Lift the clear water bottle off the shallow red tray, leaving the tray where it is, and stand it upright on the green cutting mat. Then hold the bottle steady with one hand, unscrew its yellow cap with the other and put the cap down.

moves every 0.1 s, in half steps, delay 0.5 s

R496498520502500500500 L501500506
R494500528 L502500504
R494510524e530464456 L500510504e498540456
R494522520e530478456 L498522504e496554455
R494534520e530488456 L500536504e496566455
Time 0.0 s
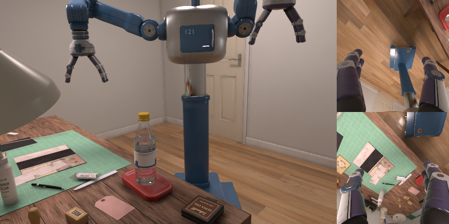C514 R419523485498600504600502496126t500425646i512574647m488574647e405443565 L585495448500600500400500505126t500575645i512426647m488426647e590402528

R496544520e530494454 L500544502e498570454
R496554520e528498452 L502552504e498574452
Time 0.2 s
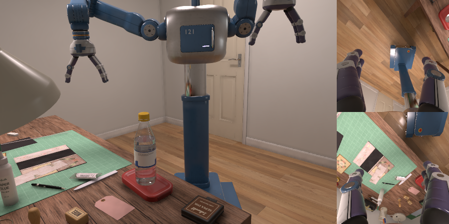C514 R419523486498600506600502496126t500425646i512574647m488574647e405442565 L586495448500600500400500505126t500575645i512426647m488426647e590402528

R496550520e528498452 L500550504e498572454
R496544520e528496454 L500544504e498570456
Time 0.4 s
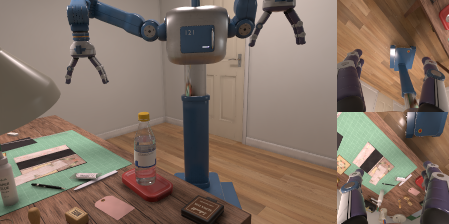C514 R419525486498600506600502496126t500425646i512574647m488574647e405443565 L586497448500600500400500505126t500575645i512426647m488426647e590403528

R496538520e530494456 L500540504e498568458
R496538520e530494456 L502538504e498568458
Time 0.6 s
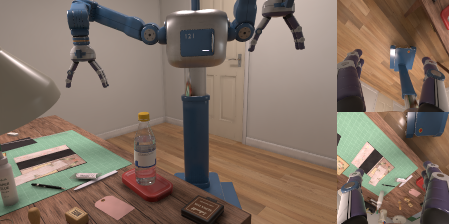C514 R419529486498600506600502496126t500425646i512574647m488574647e405447565 L585502448500600500400500505126t500575645i512426647m488426647e590407527

R496538518e528496456 L502540504e498570458
R496538518e528496456 L500540504e497570460
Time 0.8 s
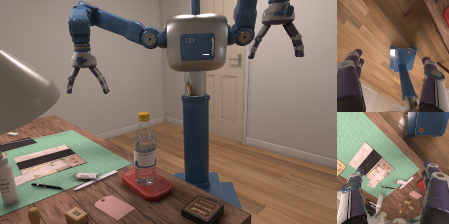C514 R419535486498600506600502496126t500425646i512574647m488574647e405452564 L586507448500600500400500505126t500575645i512426647m488426647e590412527

R496542518e528500458 L500542504e498570458
R496542518e528500458 L500542504e498570458
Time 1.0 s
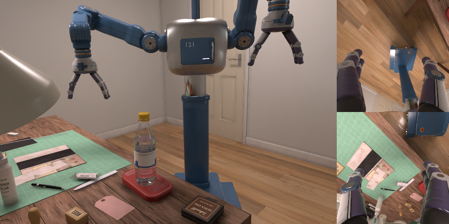C514 R419540486498600506600502496126t500425646i512574647m488574647e405457564 L585512448500600500400500505126t500575645i512426647m488426647e590417527

R496542518e528500458 L500542504e498570458
R496542518e528502458 L500542504e497570460
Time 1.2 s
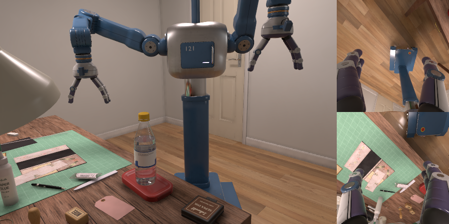C514 R419545486498600506600502496126t500425646i512574647m488574647e405461564 L586517448500600500400500505126t500575645i512426647m488426647e590422527

R496540518e528502460 L502540504e497570460
R496532518e527500462 L502532504e499568464
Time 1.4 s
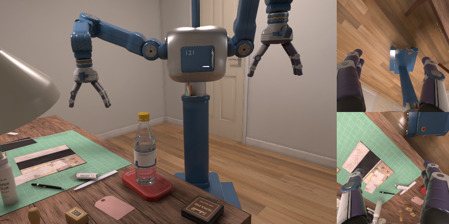C514 R419549486498600506600502496126t500425646i512574647m488574647e405465564 L585522448500600500400500505126t500575645i512426647m488426647e590426527

R496520518e527488462 L500518504e497556464
L500508504
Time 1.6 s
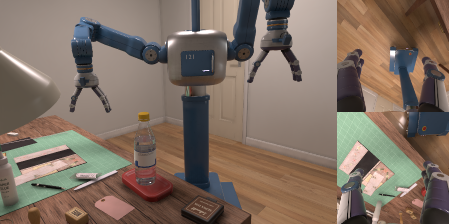C514 R419554486499600506600502496126t500425646i512574647m488574647e406470564 L585526448500600500400500505126t500575645i512426647m488426647e590431527

hold
hold
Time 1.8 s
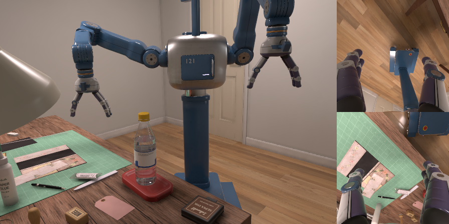C514 R419559486499600506600502496126t500425646i512574647m488574647e406475564 L585531448500600500400500505126t500575645i512426647m488426647e590436527

hold
hold
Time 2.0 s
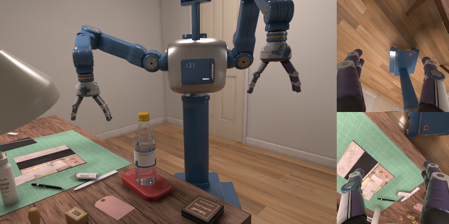C514 R419562486499600506600502496126t500425646i512574647m488574647e406479564 L586534448500600500400500505126t500575645i512426647m488426647e590441527

R499500514497490506500t500505500i500494500m500494500
R499500510495480516500t500512500i500488500m500488500
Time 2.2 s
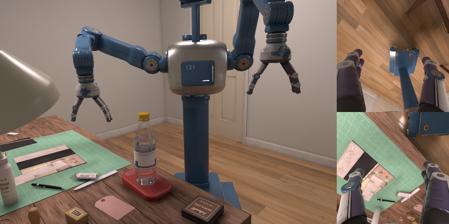C514 R419563486499600506600502496126t500425646i512574647m488574647e406481564 L585535448500600500400500505126t500575645i512426647m488426647e590443527

R497500506494468528500t500511500i500489500m500489500 L502498504
R498502504493458538500t500510499i500490499m500490499
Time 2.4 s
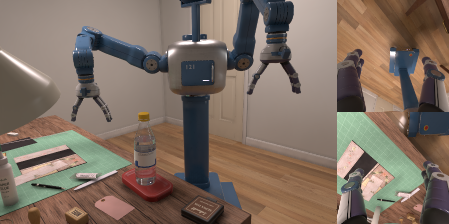C514 R419563486498600506600502496126t500425646i512574647m488574647e406481564 L585535448500600500400500505126t500575645i512426647m488426647e590443527

R496502500493452540500t500507500i500496500m500496500
R495498494493452540500t500504500i500497500m500497500
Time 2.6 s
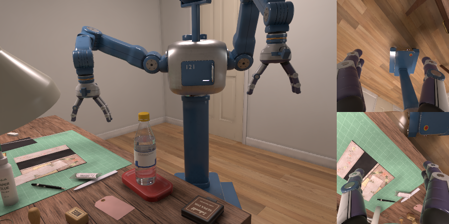C514 R419563486498600506600502496126t500425646i512573647m488573647e406481564 L585535448500600500400500505126t500575645i512426647m488426647e590443527

R495496492495452540500t500503502i500494501m500494501
R497496488497452538500t500499500i500498500m500498500
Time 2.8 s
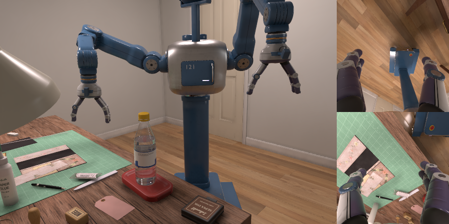C514 R419563485490599503599510505114t500433646i512565647m488565647e407479563 L585535448500600500400500505126t500575645i512426647m488426647e590443527

R501494486497452538500t500505500i500495500m500495500
R504492482497450538500t500519500i500486500m500486500
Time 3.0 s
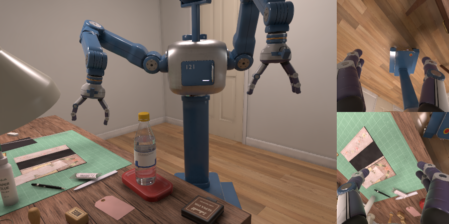C514 R419563484475597497594525521103t500439646i512559647m488559647e410474561 L586535448500600500400500505126t500575645i512426647m488426647e590443527

R506492480499450538500t500500499i500502499m500502499
R510492477501450538500t500494499
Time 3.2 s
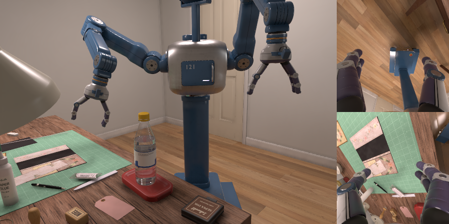C514 R418563482462592488584539537099t500442646i512558647m488558647e412470559 L585535448500600500400500505126t500575645i512426647m488426647e590443527

R514492475501450540500
R519492471501450540500i500504500m500504500
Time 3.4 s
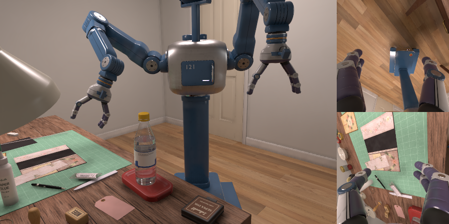C514 R419563479453586480570551550096t500442647i512555647m488555647e416466555 L586535448500600500400500505126t500575645i512426647m488426647e590443527

R523494470501452538500
R527494468501452538500
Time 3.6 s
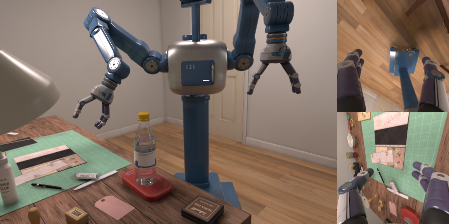C514 R419562476446578469552560561079t500452647i512548647m488548647e420463552 L586535448500600500400500505126t500575645i512426647m488426647e590443527

R533494465501450540500
R537494463498450542500
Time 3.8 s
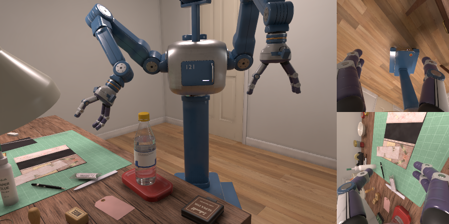C514 R421561472441570459530566569093t500444646i512554647m488554647e424460547 L585535448500600500400500505126t500575645i512426647m488426647e590443527

R544496460498452542500
R548496460496452542500
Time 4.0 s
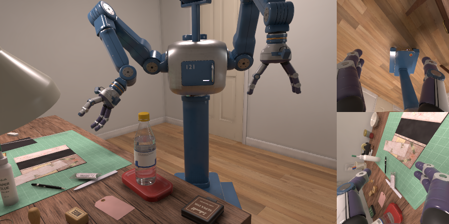C514 R424560468440561449507568573097t500442646i512557646m488557646e429458542 L586535448500600500400500505126t500575645i512426647m488426647e590443527

R556496459494452542500
R560498459492452541500
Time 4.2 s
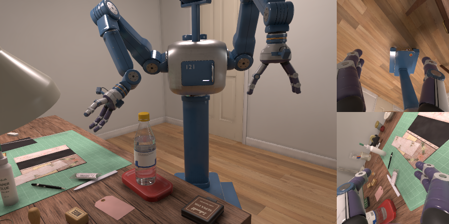C514 R427560464442553438485567573097t500442646i512557647m488557647e434458536 L585535448500600500400500505126t500575645i512426647m488426647e590443527

R566500460490452541500
R570500458486452541500
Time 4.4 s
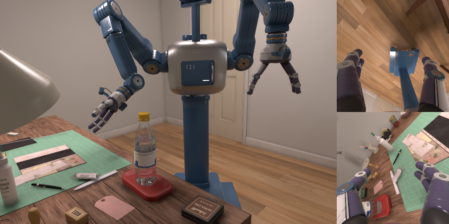C514 R432559459446544428461563567098t500442646i512557647m488557647e438458530 L586535448500600500400500505126t500575645i512426647m488426647e590443527

R576502458484454541500
R578504461484456541500
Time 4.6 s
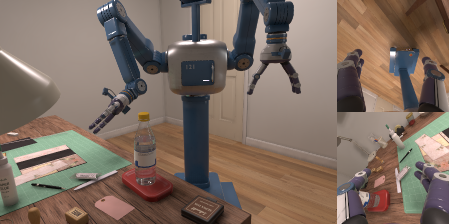C514 R438559454454536419441556558098t500442646i512557647m488557647e444460524 L586535448500600500400500505126t500575645i512426647m488426647e590443527

R584504463482456543500
R583504465480456540500
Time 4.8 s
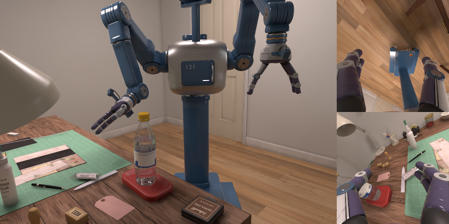C514 R445558449464527411424547545098t500442646i512557647m488557647e449463518 L586535448500600500400500505126t500575645i512426647m488426647e590443527

R569504470483464533500
R548502478486476525500
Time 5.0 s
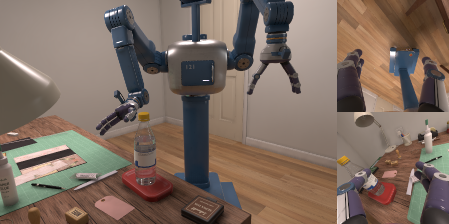C514 R454559444477518404411536528098t500442646i512557647m488557647e454467512 L586535448500600500400500505126t500575645i512426647m488426647e590443527

R523500490491488513500
hold
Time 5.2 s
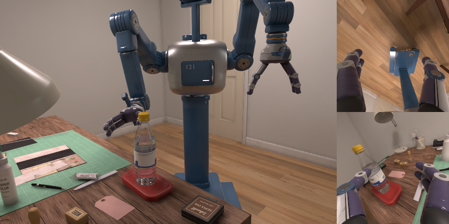C514 R463559440490510401403523512098t500442646i512557647m488557647e459471507 L586535448500600500400500505126t500575645i512426647m488426647e590443527

hold
R498496504
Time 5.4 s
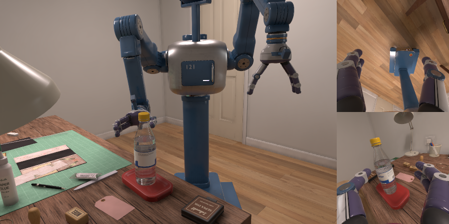C514 R472560436505503400401509495098t500442646i512557647m488557647e463476503 L586535448500600500400500505126t500575645i512426647m488426647e590443527

hold
hold
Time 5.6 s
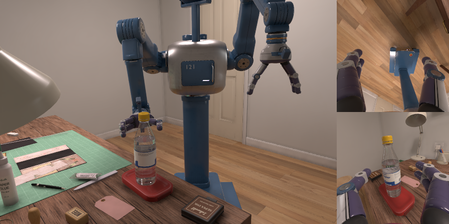C514 R477560433512499401401501488098t500442646i512557647m488557647e466479501 L585535448500600500400500505126t500575645i512426647m488426647e590443527

R500496504
hold
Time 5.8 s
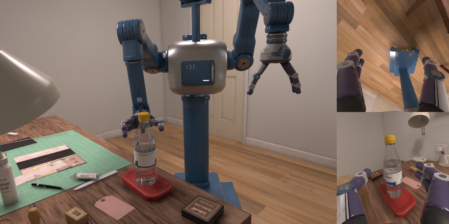C514 R477560433513499401401500487098t500442646i512557647m488557647e466480501 L586535448500600500400500505126t500575645i512426647m488426647e590443527

hold
R498498504
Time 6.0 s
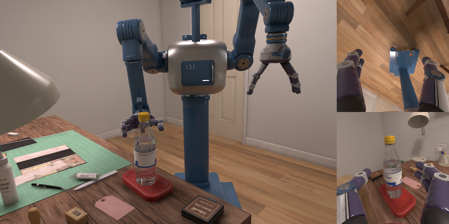C514 R477560433513498401401500487098t500442646i512557647m488557647e466480501 L585535448500600500400500505126t500575645i512426647m488426647e590443527

hold
hold
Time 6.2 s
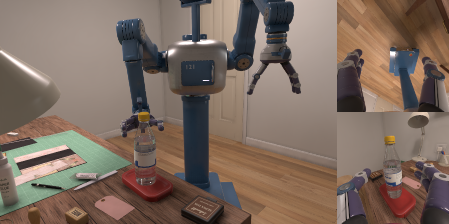C514 R477560433513499401401500487098t500442646i512557647m488557647e466480501 L586535448500600500400500505126t500575645i512426647m488426647e590443527

R503518490502498502500t500513500i500488500m500488500
R506536474504498504500
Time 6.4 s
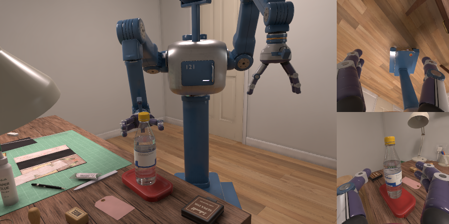C514 R477560433513498401401500487098t500442646i512557647m488557647e466479501 L586535448500600500400500505126t500575645i512426647m488426647e590443527

R510542457506500505500i500489500m500489500
R511538443506500505500
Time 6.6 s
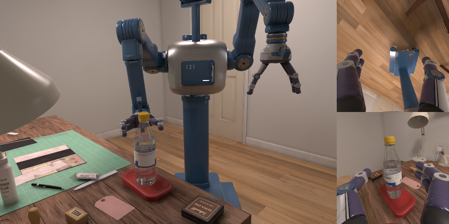C514 R477560433513498401401500487098t500442646i512557647m488557647e465479501 L586535448500600500400500505126t500575645i512426647m488426647e590443527

R512530433506500505500t500503500i500495500m500495500
R512518429504500502500t500504500i500495500m500495500
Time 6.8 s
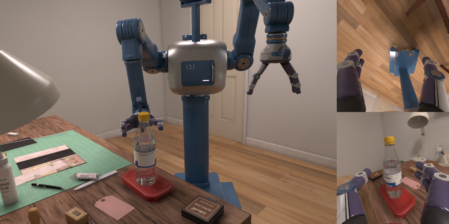C514 R477560433513499401401500487097t500442646i512557647m488557647e465479501 L585535448500600500400500505126t500575645i512426647m488426647e590443527

R512508427t500499500
R510504427502500500500t500513498i500486498m500486498
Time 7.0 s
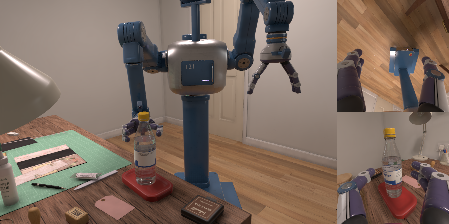C514 R478565429514500401401499486077t500453646i512547647m488547647e467482499 L585535448500600500400500505126t500575645i512426647m488426647e590443527

R507500444t500506500i500496500m500496500
R505498466t500517498i500490499m500490499
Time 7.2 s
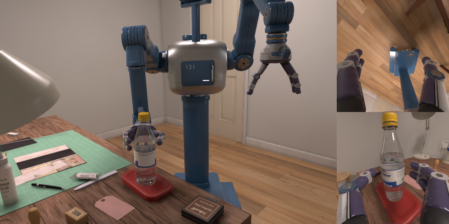C514 R479569422514502401401497486072t500455646i512544647m488544647e470486497 L586535448500600500400500505126t500575645i512426647m488426647e590443527

R503498484t500495501i500506501m500506501
hold
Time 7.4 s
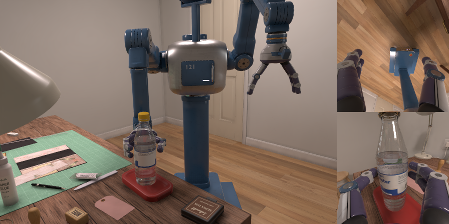C514 R480571414514503401401497486067t500457646i512541647m488541647e473489496 L586535448500600500400500505126t500575645i512426647m488426647e590443527

hold
Rt500496500
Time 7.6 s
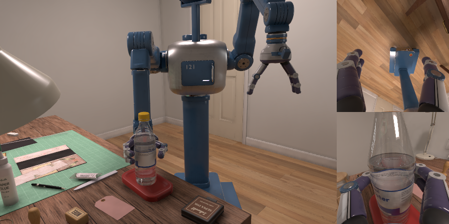C514 R481571406514504401401497486056t500462645i512535646m488535646e475491495 L586535448500600500400500505126t500575645i512426647m488426647e590443527

Rt500505500i500495500m500495500
R500496502t500505500i500495500m500495500
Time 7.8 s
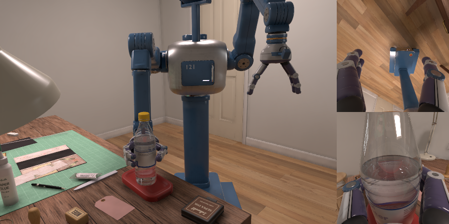C514 R482571403514504401401497486047t500468645i512532646m488532646e476492495 L586535448500600500400500505126t500575645i512426647m488426647e590443527

R500496500t500505500i500495500m500495500
Rt500505500i500495500m500495500
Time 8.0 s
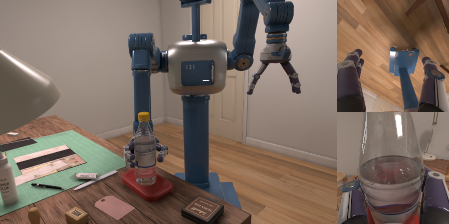C514 R482572403514504401401497486059t500461646i512538647m488538647e476493495 L586535448500600500400500505126t500575645i512426647m488426647e590443527

Rt500505500i500495500m500495500
Rt500506500i500494500m500494500
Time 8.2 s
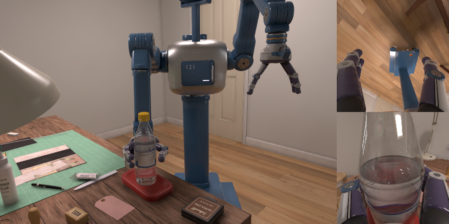C514 R482572403514504401401497486063t500459646i512539647m488539647e476493495 L586535448500600500400500505126t500575645i512426647m488426647e590443527

Rt500506500i500494500m500494500
Rt500506500i500494500m500494500
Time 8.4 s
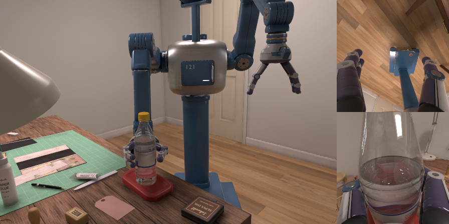C514 R482571402514504401401497486055t500463646i512535647m488535647e476493495 L586535448500600500400500505126t500575645i512426647m488426647e590443527

Rt500506500i500494500m500494500
Rt500506500i500494500m500494500
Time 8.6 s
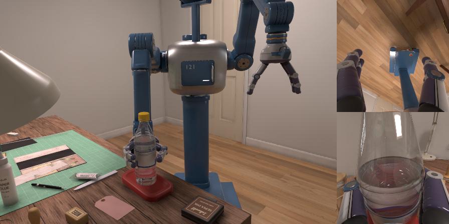C514 R482571402514504401401497486050t500466646i512533647m488533647e476493495 L586535448500600500400500505126t500575645i512426647m488426647e590443527

Rt500506500i500494500m500494500
Rt500506500i500494500m500494500
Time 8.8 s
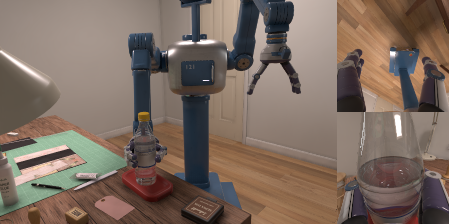C514 R482571402514504401401497486043t500469646i512530647m488530647e476493495 L586535448500600500400500505126t500575645i512426647m488426647e590443527

Rt500503500i500494500m500494500
Rt500502499i500499499m500499499
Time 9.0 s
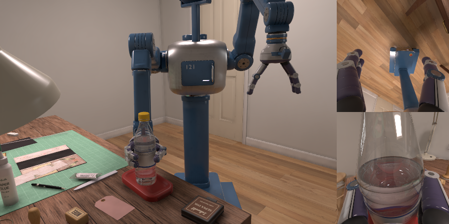C514 R482571402514504401401497486036t500473646i512526647m488526647e476493495 L586535448500600500400500505126t500575645i512426647m488426647e590443527

Rt500511496i500492497m500492497
Rt500521490i500486494m500485494
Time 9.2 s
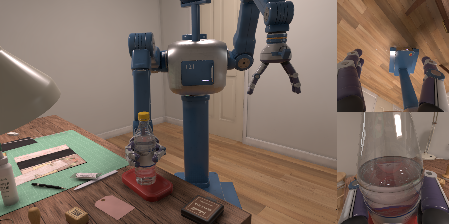C514 R482571402514504401401497486029t500476646i512523647m488523647e476493495 L586535448500600500400500505126t500575645i512426647m488426647e590443527

Rt500526487i500480492m500480492
Rt500517491
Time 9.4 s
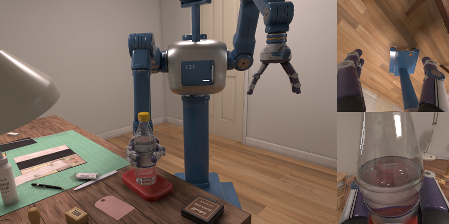C514 R482571402514504401401497486022t500480646i512519647m488519647e476493495 L586535448500600500400500505126t500575645i512426647m488426647e590443527

Rt500513495i500488496m500488496
hold
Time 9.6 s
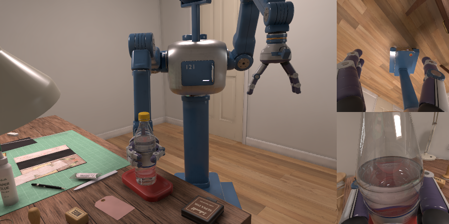C514 R482571402514504401401497486020t500481645i512518646m488518646e476493495 L585535448500600500400500505126t500575645i512426647m488426647e590443527

Rt500513495
Ri500491497m500491497
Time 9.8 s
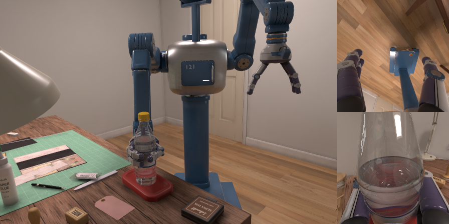C514 R482571402514504401401497486000t500493640i512510643m488510643e476493495 L586535448500600500400500505126t500575645i512426647m488426647e590443527

hold
hold
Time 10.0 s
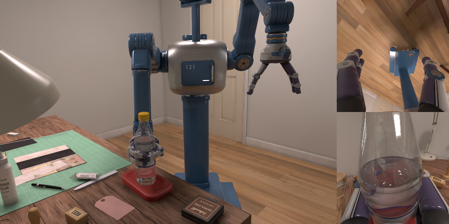C514 R482571402514504401401497486000t500496639i512504641m488504641e476493495 L586535448500600500400500505126t500575645i512426647m488426647e590443527

Rt500513494i500490496m500490496
hold
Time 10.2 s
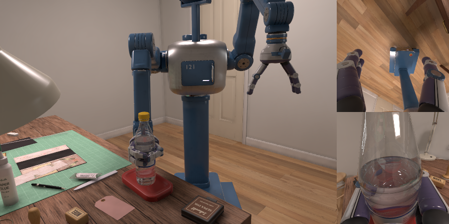C514 R482571402514504401401497486000t500496640i512504642m488504642e476493495 L586535448500600500400500505126t500575645i512426647m488426647e590443527

hold
hold
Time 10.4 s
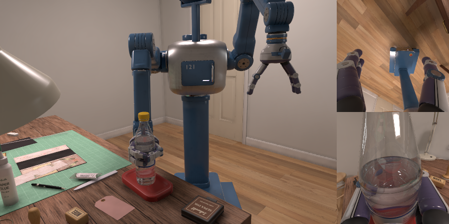C514 R482571402514504401401497486000t500496640i512504642m488504642e476493495 L586535448500600500400500505126t500575645i512426647m488426647e590443527

hold
R501498506
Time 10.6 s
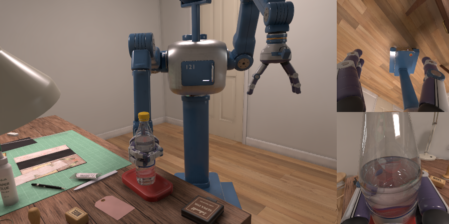C514 R482571402514504401401497486000t500496640i512504642m488504642e476493495 L586535448500600500400500505126t500575645i512426647m488426647e590443527

hold
hold
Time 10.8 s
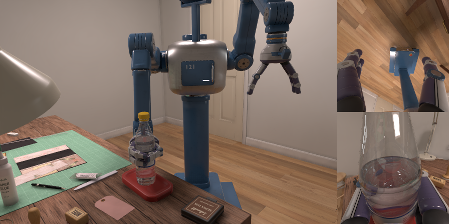C514 R482571402514504401401497486000t500496640i512503642m488504642e476493495 L586535448500600500400500505126t500575645i512426647m488426647e590443527

hold
R499480506500498500500
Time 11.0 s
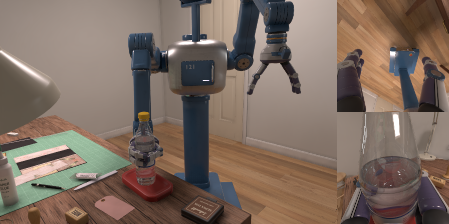C514 R482571402514504401401497486000t500496640i512503642m488504642e476493495 L586535448500600500400500505126t500575645i512426647m488426647e590443527

R497460510500496500500
R481438529498490500500
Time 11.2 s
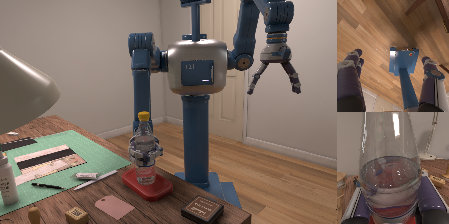C514 R482571402514504401401497486000t500496640i512503642m488504642e476493495 L586535448500600500400500505126t500575645i512426647m488426647e590443527

R461430553498484498500
R441450573498480498500
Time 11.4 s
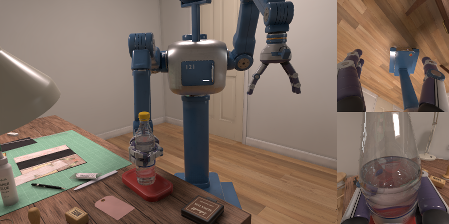C514 R482571402514504401401497486000t500496640i512503642m488504642e476493495 L585535448500600500400500505126t500575645i512426647m488426647e590443527

R432480584498478498500
R428500590498478498500
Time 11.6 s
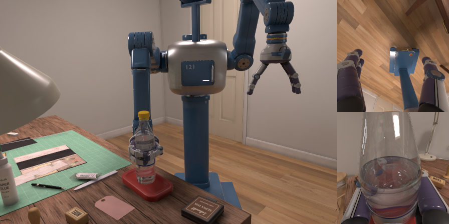C514 R482570403515505401401497485000t500496640i512503642m488504642e475492495 L585535448500600500400500505126t500575645i512426647m488426647e590443527

R426508592498478498500
R426514592500478498500
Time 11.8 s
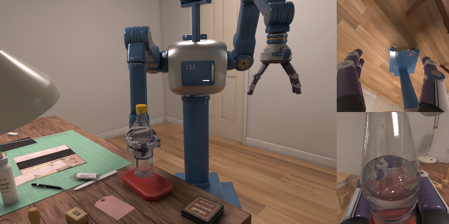C514 R480563406519504402402497481000t500496641i512503642m488503642e472486497 L586535448500600501400500505126t500575645i512426647m488426647e590443527

R424516594500478498500
R428532590500480500500
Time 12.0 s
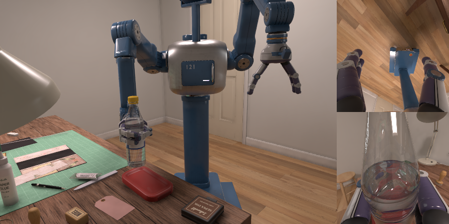C514 R474559414526503403403498474000t500496641i512503642m488503642e461481501 L586535448500600500400500505126t500575645i512426647m488426647e590443527

R435544579500482500500
R458544549i500490495m500490495
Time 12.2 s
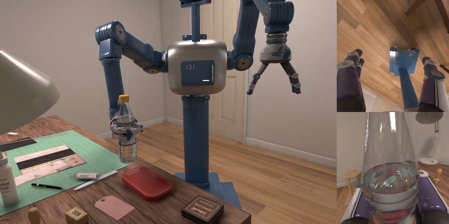C514 R467560423533502406406499467000t500496641i512503642m488503642e444481508 L585535448500600500400500505126t500575645i512426647m488426647e590443527

R482534521
R497518508502498502500
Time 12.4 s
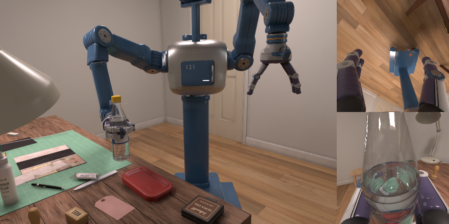C514 R460561432541501409409500459000t500496641i512503642m488503642e429485517 L586535448500600501400500505126t500575645i512426647m488426647e590443527

hold
hold
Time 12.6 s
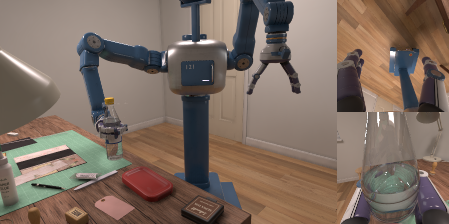C514 R453565441547499412412500453000t500496641i512503642m488503642e416491529 L585535448500600500400500505126t500575645i512426647m488426647e590443527

hold
hold
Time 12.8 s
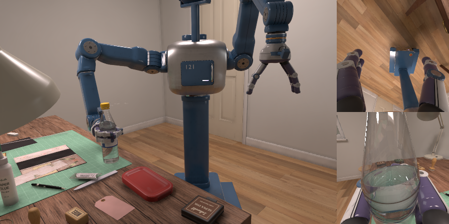C514 R449570445549499413413500451000t500496641i512503642m488503642e411496533 L585535448500600500400500505126t500575645i512426647m488426647e590443527

R497496506
R497500506
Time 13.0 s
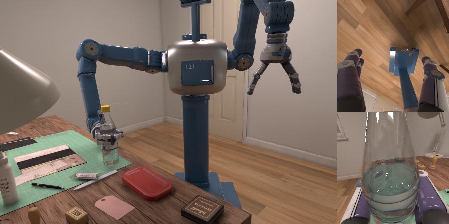C514 R450572445550499414414500450000t500496641i512503642m488503642e412497531 L586535448500600500400500505126t500575645i512426647m488426647e590443527

R497504506
R497504506
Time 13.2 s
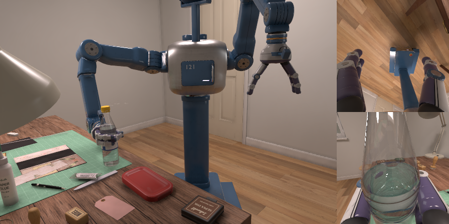C514 R449572445550499414414500450000t500496641i512503642m488503642e413497530 L585535448500600500400500505126t500575645i512426647m488426647e590443527

R499494506 L501500506
R497492506 L500500504
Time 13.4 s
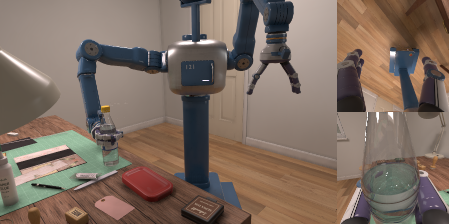C514 R449572445550499414414500450000t500496641i512503642m488503642e412497531 L585535448500600500400500505126t500575645i512426647m488426647e590443527

hold
hold
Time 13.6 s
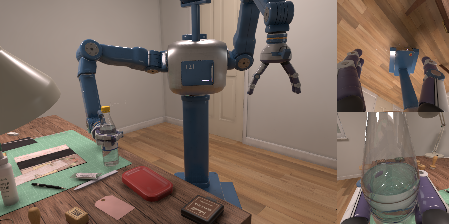C514 R449573445550499413413500450000t500496641i512503642m488503642e413498530 L585535448500600500400500505126t500575645i512426647m488426647e590443527

R497494508
hold
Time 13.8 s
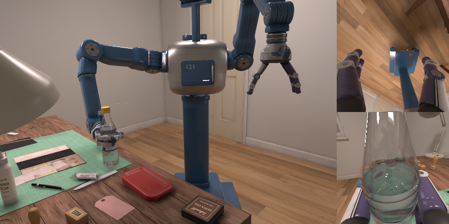C514 R450573445550500414414500450000t500496641i512503642m488503642e413498529 L586535448500600500400500505126t500575645i512426647m488426647e590443527

R497496506t500509496i500493497m500493497
R495498506t500503499i500498499m500498499
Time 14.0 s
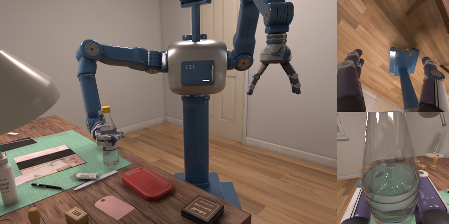C514 R449573445550500414414500450000t500496641i512503642m488503642e413497530 L585535448500600500400500505126t500575645i512426647m488426647e590443527

R495500506t500499500i500501500m500501500
R497498506t500497500i500503500m500503500
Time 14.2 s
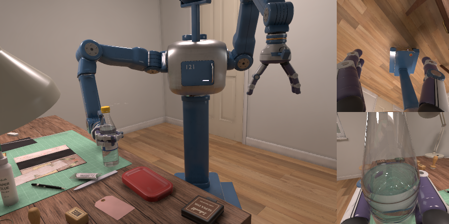C514 R449572445550499414414500450000t500496641i512503642m488503642e413498530 L585535448500600500400500505126t500575645i512426647m488426647e590443527

Rt500495500i500505500m500505500
Rt500483502i500517502m500517502
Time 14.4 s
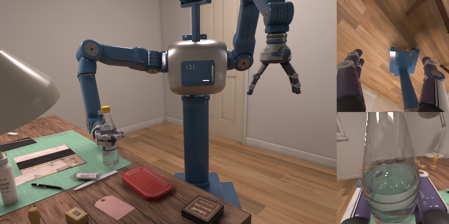C514 R449572445550499413413500450000t500496641i512503642m488503642e413498530 L585535448500600500400500505126t500575645i512426647m488426647e590443527

Rt500479503i500521503m500521503
Rt500481503i500519503m500519503
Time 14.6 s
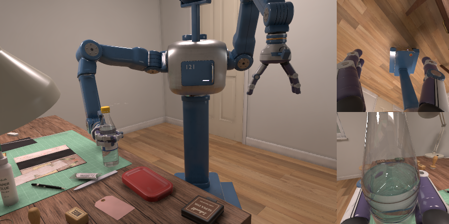C514 R449573445550499413413500450000t500495641i512504643m488504643e413498530 L585535448500600500400500505126t500575645i512426647m488426647e590443527

Rt500493502i500507502m500507502
Rt500500501i500500501m500500501
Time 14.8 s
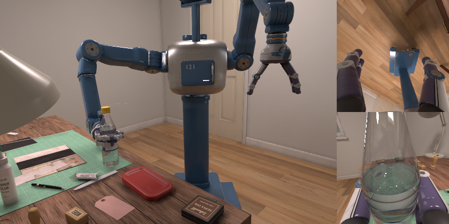C514 R449573445550500414414500450000t500493642i512506643m488506643e413498530 L586535448500600500400500505126t500575645i512426647m488426647e590443527

hold
hold
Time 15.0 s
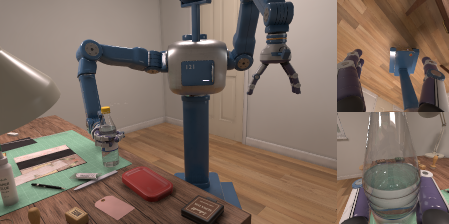C514 R449573445550500414414500450014t500484643i512515644m488515644e413498530 L585535448500600500400500505126t500575645i512426647m488426647e590443527

R495496506
hold
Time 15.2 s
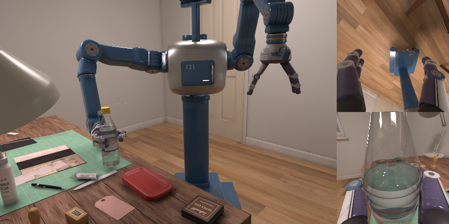C514 R449573445550500414414500450037t500472645i512527646m488527646e413498530 L585535448500600500400500505126t500575645i512426647m488426647e590443527

hold
R495498506t500501500m500499500
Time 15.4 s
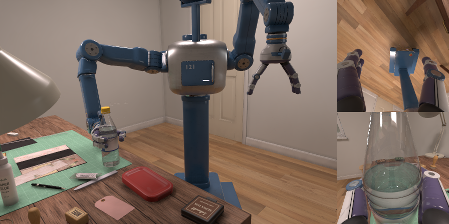C514 R449573445550500414414500450036t500473645i512526646m488526646e413498530 L585535448500600500400500505126t500575645i512426647m488426647e590443527

R498506504t500504500i500496500m500495500
R500512502t500504500
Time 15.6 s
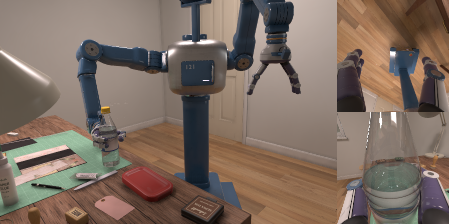C514 R449573445550500414414500450034t500474645i512525646m488525646e413498530 L585535448500600500400500505126t500575645i512426647m488426647e590443527

Rt500504500i500496500m500495500
R498500504t500504500i500496500m500495500
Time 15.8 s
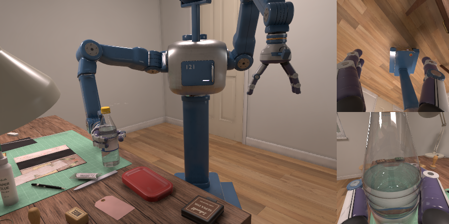C514 R449573445550500414414500450034t500474645i512525646m488525646e413498530 L585535448500600500400500505126t500575645i512426647m488426647e590443527

Rt500504500i500496500m500495500
Rt500504500i500496500m500501500
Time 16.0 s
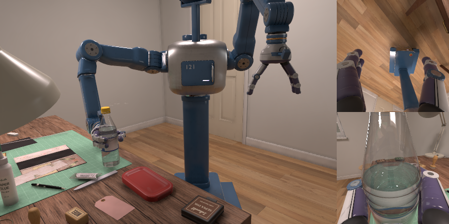C514 R449573445550500413413500450033t500474645i512525646m488524646e413498530 L585535448500600500400500505126t500575645i512426647m488426647e590443527

Rt500499500i500496500
Ri500499500
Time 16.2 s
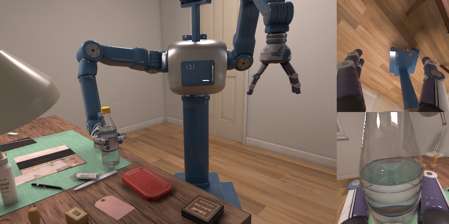C514 R450575444550500414414500450027t500477645i512522646m488521646e414498528 L585535448500600500400500505126t500575645i512426647m488426647e590443527

Rt500510497i500494498m500491498
Rt500522491i500487495m500482494
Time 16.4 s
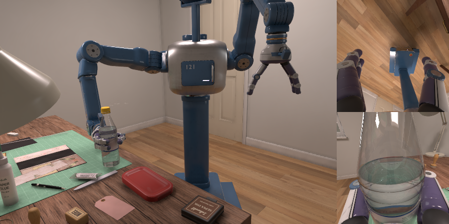C514 R449575444550500414414500450022t500479645i512520646m488518646e414499527 L585535448500600500400500505126t500575645i512426647m488426647e590443527

Rt500527486i500481492m500477491
Rt500518490i500484493m500484493
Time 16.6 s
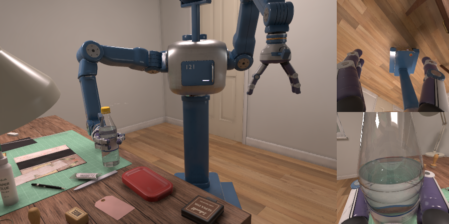C514 R449575444550500414414500450019t500481645i512518646m488518646e414499527 L585535448500600500400500505126t500575645i512426647m488426647e590443527

Rt500513494i500487495m500488496
Ri500491497m500492498
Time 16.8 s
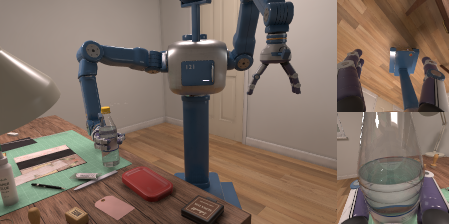C514 R449575444550500414414500450021t500480645i512517646m488520646e414499527 L585535448500600500400500505126t500575645i512426647m488426647e590443527

Rt500512495
Rt500513495m500491497
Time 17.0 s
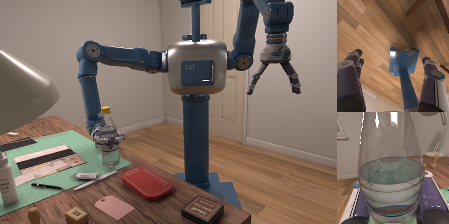C514 R449575444550500414414500450000t500492641i512510644m488509643e414499527 L585535448500600500400500505126t500575645i512426647m488426647e590443527

hold
Rt500513494i500490497m500489496
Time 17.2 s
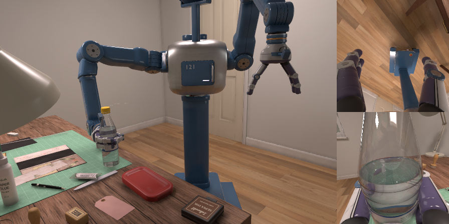C514 R449575444550500414414500450000t500496638i512504641m488504641e414499527 L586535448500600500400500505126t500575645i512426647m488426647e590443527

R498494504 L500498504500504500500t500495500i500506500m500506500
R498480504 L494496499500520500500t500488500i500512500m500512500
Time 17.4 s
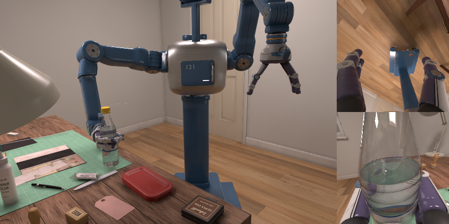C514 R449575444550500414414500450000t500496639i512504641m488504642e414499527 L585535448500600500400500505126t500575645i512426647m488426647e590443527

R502460504500498500500 L486492495500540500500t500488500i500512500m500512500
R520440504500490500500 L479484488500566500500t500490500i500511500m500511500
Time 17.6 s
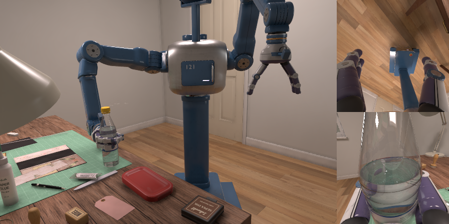C514 R449575444550500413413500450000t500496640i512504642m488504642e414499527 L585535448500600500400500505126t500575645i512426647m488426647e590443527

R544426500502482500500 L471478481498588500500t500493500i500511500m500511500
R571438492502478502500i500490495 L466474477498598500500t500495500i500511500m500511500
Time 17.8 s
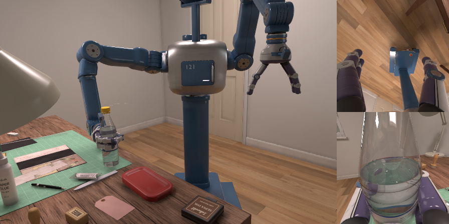C514 R449575444550500413413500450000t500496640i512504642m488504642e414499527 L585535448500600500400500506126t500575645i512426647m488426647e590443527

R588462486502478502500 L466470473500598502500t500495500i500511500m500511500
R598482482502476502500 L466468471502600502500t500494500i500511500m500511500
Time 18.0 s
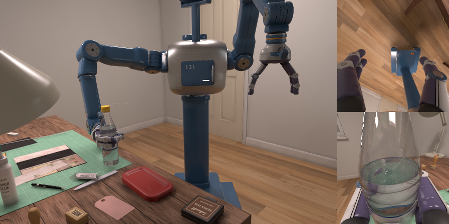C514 R450573444550500414414500450000t500496640i512504643m488503642e414498528 L585535447500600501401500515115t500567646i512435647m488435647e589443527

R600492483502476500500 L468470473500598500500t500492500i500511500m500511500
R600498485500478500500 L466470477498598500500t500491500i500511500m500511500
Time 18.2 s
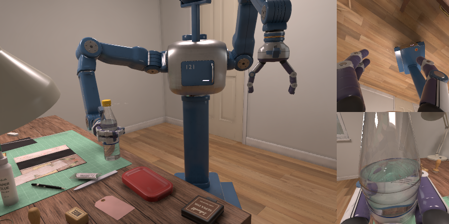C514 R453566444554499416416500446000t500496640i512504643m488503642e412495532 L582533445501600501409500541103t500561646i512441647m488441647e587444526

R598498486500478500500 L466468479500596502500t500491500i500511500m500511500
R598500486500478500500 L468470481500596502500t500491500i500505500m500505500
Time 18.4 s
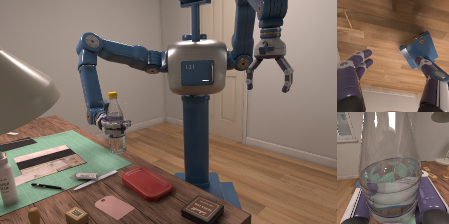C514 R461561442561499421421500439000t500496640i512503642m488503642e413491532 L578530442501600500430501571093t500558646i512448647m488448647e584445525

R600502485500478502500 L470472481500598502500t500491500i500504500m500504500
R600504485500476502500 L471472483500600500500t500491500
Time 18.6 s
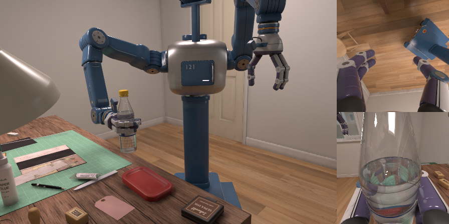C514 R473560440568500426426500432000t500496640i512503642m488503642e422486523 L575527439500600501460500592083t500554646i512455647m488455647e582446522

R600502485500476502500m500489495 L473470486500600500500t500498499i500504499m500504499
R600502485502478500500 L475480488500600500500t500487497i500512497m500512497
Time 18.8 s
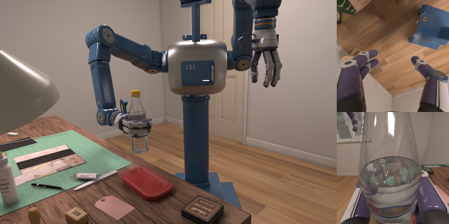C514 R483560438573500432432500427000t500496640i512503642m488503642e432484514 L571524436501600500494500600071t500549646i512461647m488461647e579448521

R602502485502478500500 L477496490500600502500t500495499i500503499m500503499
R602504485500476502500 L478506494500600502500t500486498i500507499m500507499
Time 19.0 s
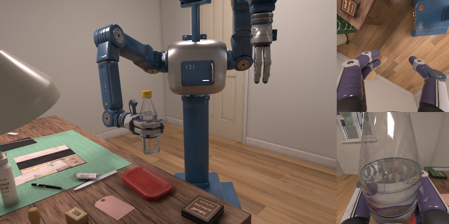C514 R494560436579499438438500421000t500496640i512503642m488503642e443484507 L567521433500600500529500596062t500543646i512465647m488465647e578450518

R598502484500476502500 L482508496500596500500t500503501i500494501m500494501
R598502486500478502500 L482508498500598500500
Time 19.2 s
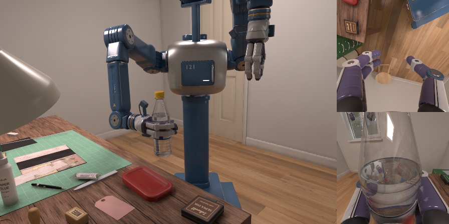C514 R505561434584500446446500416000t500496640i512503642m488503642e453485502 L564518430501600500561500579055t500538646i512466647m488466647e576452516

R600502487500478502500 L484510503500600500500i500494501m500494501
R598500484500478502500 L490516505500598502500
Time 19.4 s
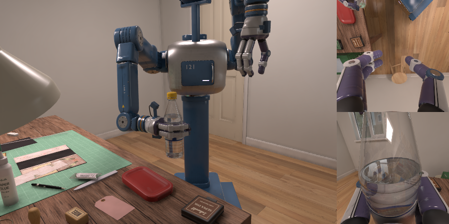C514 R516562432588499453453501412000t500496640i512503642m488503642e464486498 L562517428501600500586499552044t500533645i512472645m488472645e575454514

R598500486500478500500 L492518505498596502500
R598498484500482500500 L491520507498598500500
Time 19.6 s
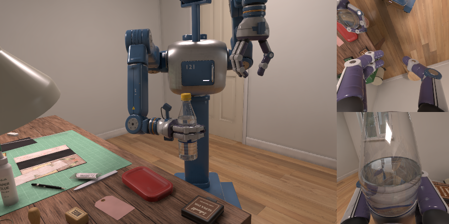C514 R527563430592500461461500408000t500496640i512503642m488503642e473489496 L560518427500600501598500519037t500528644i512473645m488473645e574457512

R592498486500488502500 L491520509500594500500
R569496490500494502500 L493520509500580500500
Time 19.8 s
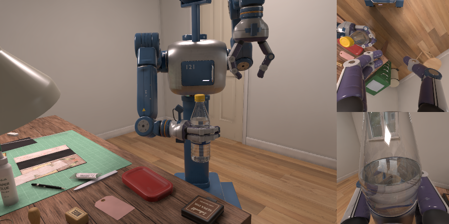C514 R538563429595500469469500405000t500496640i512503642m488503642e481493495 L557519426500600501598500482047t500533645i512469646m488469646e573459510

R539494495t500512494m500488494 L497514510500558500500
R514492499 L499506510500532500500
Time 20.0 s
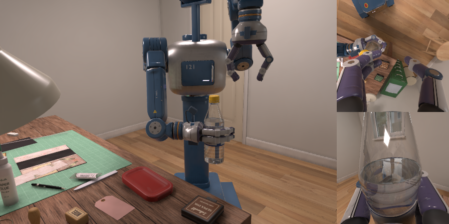C514 R549564427598500478478500402000t500496640i512503642m488503642e488497494 L557521425500600501586500449050t500534645i512467646m488467646e572460509

hold
hold
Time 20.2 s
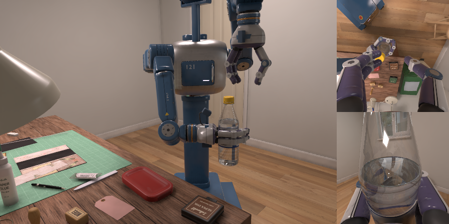C514 R559564425599499485485501401000t500496640i512503642m488503642e493503494 L556523425500600500563500422050t500534645i512467646m488467646e572460510

hold
hold
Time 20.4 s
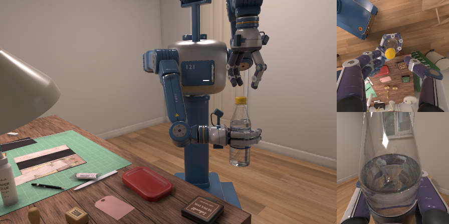C514 R566565424599499487487501401000t500496640i512503642m488503642e497508494 L555525425500600500540500408050t500534645i512467646m488467646e571460509

hold
L499498512
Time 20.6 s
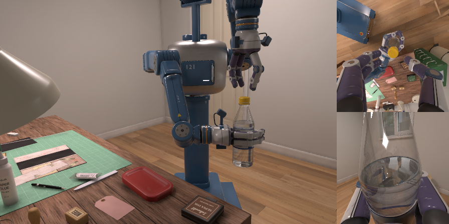C514 R567565423599499486486501401000t500496640i512503642m488503642e498509494 L555526425500600501532501405050t500534645i512467646m488467646e571461509

L499496512
L499496512
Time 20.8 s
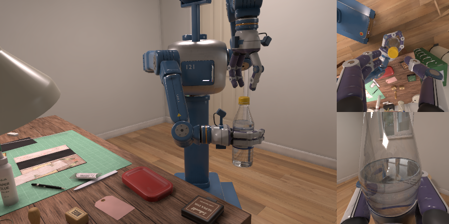C514 R567565423599499486486501401000t500496640i512503642m488503642e498509494 L555526425500600501532500405050t500534645i512467646m488467646e571461509

hold
hold
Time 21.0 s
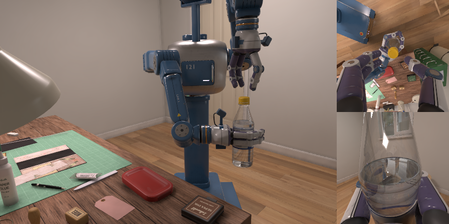C514 R567565423599499486486501401000t500496640i512503642m488503642e498509494 L555526425500600501532500405050t500534645i512467646m488467646e571461509

hold
L498524504498502502500t500495500i500505500m500505500
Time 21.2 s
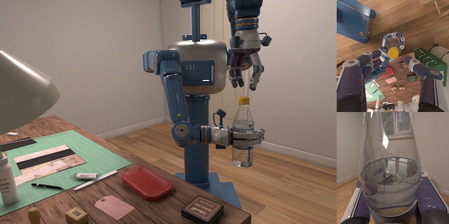C514 R567565423599499486486501401000t500496640i512503642m488503642e498509494 L555526425500600501532500405050t500534645i512467646m488467646e571460509

L494548499
L494552501t500499500i500501500m500501500
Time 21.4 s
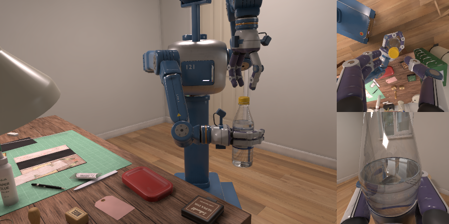C514 R567565423599499486486501401000t500496640i512503642m488503642e498509494 L555525425500600501532500405050t500534645i512467646m488467646e571460509

R501494508500498502500 L498536504t500492498i500506499m500506499
L499516508t500499500i500500501m500500501
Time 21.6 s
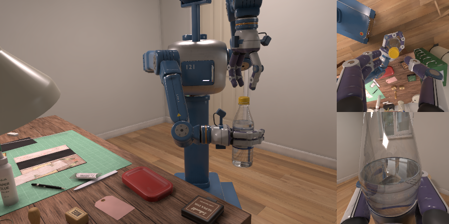C514 R567565423599499486486501401000t500496640i512503642m488503642e498509494 L555525425500600501532500405050t500534645i512467646m488467646e571460510

R501492512500500502500 L499504510t500493499i500505499m500505499
Rt500511495i500490495 Lt500502501i500499500m500499500
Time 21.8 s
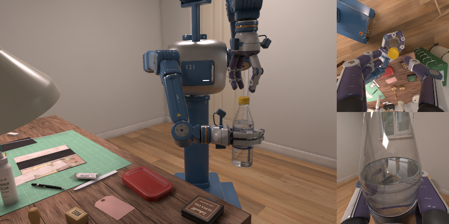C514 R567565423599499486486501401000t500496640i512503642m488503642e498509494 L555529425500600500532500405046t500532645i512469646m488469646e571460509

Li500499500m500499500
Lt500497501i500504501m500504501
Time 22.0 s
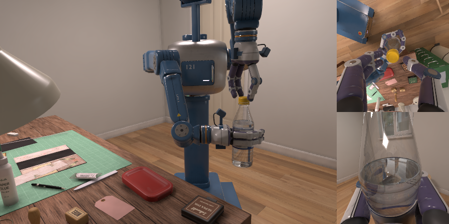C514 R567565423599499486486501401000t500496640i512503642m488503642e498509494 L554534424500600500532500405043t500531645i512471646m488471646e570462508

L501498508i500504500m500504500
Li500505500m500505500
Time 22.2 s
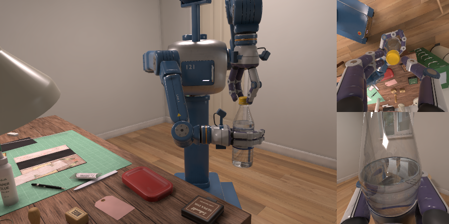C514 R567565423599500486486501401000t500496640i512503642m488503642e498509494 L554536424500600500532500405038t500527645i512473646m488473646e570463508

L503496510t500495500i500505500m500505500
Lt500495500i500505500m500505500
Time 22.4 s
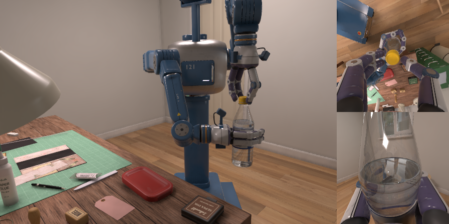C514 R567565423599500486486500401000t500496640i512503642m488503642e498509494 L554536424500600500532500405036t500527645i512474646m488474646e570463508

L499498508t500499500i500505500m500505500
Li500500499m500505500
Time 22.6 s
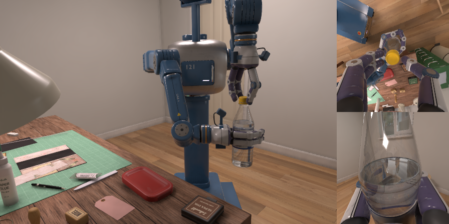C514 R567565423599500486486501401000t500496640i512503642m488503642e498509494 L554536424500600500532500405034t500526646i512475647m488475647e570463508

L499498508t500493498i500505499m500504499
Lt500479491i500514495m500512495
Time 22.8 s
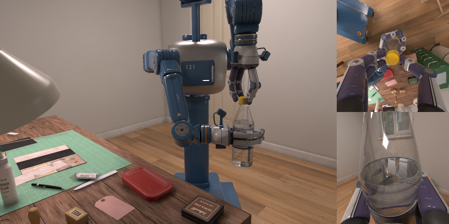C514 R567565423599500486486500401000t500496640i512503642m488503642e498509494 L554536424500600500532500405029t500523646i512477646m488477646e570463508

Lt500469485i500523491m500520491
Lt500475489i500519493m500517493
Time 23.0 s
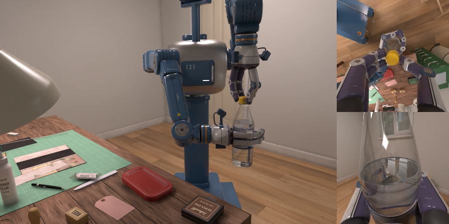C514 R567565423599500486486500401000t500496640i512503642m488503642e498509494 L554536424500600500532500405025t500522646i512479647m488480647e570462508

L499500508
L499504508t500474487i500522491m500519492
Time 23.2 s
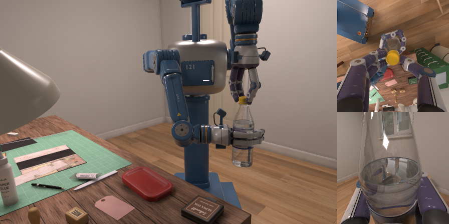C514 R567565423599500486486501401000t500496640i512503642m488503642e498509494 L554536424500600500532500405026t500523646i512479647m488482647e570462508

Lt500471485i500524490m500521491
Lt500468483i500526489m500524490
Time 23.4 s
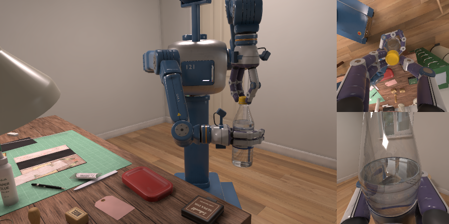C514 R567565423599500486486500401000t500496640i512503642m488503642e498509494 L554536424500600500532500405022t500520645i512480646m488482646e570462508

hold
hold
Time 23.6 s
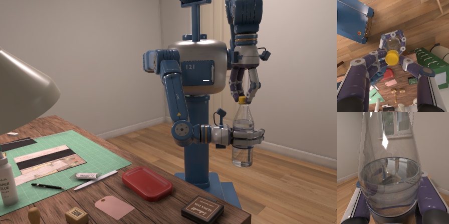C514 R567565423599500486486500401000t500496640i512503642m488503642e498509494 L554536424500600500532500405021t500519645i512480646m488482646e570462508

L499500510498494500500
L499500510498486500500
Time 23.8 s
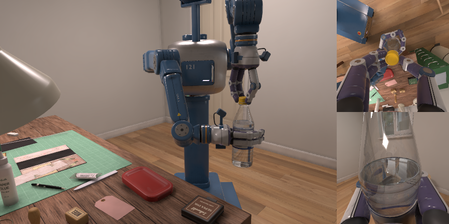C514 R567565423599500486486500401000t500496640i512503642m488503642e498509494 L554536424500600500532500405021t500519645i512480646m488482646e570463508

L499500508500478500500
L501500508500474500500
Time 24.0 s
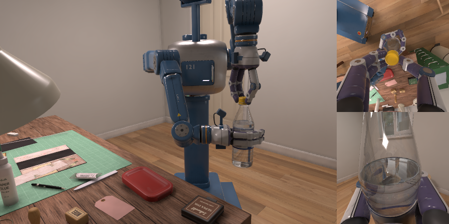C514 R567565423599500486486500401000t500496640i512503642m488503642e498509494 L554536424500600500532500405021t500519645i512480646m488483646e570463508

L501500508500468500500
Rt500513495i500489495m500487493 L501500508500464502500
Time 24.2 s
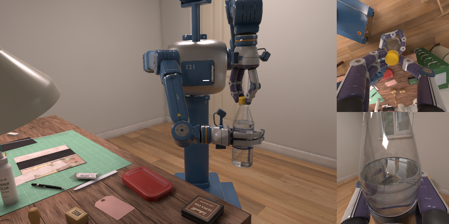C514 R567565423599500486486500401000t500496640i512503642m488503642e498509494 L554536424500600500533500405021t500519645i512480646m488483646e570463508

L499500508500462502500
L499500508500462500500
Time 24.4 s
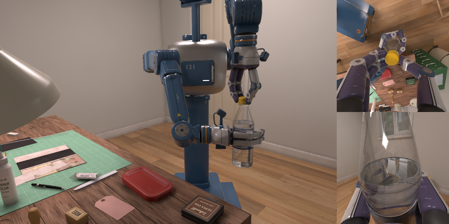C514 R567565423599500486486500401000t500496640i512503642m488503642e498509494 L554536424500600499539500408021t500519645i512480646m488483646e570462508

R499494508 L499500508498472500500
L501500510498486500500
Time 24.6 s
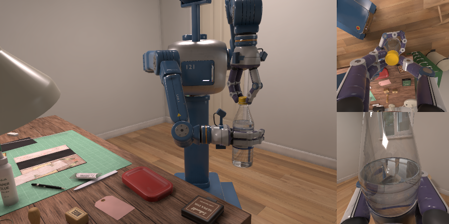C514 R567565423599499486486500401000t500496640i512503642m488503642e498509494 L554536424500600500548500412020t500519645i512480646m488483646e570462508

L501500510
hold
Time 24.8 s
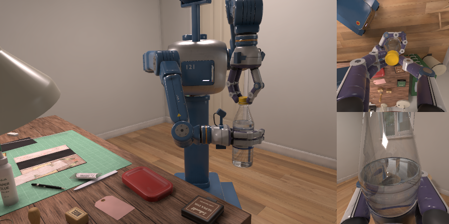C514 R567565423599499487487500401000t500496641i512503642m488502642e498510494 L554536424499600500558500419020t500519645i512480646m488483646e570462508

L499500508500494500500
L501500508500480500500
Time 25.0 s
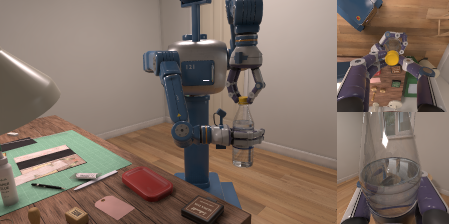C514 R567565423599499488488500401000t500496641i512503642m488502642e498510494 L554536424500600500567500426020t500519645i512480646m488483646e570463508

L503500510500466500500
L503500510500458500500
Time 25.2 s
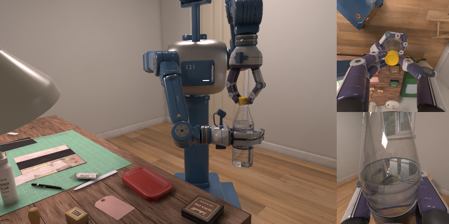C514 R567565423599499488488500401000t500496641i512503642m488502642e498510494 L554536424500600499568500427020t500519645i512480646m488483646e570462508

L501500510500456500500
L501500510500456500500
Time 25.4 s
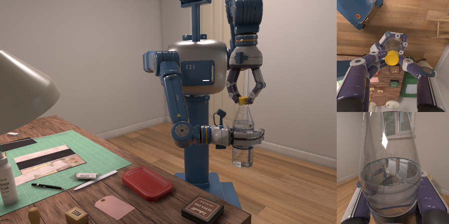C514 R567565423599499488488500401000t500496641i512503642m488502642e498510494 L554536424500600499568500427020t500519645i512480646m488483646e570462508

L501500510500462500500
Rt500514493m500488494 L501500510500476500500
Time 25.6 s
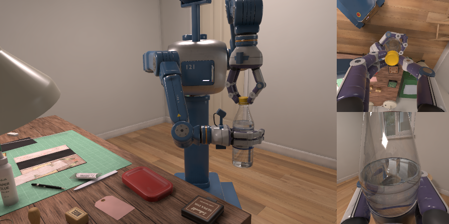C514 R567565423599499488488500401000t500496641i512503642m488502642e498510494 L555536424500600500573500432020t500519645i512480646m488483646e570462508

hold
hold
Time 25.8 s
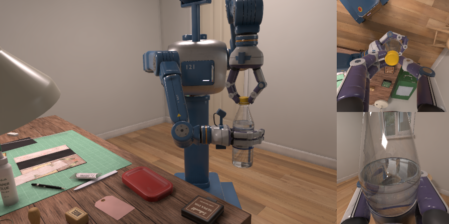C514 R567565423599499487487500401000t500496641i512502642m488502642e498510494 L555536424500600500583500444020t500519645i512480646m488483646e570462508

L499496508500474500500
L497494508500446500500
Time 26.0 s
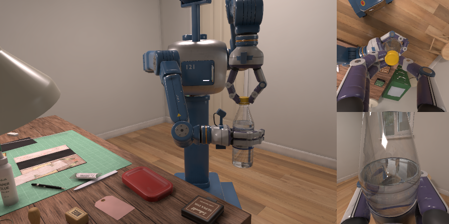C514 R567565423599500486486500401000t500496641i512502642m488502642e498509494 L555536424500600500590500456020t500519645i512480646m488483646e570462508

L499494508500422500500
L499496510498408500500t500474488i500523491m500519491
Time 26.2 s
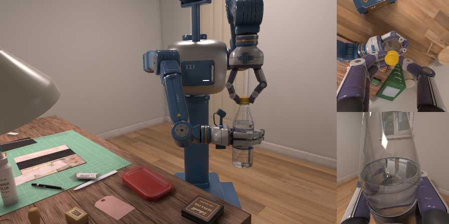C514 R567565423599500486486500401000t500496641i512502642m488502642e498509494 L555536424500600500593500463020t500519645i512480646m488483646e570462508

L501496510498398502500t500478491i500520493m500516493
L499496510500396502500t500477490i500521492m500517493
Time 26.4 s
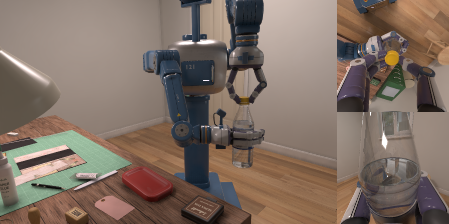C514 R567565423599500486486500401000t500496641i512502642m488502642e498509494 L555536424500600500594500465020t500519645i512480646m488483646e570462508

L499496508500396500500t500473487i500523490m500520491
L499496508500398500500t500470485i500526489m500522490
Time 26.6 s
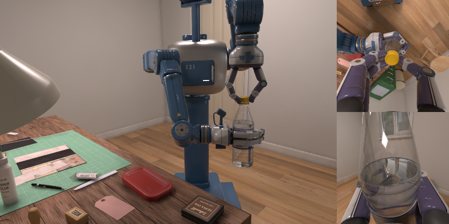C514 R567565423599500486486500401000t500496641i512503642m488502642e498509494 L555536424500600500599500488020t500519645i512480646m488483646e570462508

L499496510500396502500t500473487i500523490m500520491
L499496510500394502500t500470485i500526489m500522490
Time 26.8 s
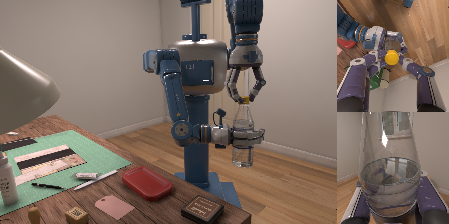C514 R567565423599500486486500401000t500496641i512503642m488502642e498509494 L555536424500600499597500524020t500519645i512480646m488483646e570462508

L499496510500398500500t500469484i500527488m500523489
L499496510500396500500t500472486i500525490m500521491
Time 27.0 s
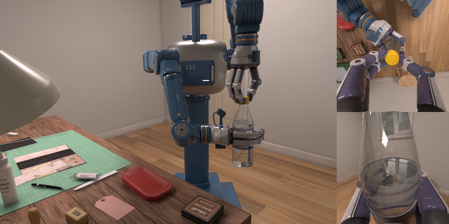C514 R567565423599500486486500401000t500496641i512503642m488502642e498509494 L555536425499600500581501559021t500519645i512480646m488483646e570462508

L497496508500394502500t500469484i500527488m500523489
L497496508500396502500
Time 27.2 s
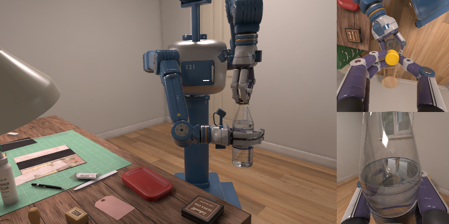C514 R567565423599500486486500401000t500496641i512503642m488502642e498509494 L555536425500600500553500585020t500519645i512480646m488483646e570462508

L497496508500396500500
L497496508500396500500
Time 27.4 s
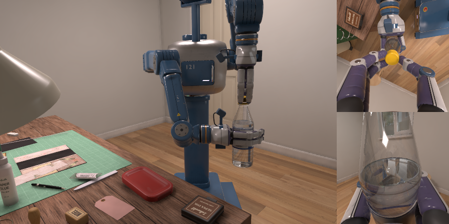C514 R567565423599500486486501401000t500496641i512503642m488502642e498509494 L555535425500600500518500598020t500519645i512480646m488483646e570461509

L497496508500394500500t500472486i500525490m500520491
L497496508500396500500t500469484i500527488m500523489
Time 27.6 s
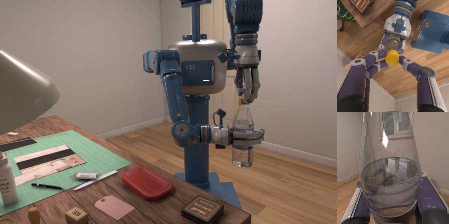C514 R567565423599500486486501401000t500496641i512503642m488502642e498509494 L555535425500600500480500598020t500519645i512480646m488483646e570461509

L499496508500398502500
L499496506500396502500
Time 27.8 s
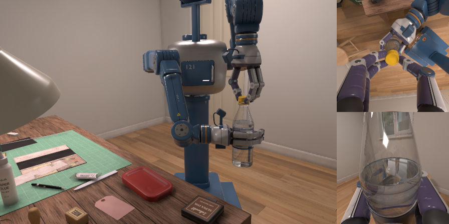C514 R567565423599500486486501401000t500496641i512503642m488502642e498509494 L555535425499600500445500583020t500519645i512480646m488483646e570461509

L499496506500396500500
L499496506500396500500t500472486i500525489m500520491
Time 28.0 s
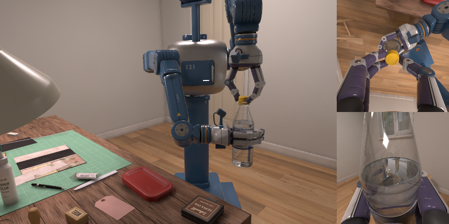C514 R567565423599500486486501401000t500496641i512503642m488502642e498509494 L554535425500600500417500556020t500519645i512480646m488483646e570461509

L497496508500398500500t500469484i500527488m500523489
L499494508500400502500
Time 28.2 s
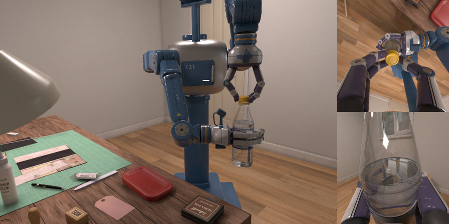C514 R567565423599500486486501401000t500496641i512503642m488502642e498509494 L554535425500600500402500521020t500519645i512480646m488483646e570462509

L499492508500412502500
L501490506500432500500
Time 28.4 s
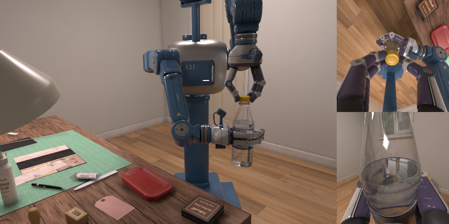C514 R567565423599500486486501401000t500496641i512503642m488502642e498509494 L554535425499600500402499483020t500519645i512480646m488483646e570462509

L499494508500464500500
L499498508500488500500
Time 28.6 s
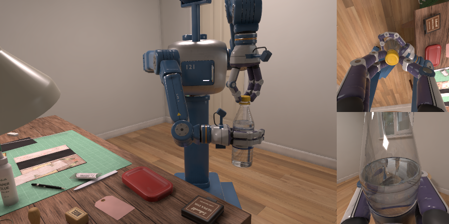C514 R567565423599500486486501401000t500496641i512503642m488502642e498509494 L554535425500600500415500447020t500519645i512480646m488483646e570462508

Lt500474488i500523490m500519492
Lt500478491i500520492m500515494
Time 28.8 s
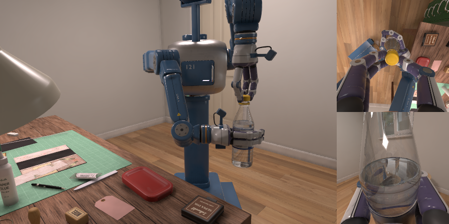C514 R567565423599500486486501401000t500496641i512503642m488502642e498509494 L554535425499600500439499420020t500519645i512480646m488484646e570462508

L499494508
L499476510
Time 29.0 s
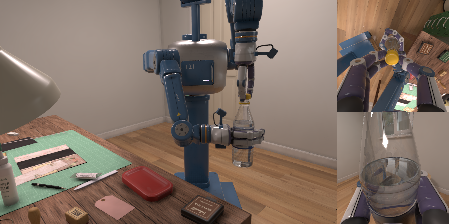C514 R567565423599500486486501401000t500496641i512503642m488502642e498509494 L554534424500600500458499409020t500519645i512480646m488484646e570462508

R497492512 L501460510500504500500
R481492514 L501466508500520500500
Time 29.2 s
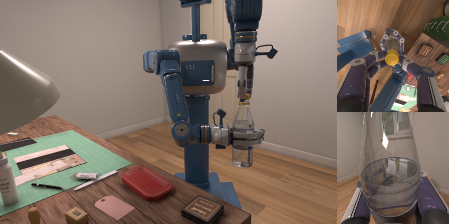C514 R567565423599500486486501401000t500496641i512503642m488502642e498509494 L554534424500600500460500408020t500519645i512480646m488484646e570462508

R458492518500504502500 L499482506500538500500
R424492523500514502500 L497494506500554500500
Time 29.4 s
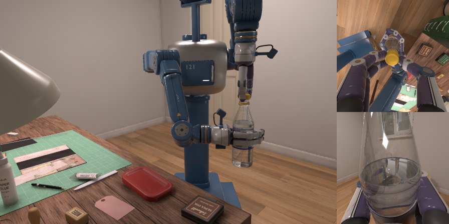C514 R567565423599500486486501401000t500496641i512503642m488502642e498509494 L554534424500600500460500408021t500519645i512480646m488483646e570462508

R393488527500524500500 L497500506498562502500
R379486530500528500500 L488514501495554506500t500476489i500521491m500517493
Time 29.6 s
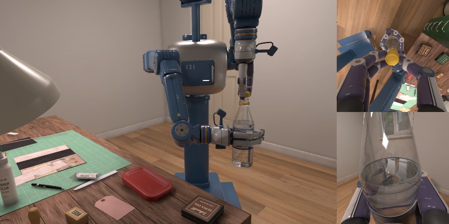C514 R567565423599500486486501401000t500496641i512503642m488502642e498509494 L554531424500600500459500409021t500520645i512480646m488483646e570462509

R379486530498528502500 L474528494493546509500t500473487i500524490m500519492
R379488528500528502500 L465540487491546513500i500523490m500518492
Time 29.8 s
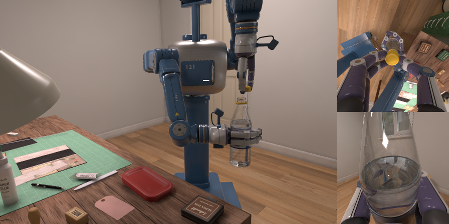C514 R564565424599500485485500401000t500496641i512503642m488502642e497508494 L554528424500600500451500413021t500520645i512480646m488483646e571461509

R379488528500528500500 L459548482491552515500t500477490i500520492m500515494
R381488528500526500500 L457550484487554515500t500476489i500521491m500516493
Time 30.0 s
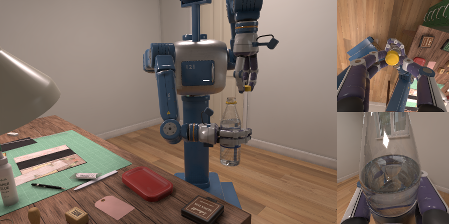C514 R555564425598500479479500402000t500496641i512503642m488502642e494503494 L554528424500600500434500425021t500520645i512480646m488483646e571462508

R381488528500526502500 L455548486485552515500
R379488528500528502500 L455548488483554515500t500473487i500523490m500519492
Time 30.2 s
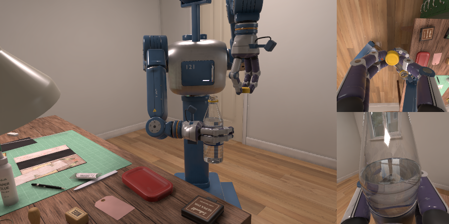C514 R542563428595500468468500405000t500496641i512503642m488502642e488495495 L552530423497600499421497438021t500520645i512480646m488484646e571462508

R379490530500528502500 L455550488481554512500t500470485i500526489m500521491
R377492529500526502500 L455550488477552512500t500469483i500527488m500522490
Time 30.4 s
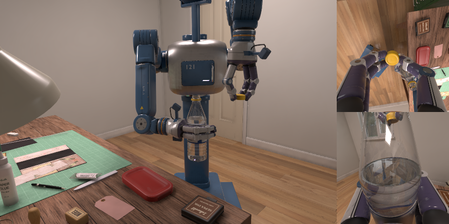C514 R528562430591500458458500409000t500496641i512503642m488502642e480490495 L548534420492600497412491454021t500519645i512480646m488484646e570464506

R375492529500528502500 L455550490475554512500
R377494529502528502500 L455550492475552510500t500469484
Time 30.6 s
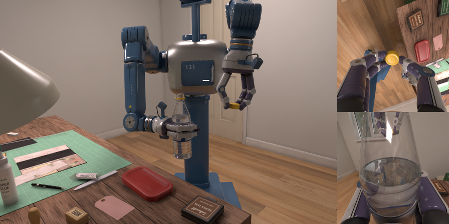C514 R516561432586500449449500414000t500496641i512503642m488502642e470486497 L543540417486599494405485472021t500520645i512480646m488483646e569467504

R375496529502528502500 L455552492473552508500
R373502531502528502500 L456552494471550508500
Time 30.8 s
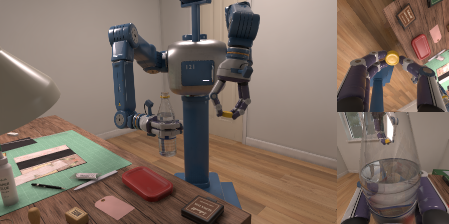C514 R503560435580500440440500420000t500496641i512503642m488502642e458484501 L538545415480598492403479492021t500519645i512480646m488484645e569471502

R375512531500528502500 L456556494469550505500
R391536531502524502500 L458558496468548503500
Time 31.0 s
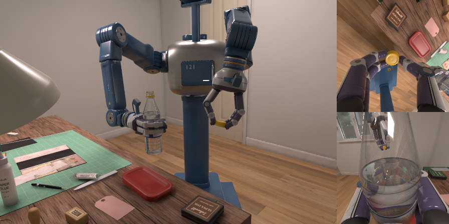C514 R490560437574499433433499426000t500496641i512503642m488502642e445483506 L533551412474596488404475513020t500519645i512480646m488484645e568474501

R412558524502520502500 L460562501466548501500
R448556516 L464564503468544501500
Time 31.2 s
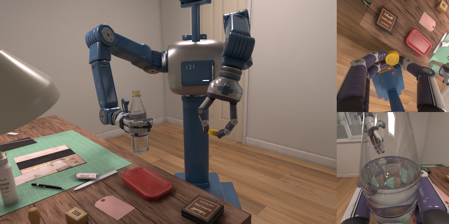C514 R478559440567500426426500433000t500496641i512503642m488502642e432484515 L528557410469594486409475533020t500519645i512480646m488484645e567477499

R481542506 L469566505472538500500
R498524504 L479554508478526498500
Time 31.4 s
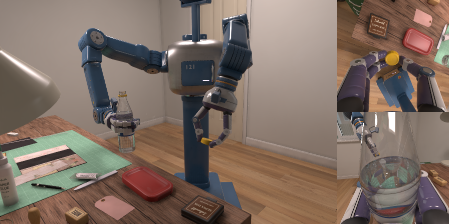C514 R464560442559499419419499441000t500496641i512503642m488502642e419487526 L524563408464591482418477552020t500519645i512480646m488484645e565481497

R499510506 L489536511488514499500t500472486i500526489m500521491
R497500508502502500500 L497516514494506501500t500477490i500521491m500516493
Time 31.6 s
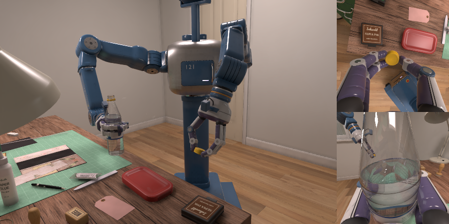C514 R453565445552499415415499448000t500496641i512503642m488502642e412492534 L519570406460589478428484568020t500519645i512480646m488484645e564486496

Rt500514492m500489495 L501502514t500478491i500520492m500515494
hold
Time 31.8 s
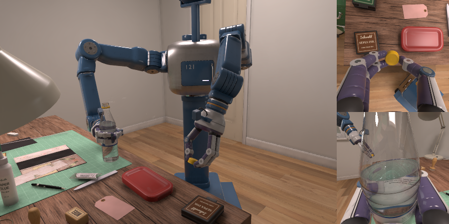C514 R449571445550499413413499450000t500496641i512503642m488502642e411497533 L515577405457587475440493579020t500519645i512480646m488484645e563490495

hold
hold
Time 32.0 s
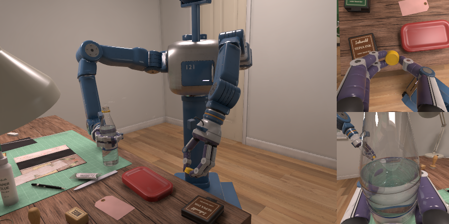C514 R449574445550499413413499450000t500496641i512503642m488502642e413498529 L513583405456585473446499584020t500519645i512480646m488484645e562494494

R497498506t500511495i500492497m500491496 L501506516t500479491i500519493m500514495
R497500506t500504499i500497499m500497499 L499520516t500481493i500517494m500512496
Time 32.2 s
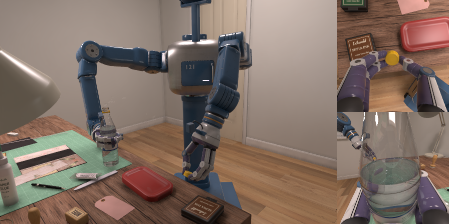C514 R449574445550499413413499450000t500496641i512503642m488502642e413499529 L512585405455585472447500585021t500519645i512480646m488483646e562497494

R499500506502500500500t500499500i500501500m500501500 L499530516t500483493i500516494m500511496
Rt500497500i500503500m500503500 L499530516t500484494i500515495m500510496
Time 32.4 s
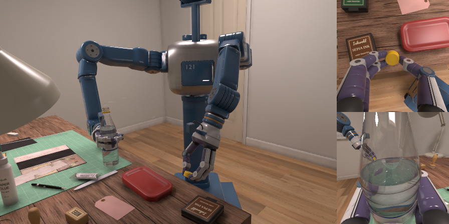C514 R449574445549499413413499451000t500496641i512503642m488503642e414499529 L512585405455585472447500585021t500520645i512480646m488483646e562497494

Rt500496500i500504500m500504500 L499524516t500485495i500514495
R495498506t500480502i500520502m500520502 L501518516t500486495m500509497
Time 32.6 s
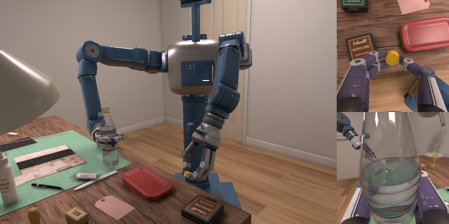C514 R449574445549499413413500451000t500496641i512503642m488503642e414499529 L512585405455585472447500585021t500520645i512480646m488483646e562497494

Rt500464503i500535503m500535503 L501508514i500513495
Rt500448499i500549501m500549501 L501502514i500513496m500508497
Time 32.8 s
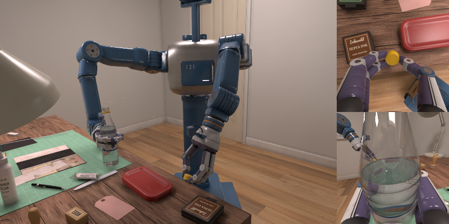C514 R449575445550499413413499450000t500495642i512504643m488504643e414499528 L512588405455585472447500585021t500520645i512480646m488483646e562498493

Rt500465500i500535501m500535501 Lt500486495
Rt500484500i500518500m500518500
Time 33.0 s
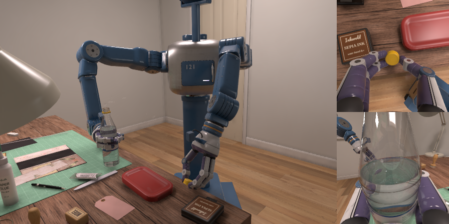C514 R449575445550500413413500450000t500493642i512506643m488506643e414499528 L512592405455585472447500585021t500520645i512480646m488483646e562501493

Rt500499501i500504500
Rt500502501 Lt500487495
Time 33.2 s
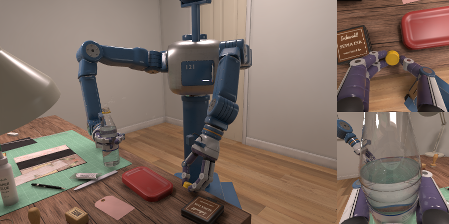C514 R449575445550500413413500450016t500482643i512516644m488516644e414499528 L512594405455585472447500585022t500520646i512480646m488483646e562503493

hold
Rt500496500i500504500m500504500 L501496514t500490497i500509497m500506498
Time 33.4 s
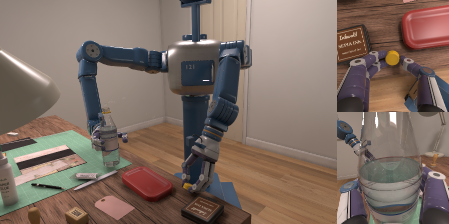C514 R449575445550500413413500450078t500450645i512545647m488545646e414499528 L512595405455585472447500585022t500520646i512480646m488483646e562504492

R493496515500496500500t500495500i500505500m500505500 Lt500497499i500503499m500502499
R486496527500488500500 L501498516t500501500i500499500m500499500
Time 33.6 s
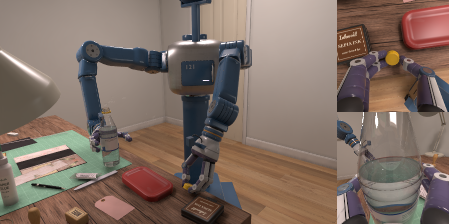C514 R449575445550500413413500450095t500443645i512555646m488555646e414499528 L512595405455585472447500585022t500520646i512480646m488483646e562504492

R474494542500480500500 Lt500503500i500497500m500496500
R465490555500474500500t500499500 Lt500504500i500495500m500494501
R457486558500472500500i500501500 L501486516t500507499i500493500m500490501
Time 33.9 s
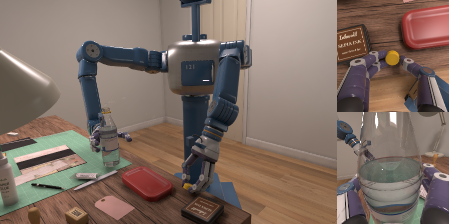C514 R449575445550500413413500450094t500444645i512555646m488556646e414499528 L512595405455585472447500585022t500520646i512480646m488483646e562504492

R451484554500470500500 L505470514t500505500i500495500m500489502
R448480548500468500500 L509446515i500498500m500493501
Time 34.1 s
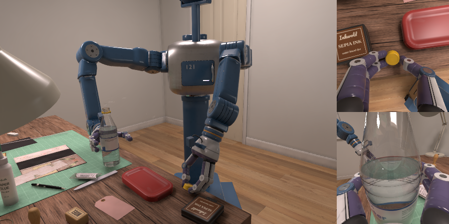C514 R449575446552499414414500448101t500440645i512559647m488559646e413499529 L512595405455585472447500585023t500521646i512479646m488483645e562504492

R444478543502468502500 L515430515m500498500
R440474539502470502500 L521422516
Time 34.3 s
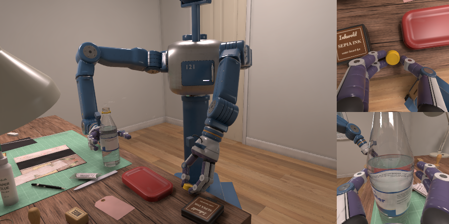C514 R446574451559499419419500441103t500439645i512560646m488560646e410500534 L512595405455585472447500585026t500523646i512478646m488482645e562504492

R441472531500472500500 L527424516t500499500m500501500
R448474522500474500500 L533426515
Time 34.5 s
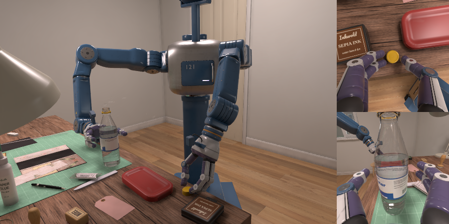C514 R442574456567499425425500433104t500439645i512560647m488560646e406502541 L512594405455585472447500585035t500527646i512474647m488476646e562504492

R461476515500478500500 L535432515
R479482510 L531442515
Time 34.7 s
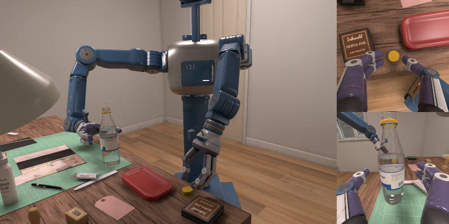C514 R436572461575499434434500425104t500439645i512560647m488560646e404504545 L513588405455585472447500585039t500529646i512472647m488472647e562499493

L523456514
L513472513
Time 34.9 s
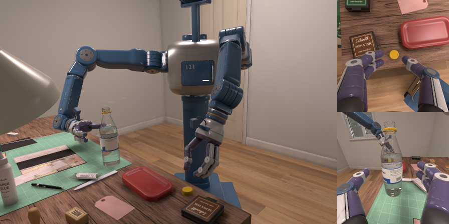C514 R430570464581500442442500419104t500439645i512560647m488560646e404504545 L516580406455585472447500585039t500529646i512472647m488473646e562492495

hold
L499500508
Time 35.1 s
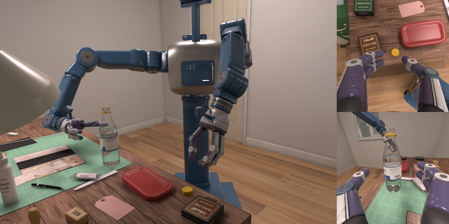C514 R424568466587500450450500413104t500439645i512560647m488560646e406505541 L520573407455585472447500585038t500528646i512473647m488473647e563485497

hold
hold
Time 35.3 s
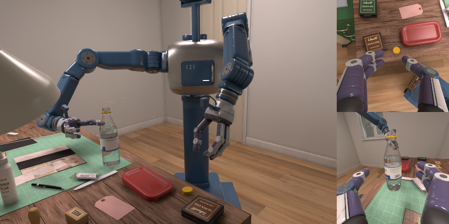C514 R423567466588500453453500412104t500439645i512560647m488560646e407506538 L523567407455585472447500585038t500528646i512473647m488473647e565480498

hold
R501494506
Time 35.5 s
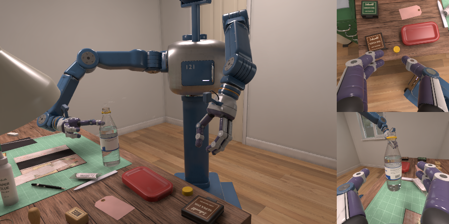C514 R423567466588499453453500412104t500439645i512560647m488560646e407506538 L524565408455585472447500585038t500528646i512473647m488473647e566477499

R503494506
hold
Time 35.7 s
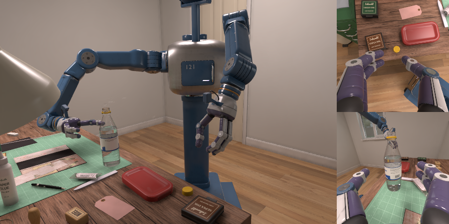C514 R423567466588499453453500412104t500439645i512560647m488560646e407506538 L524565407455585472447500585038t500528646i512473647m488473647e566477499

hold
hold
R499494506
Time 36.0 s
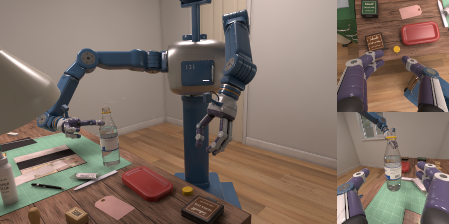C514 R423567466588499453453500412104t500439645i512560647m488560646e407506538 L524565408455585472447500585038t500528646i512473647m488473647e566477499

hold
hold
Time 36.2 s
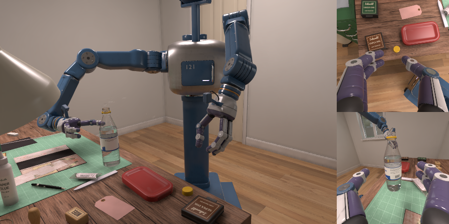C514 R423567466588499453453500412104t500439645i512560647m488560646e407506538 L524565407455585472447500585038t500528646i512473647m488473647e566477499

hold
hold
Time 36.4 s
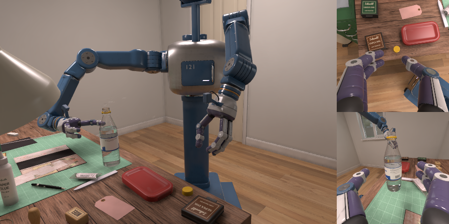C514 R423567466588499453453500412104t500439645i512560647m488560646e407506538 L524565407455585472447500585038t500528646i512473647m488473647e566477499

hold
hold
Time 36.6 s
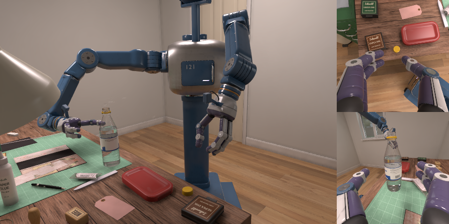C514 R423567466588499453453500412104t500439645i512560647m488560646e407506538 L524565408455585472447500585038t500528646i512473647m488473647e566477499

hold
hold
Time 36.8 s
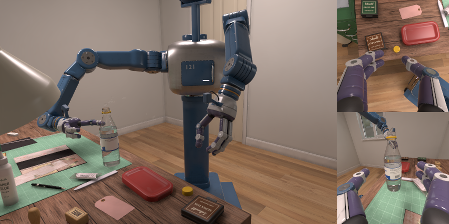C514 R423567466588499453453500412104t500439645i512560647m488560646e407506538 L524565407455585472447500585038t500528646i512473647m488473647e566477499

hold
hold
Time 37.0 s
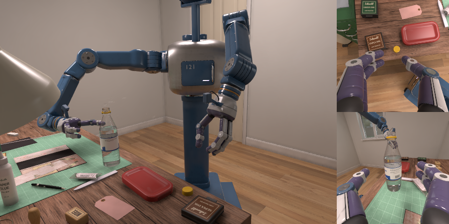C514 R423567466588499453453500412104t500439645i512560647m488560646e407506538 L524565407455585472447500585038t500528646i512473647m488473647e566477499

done
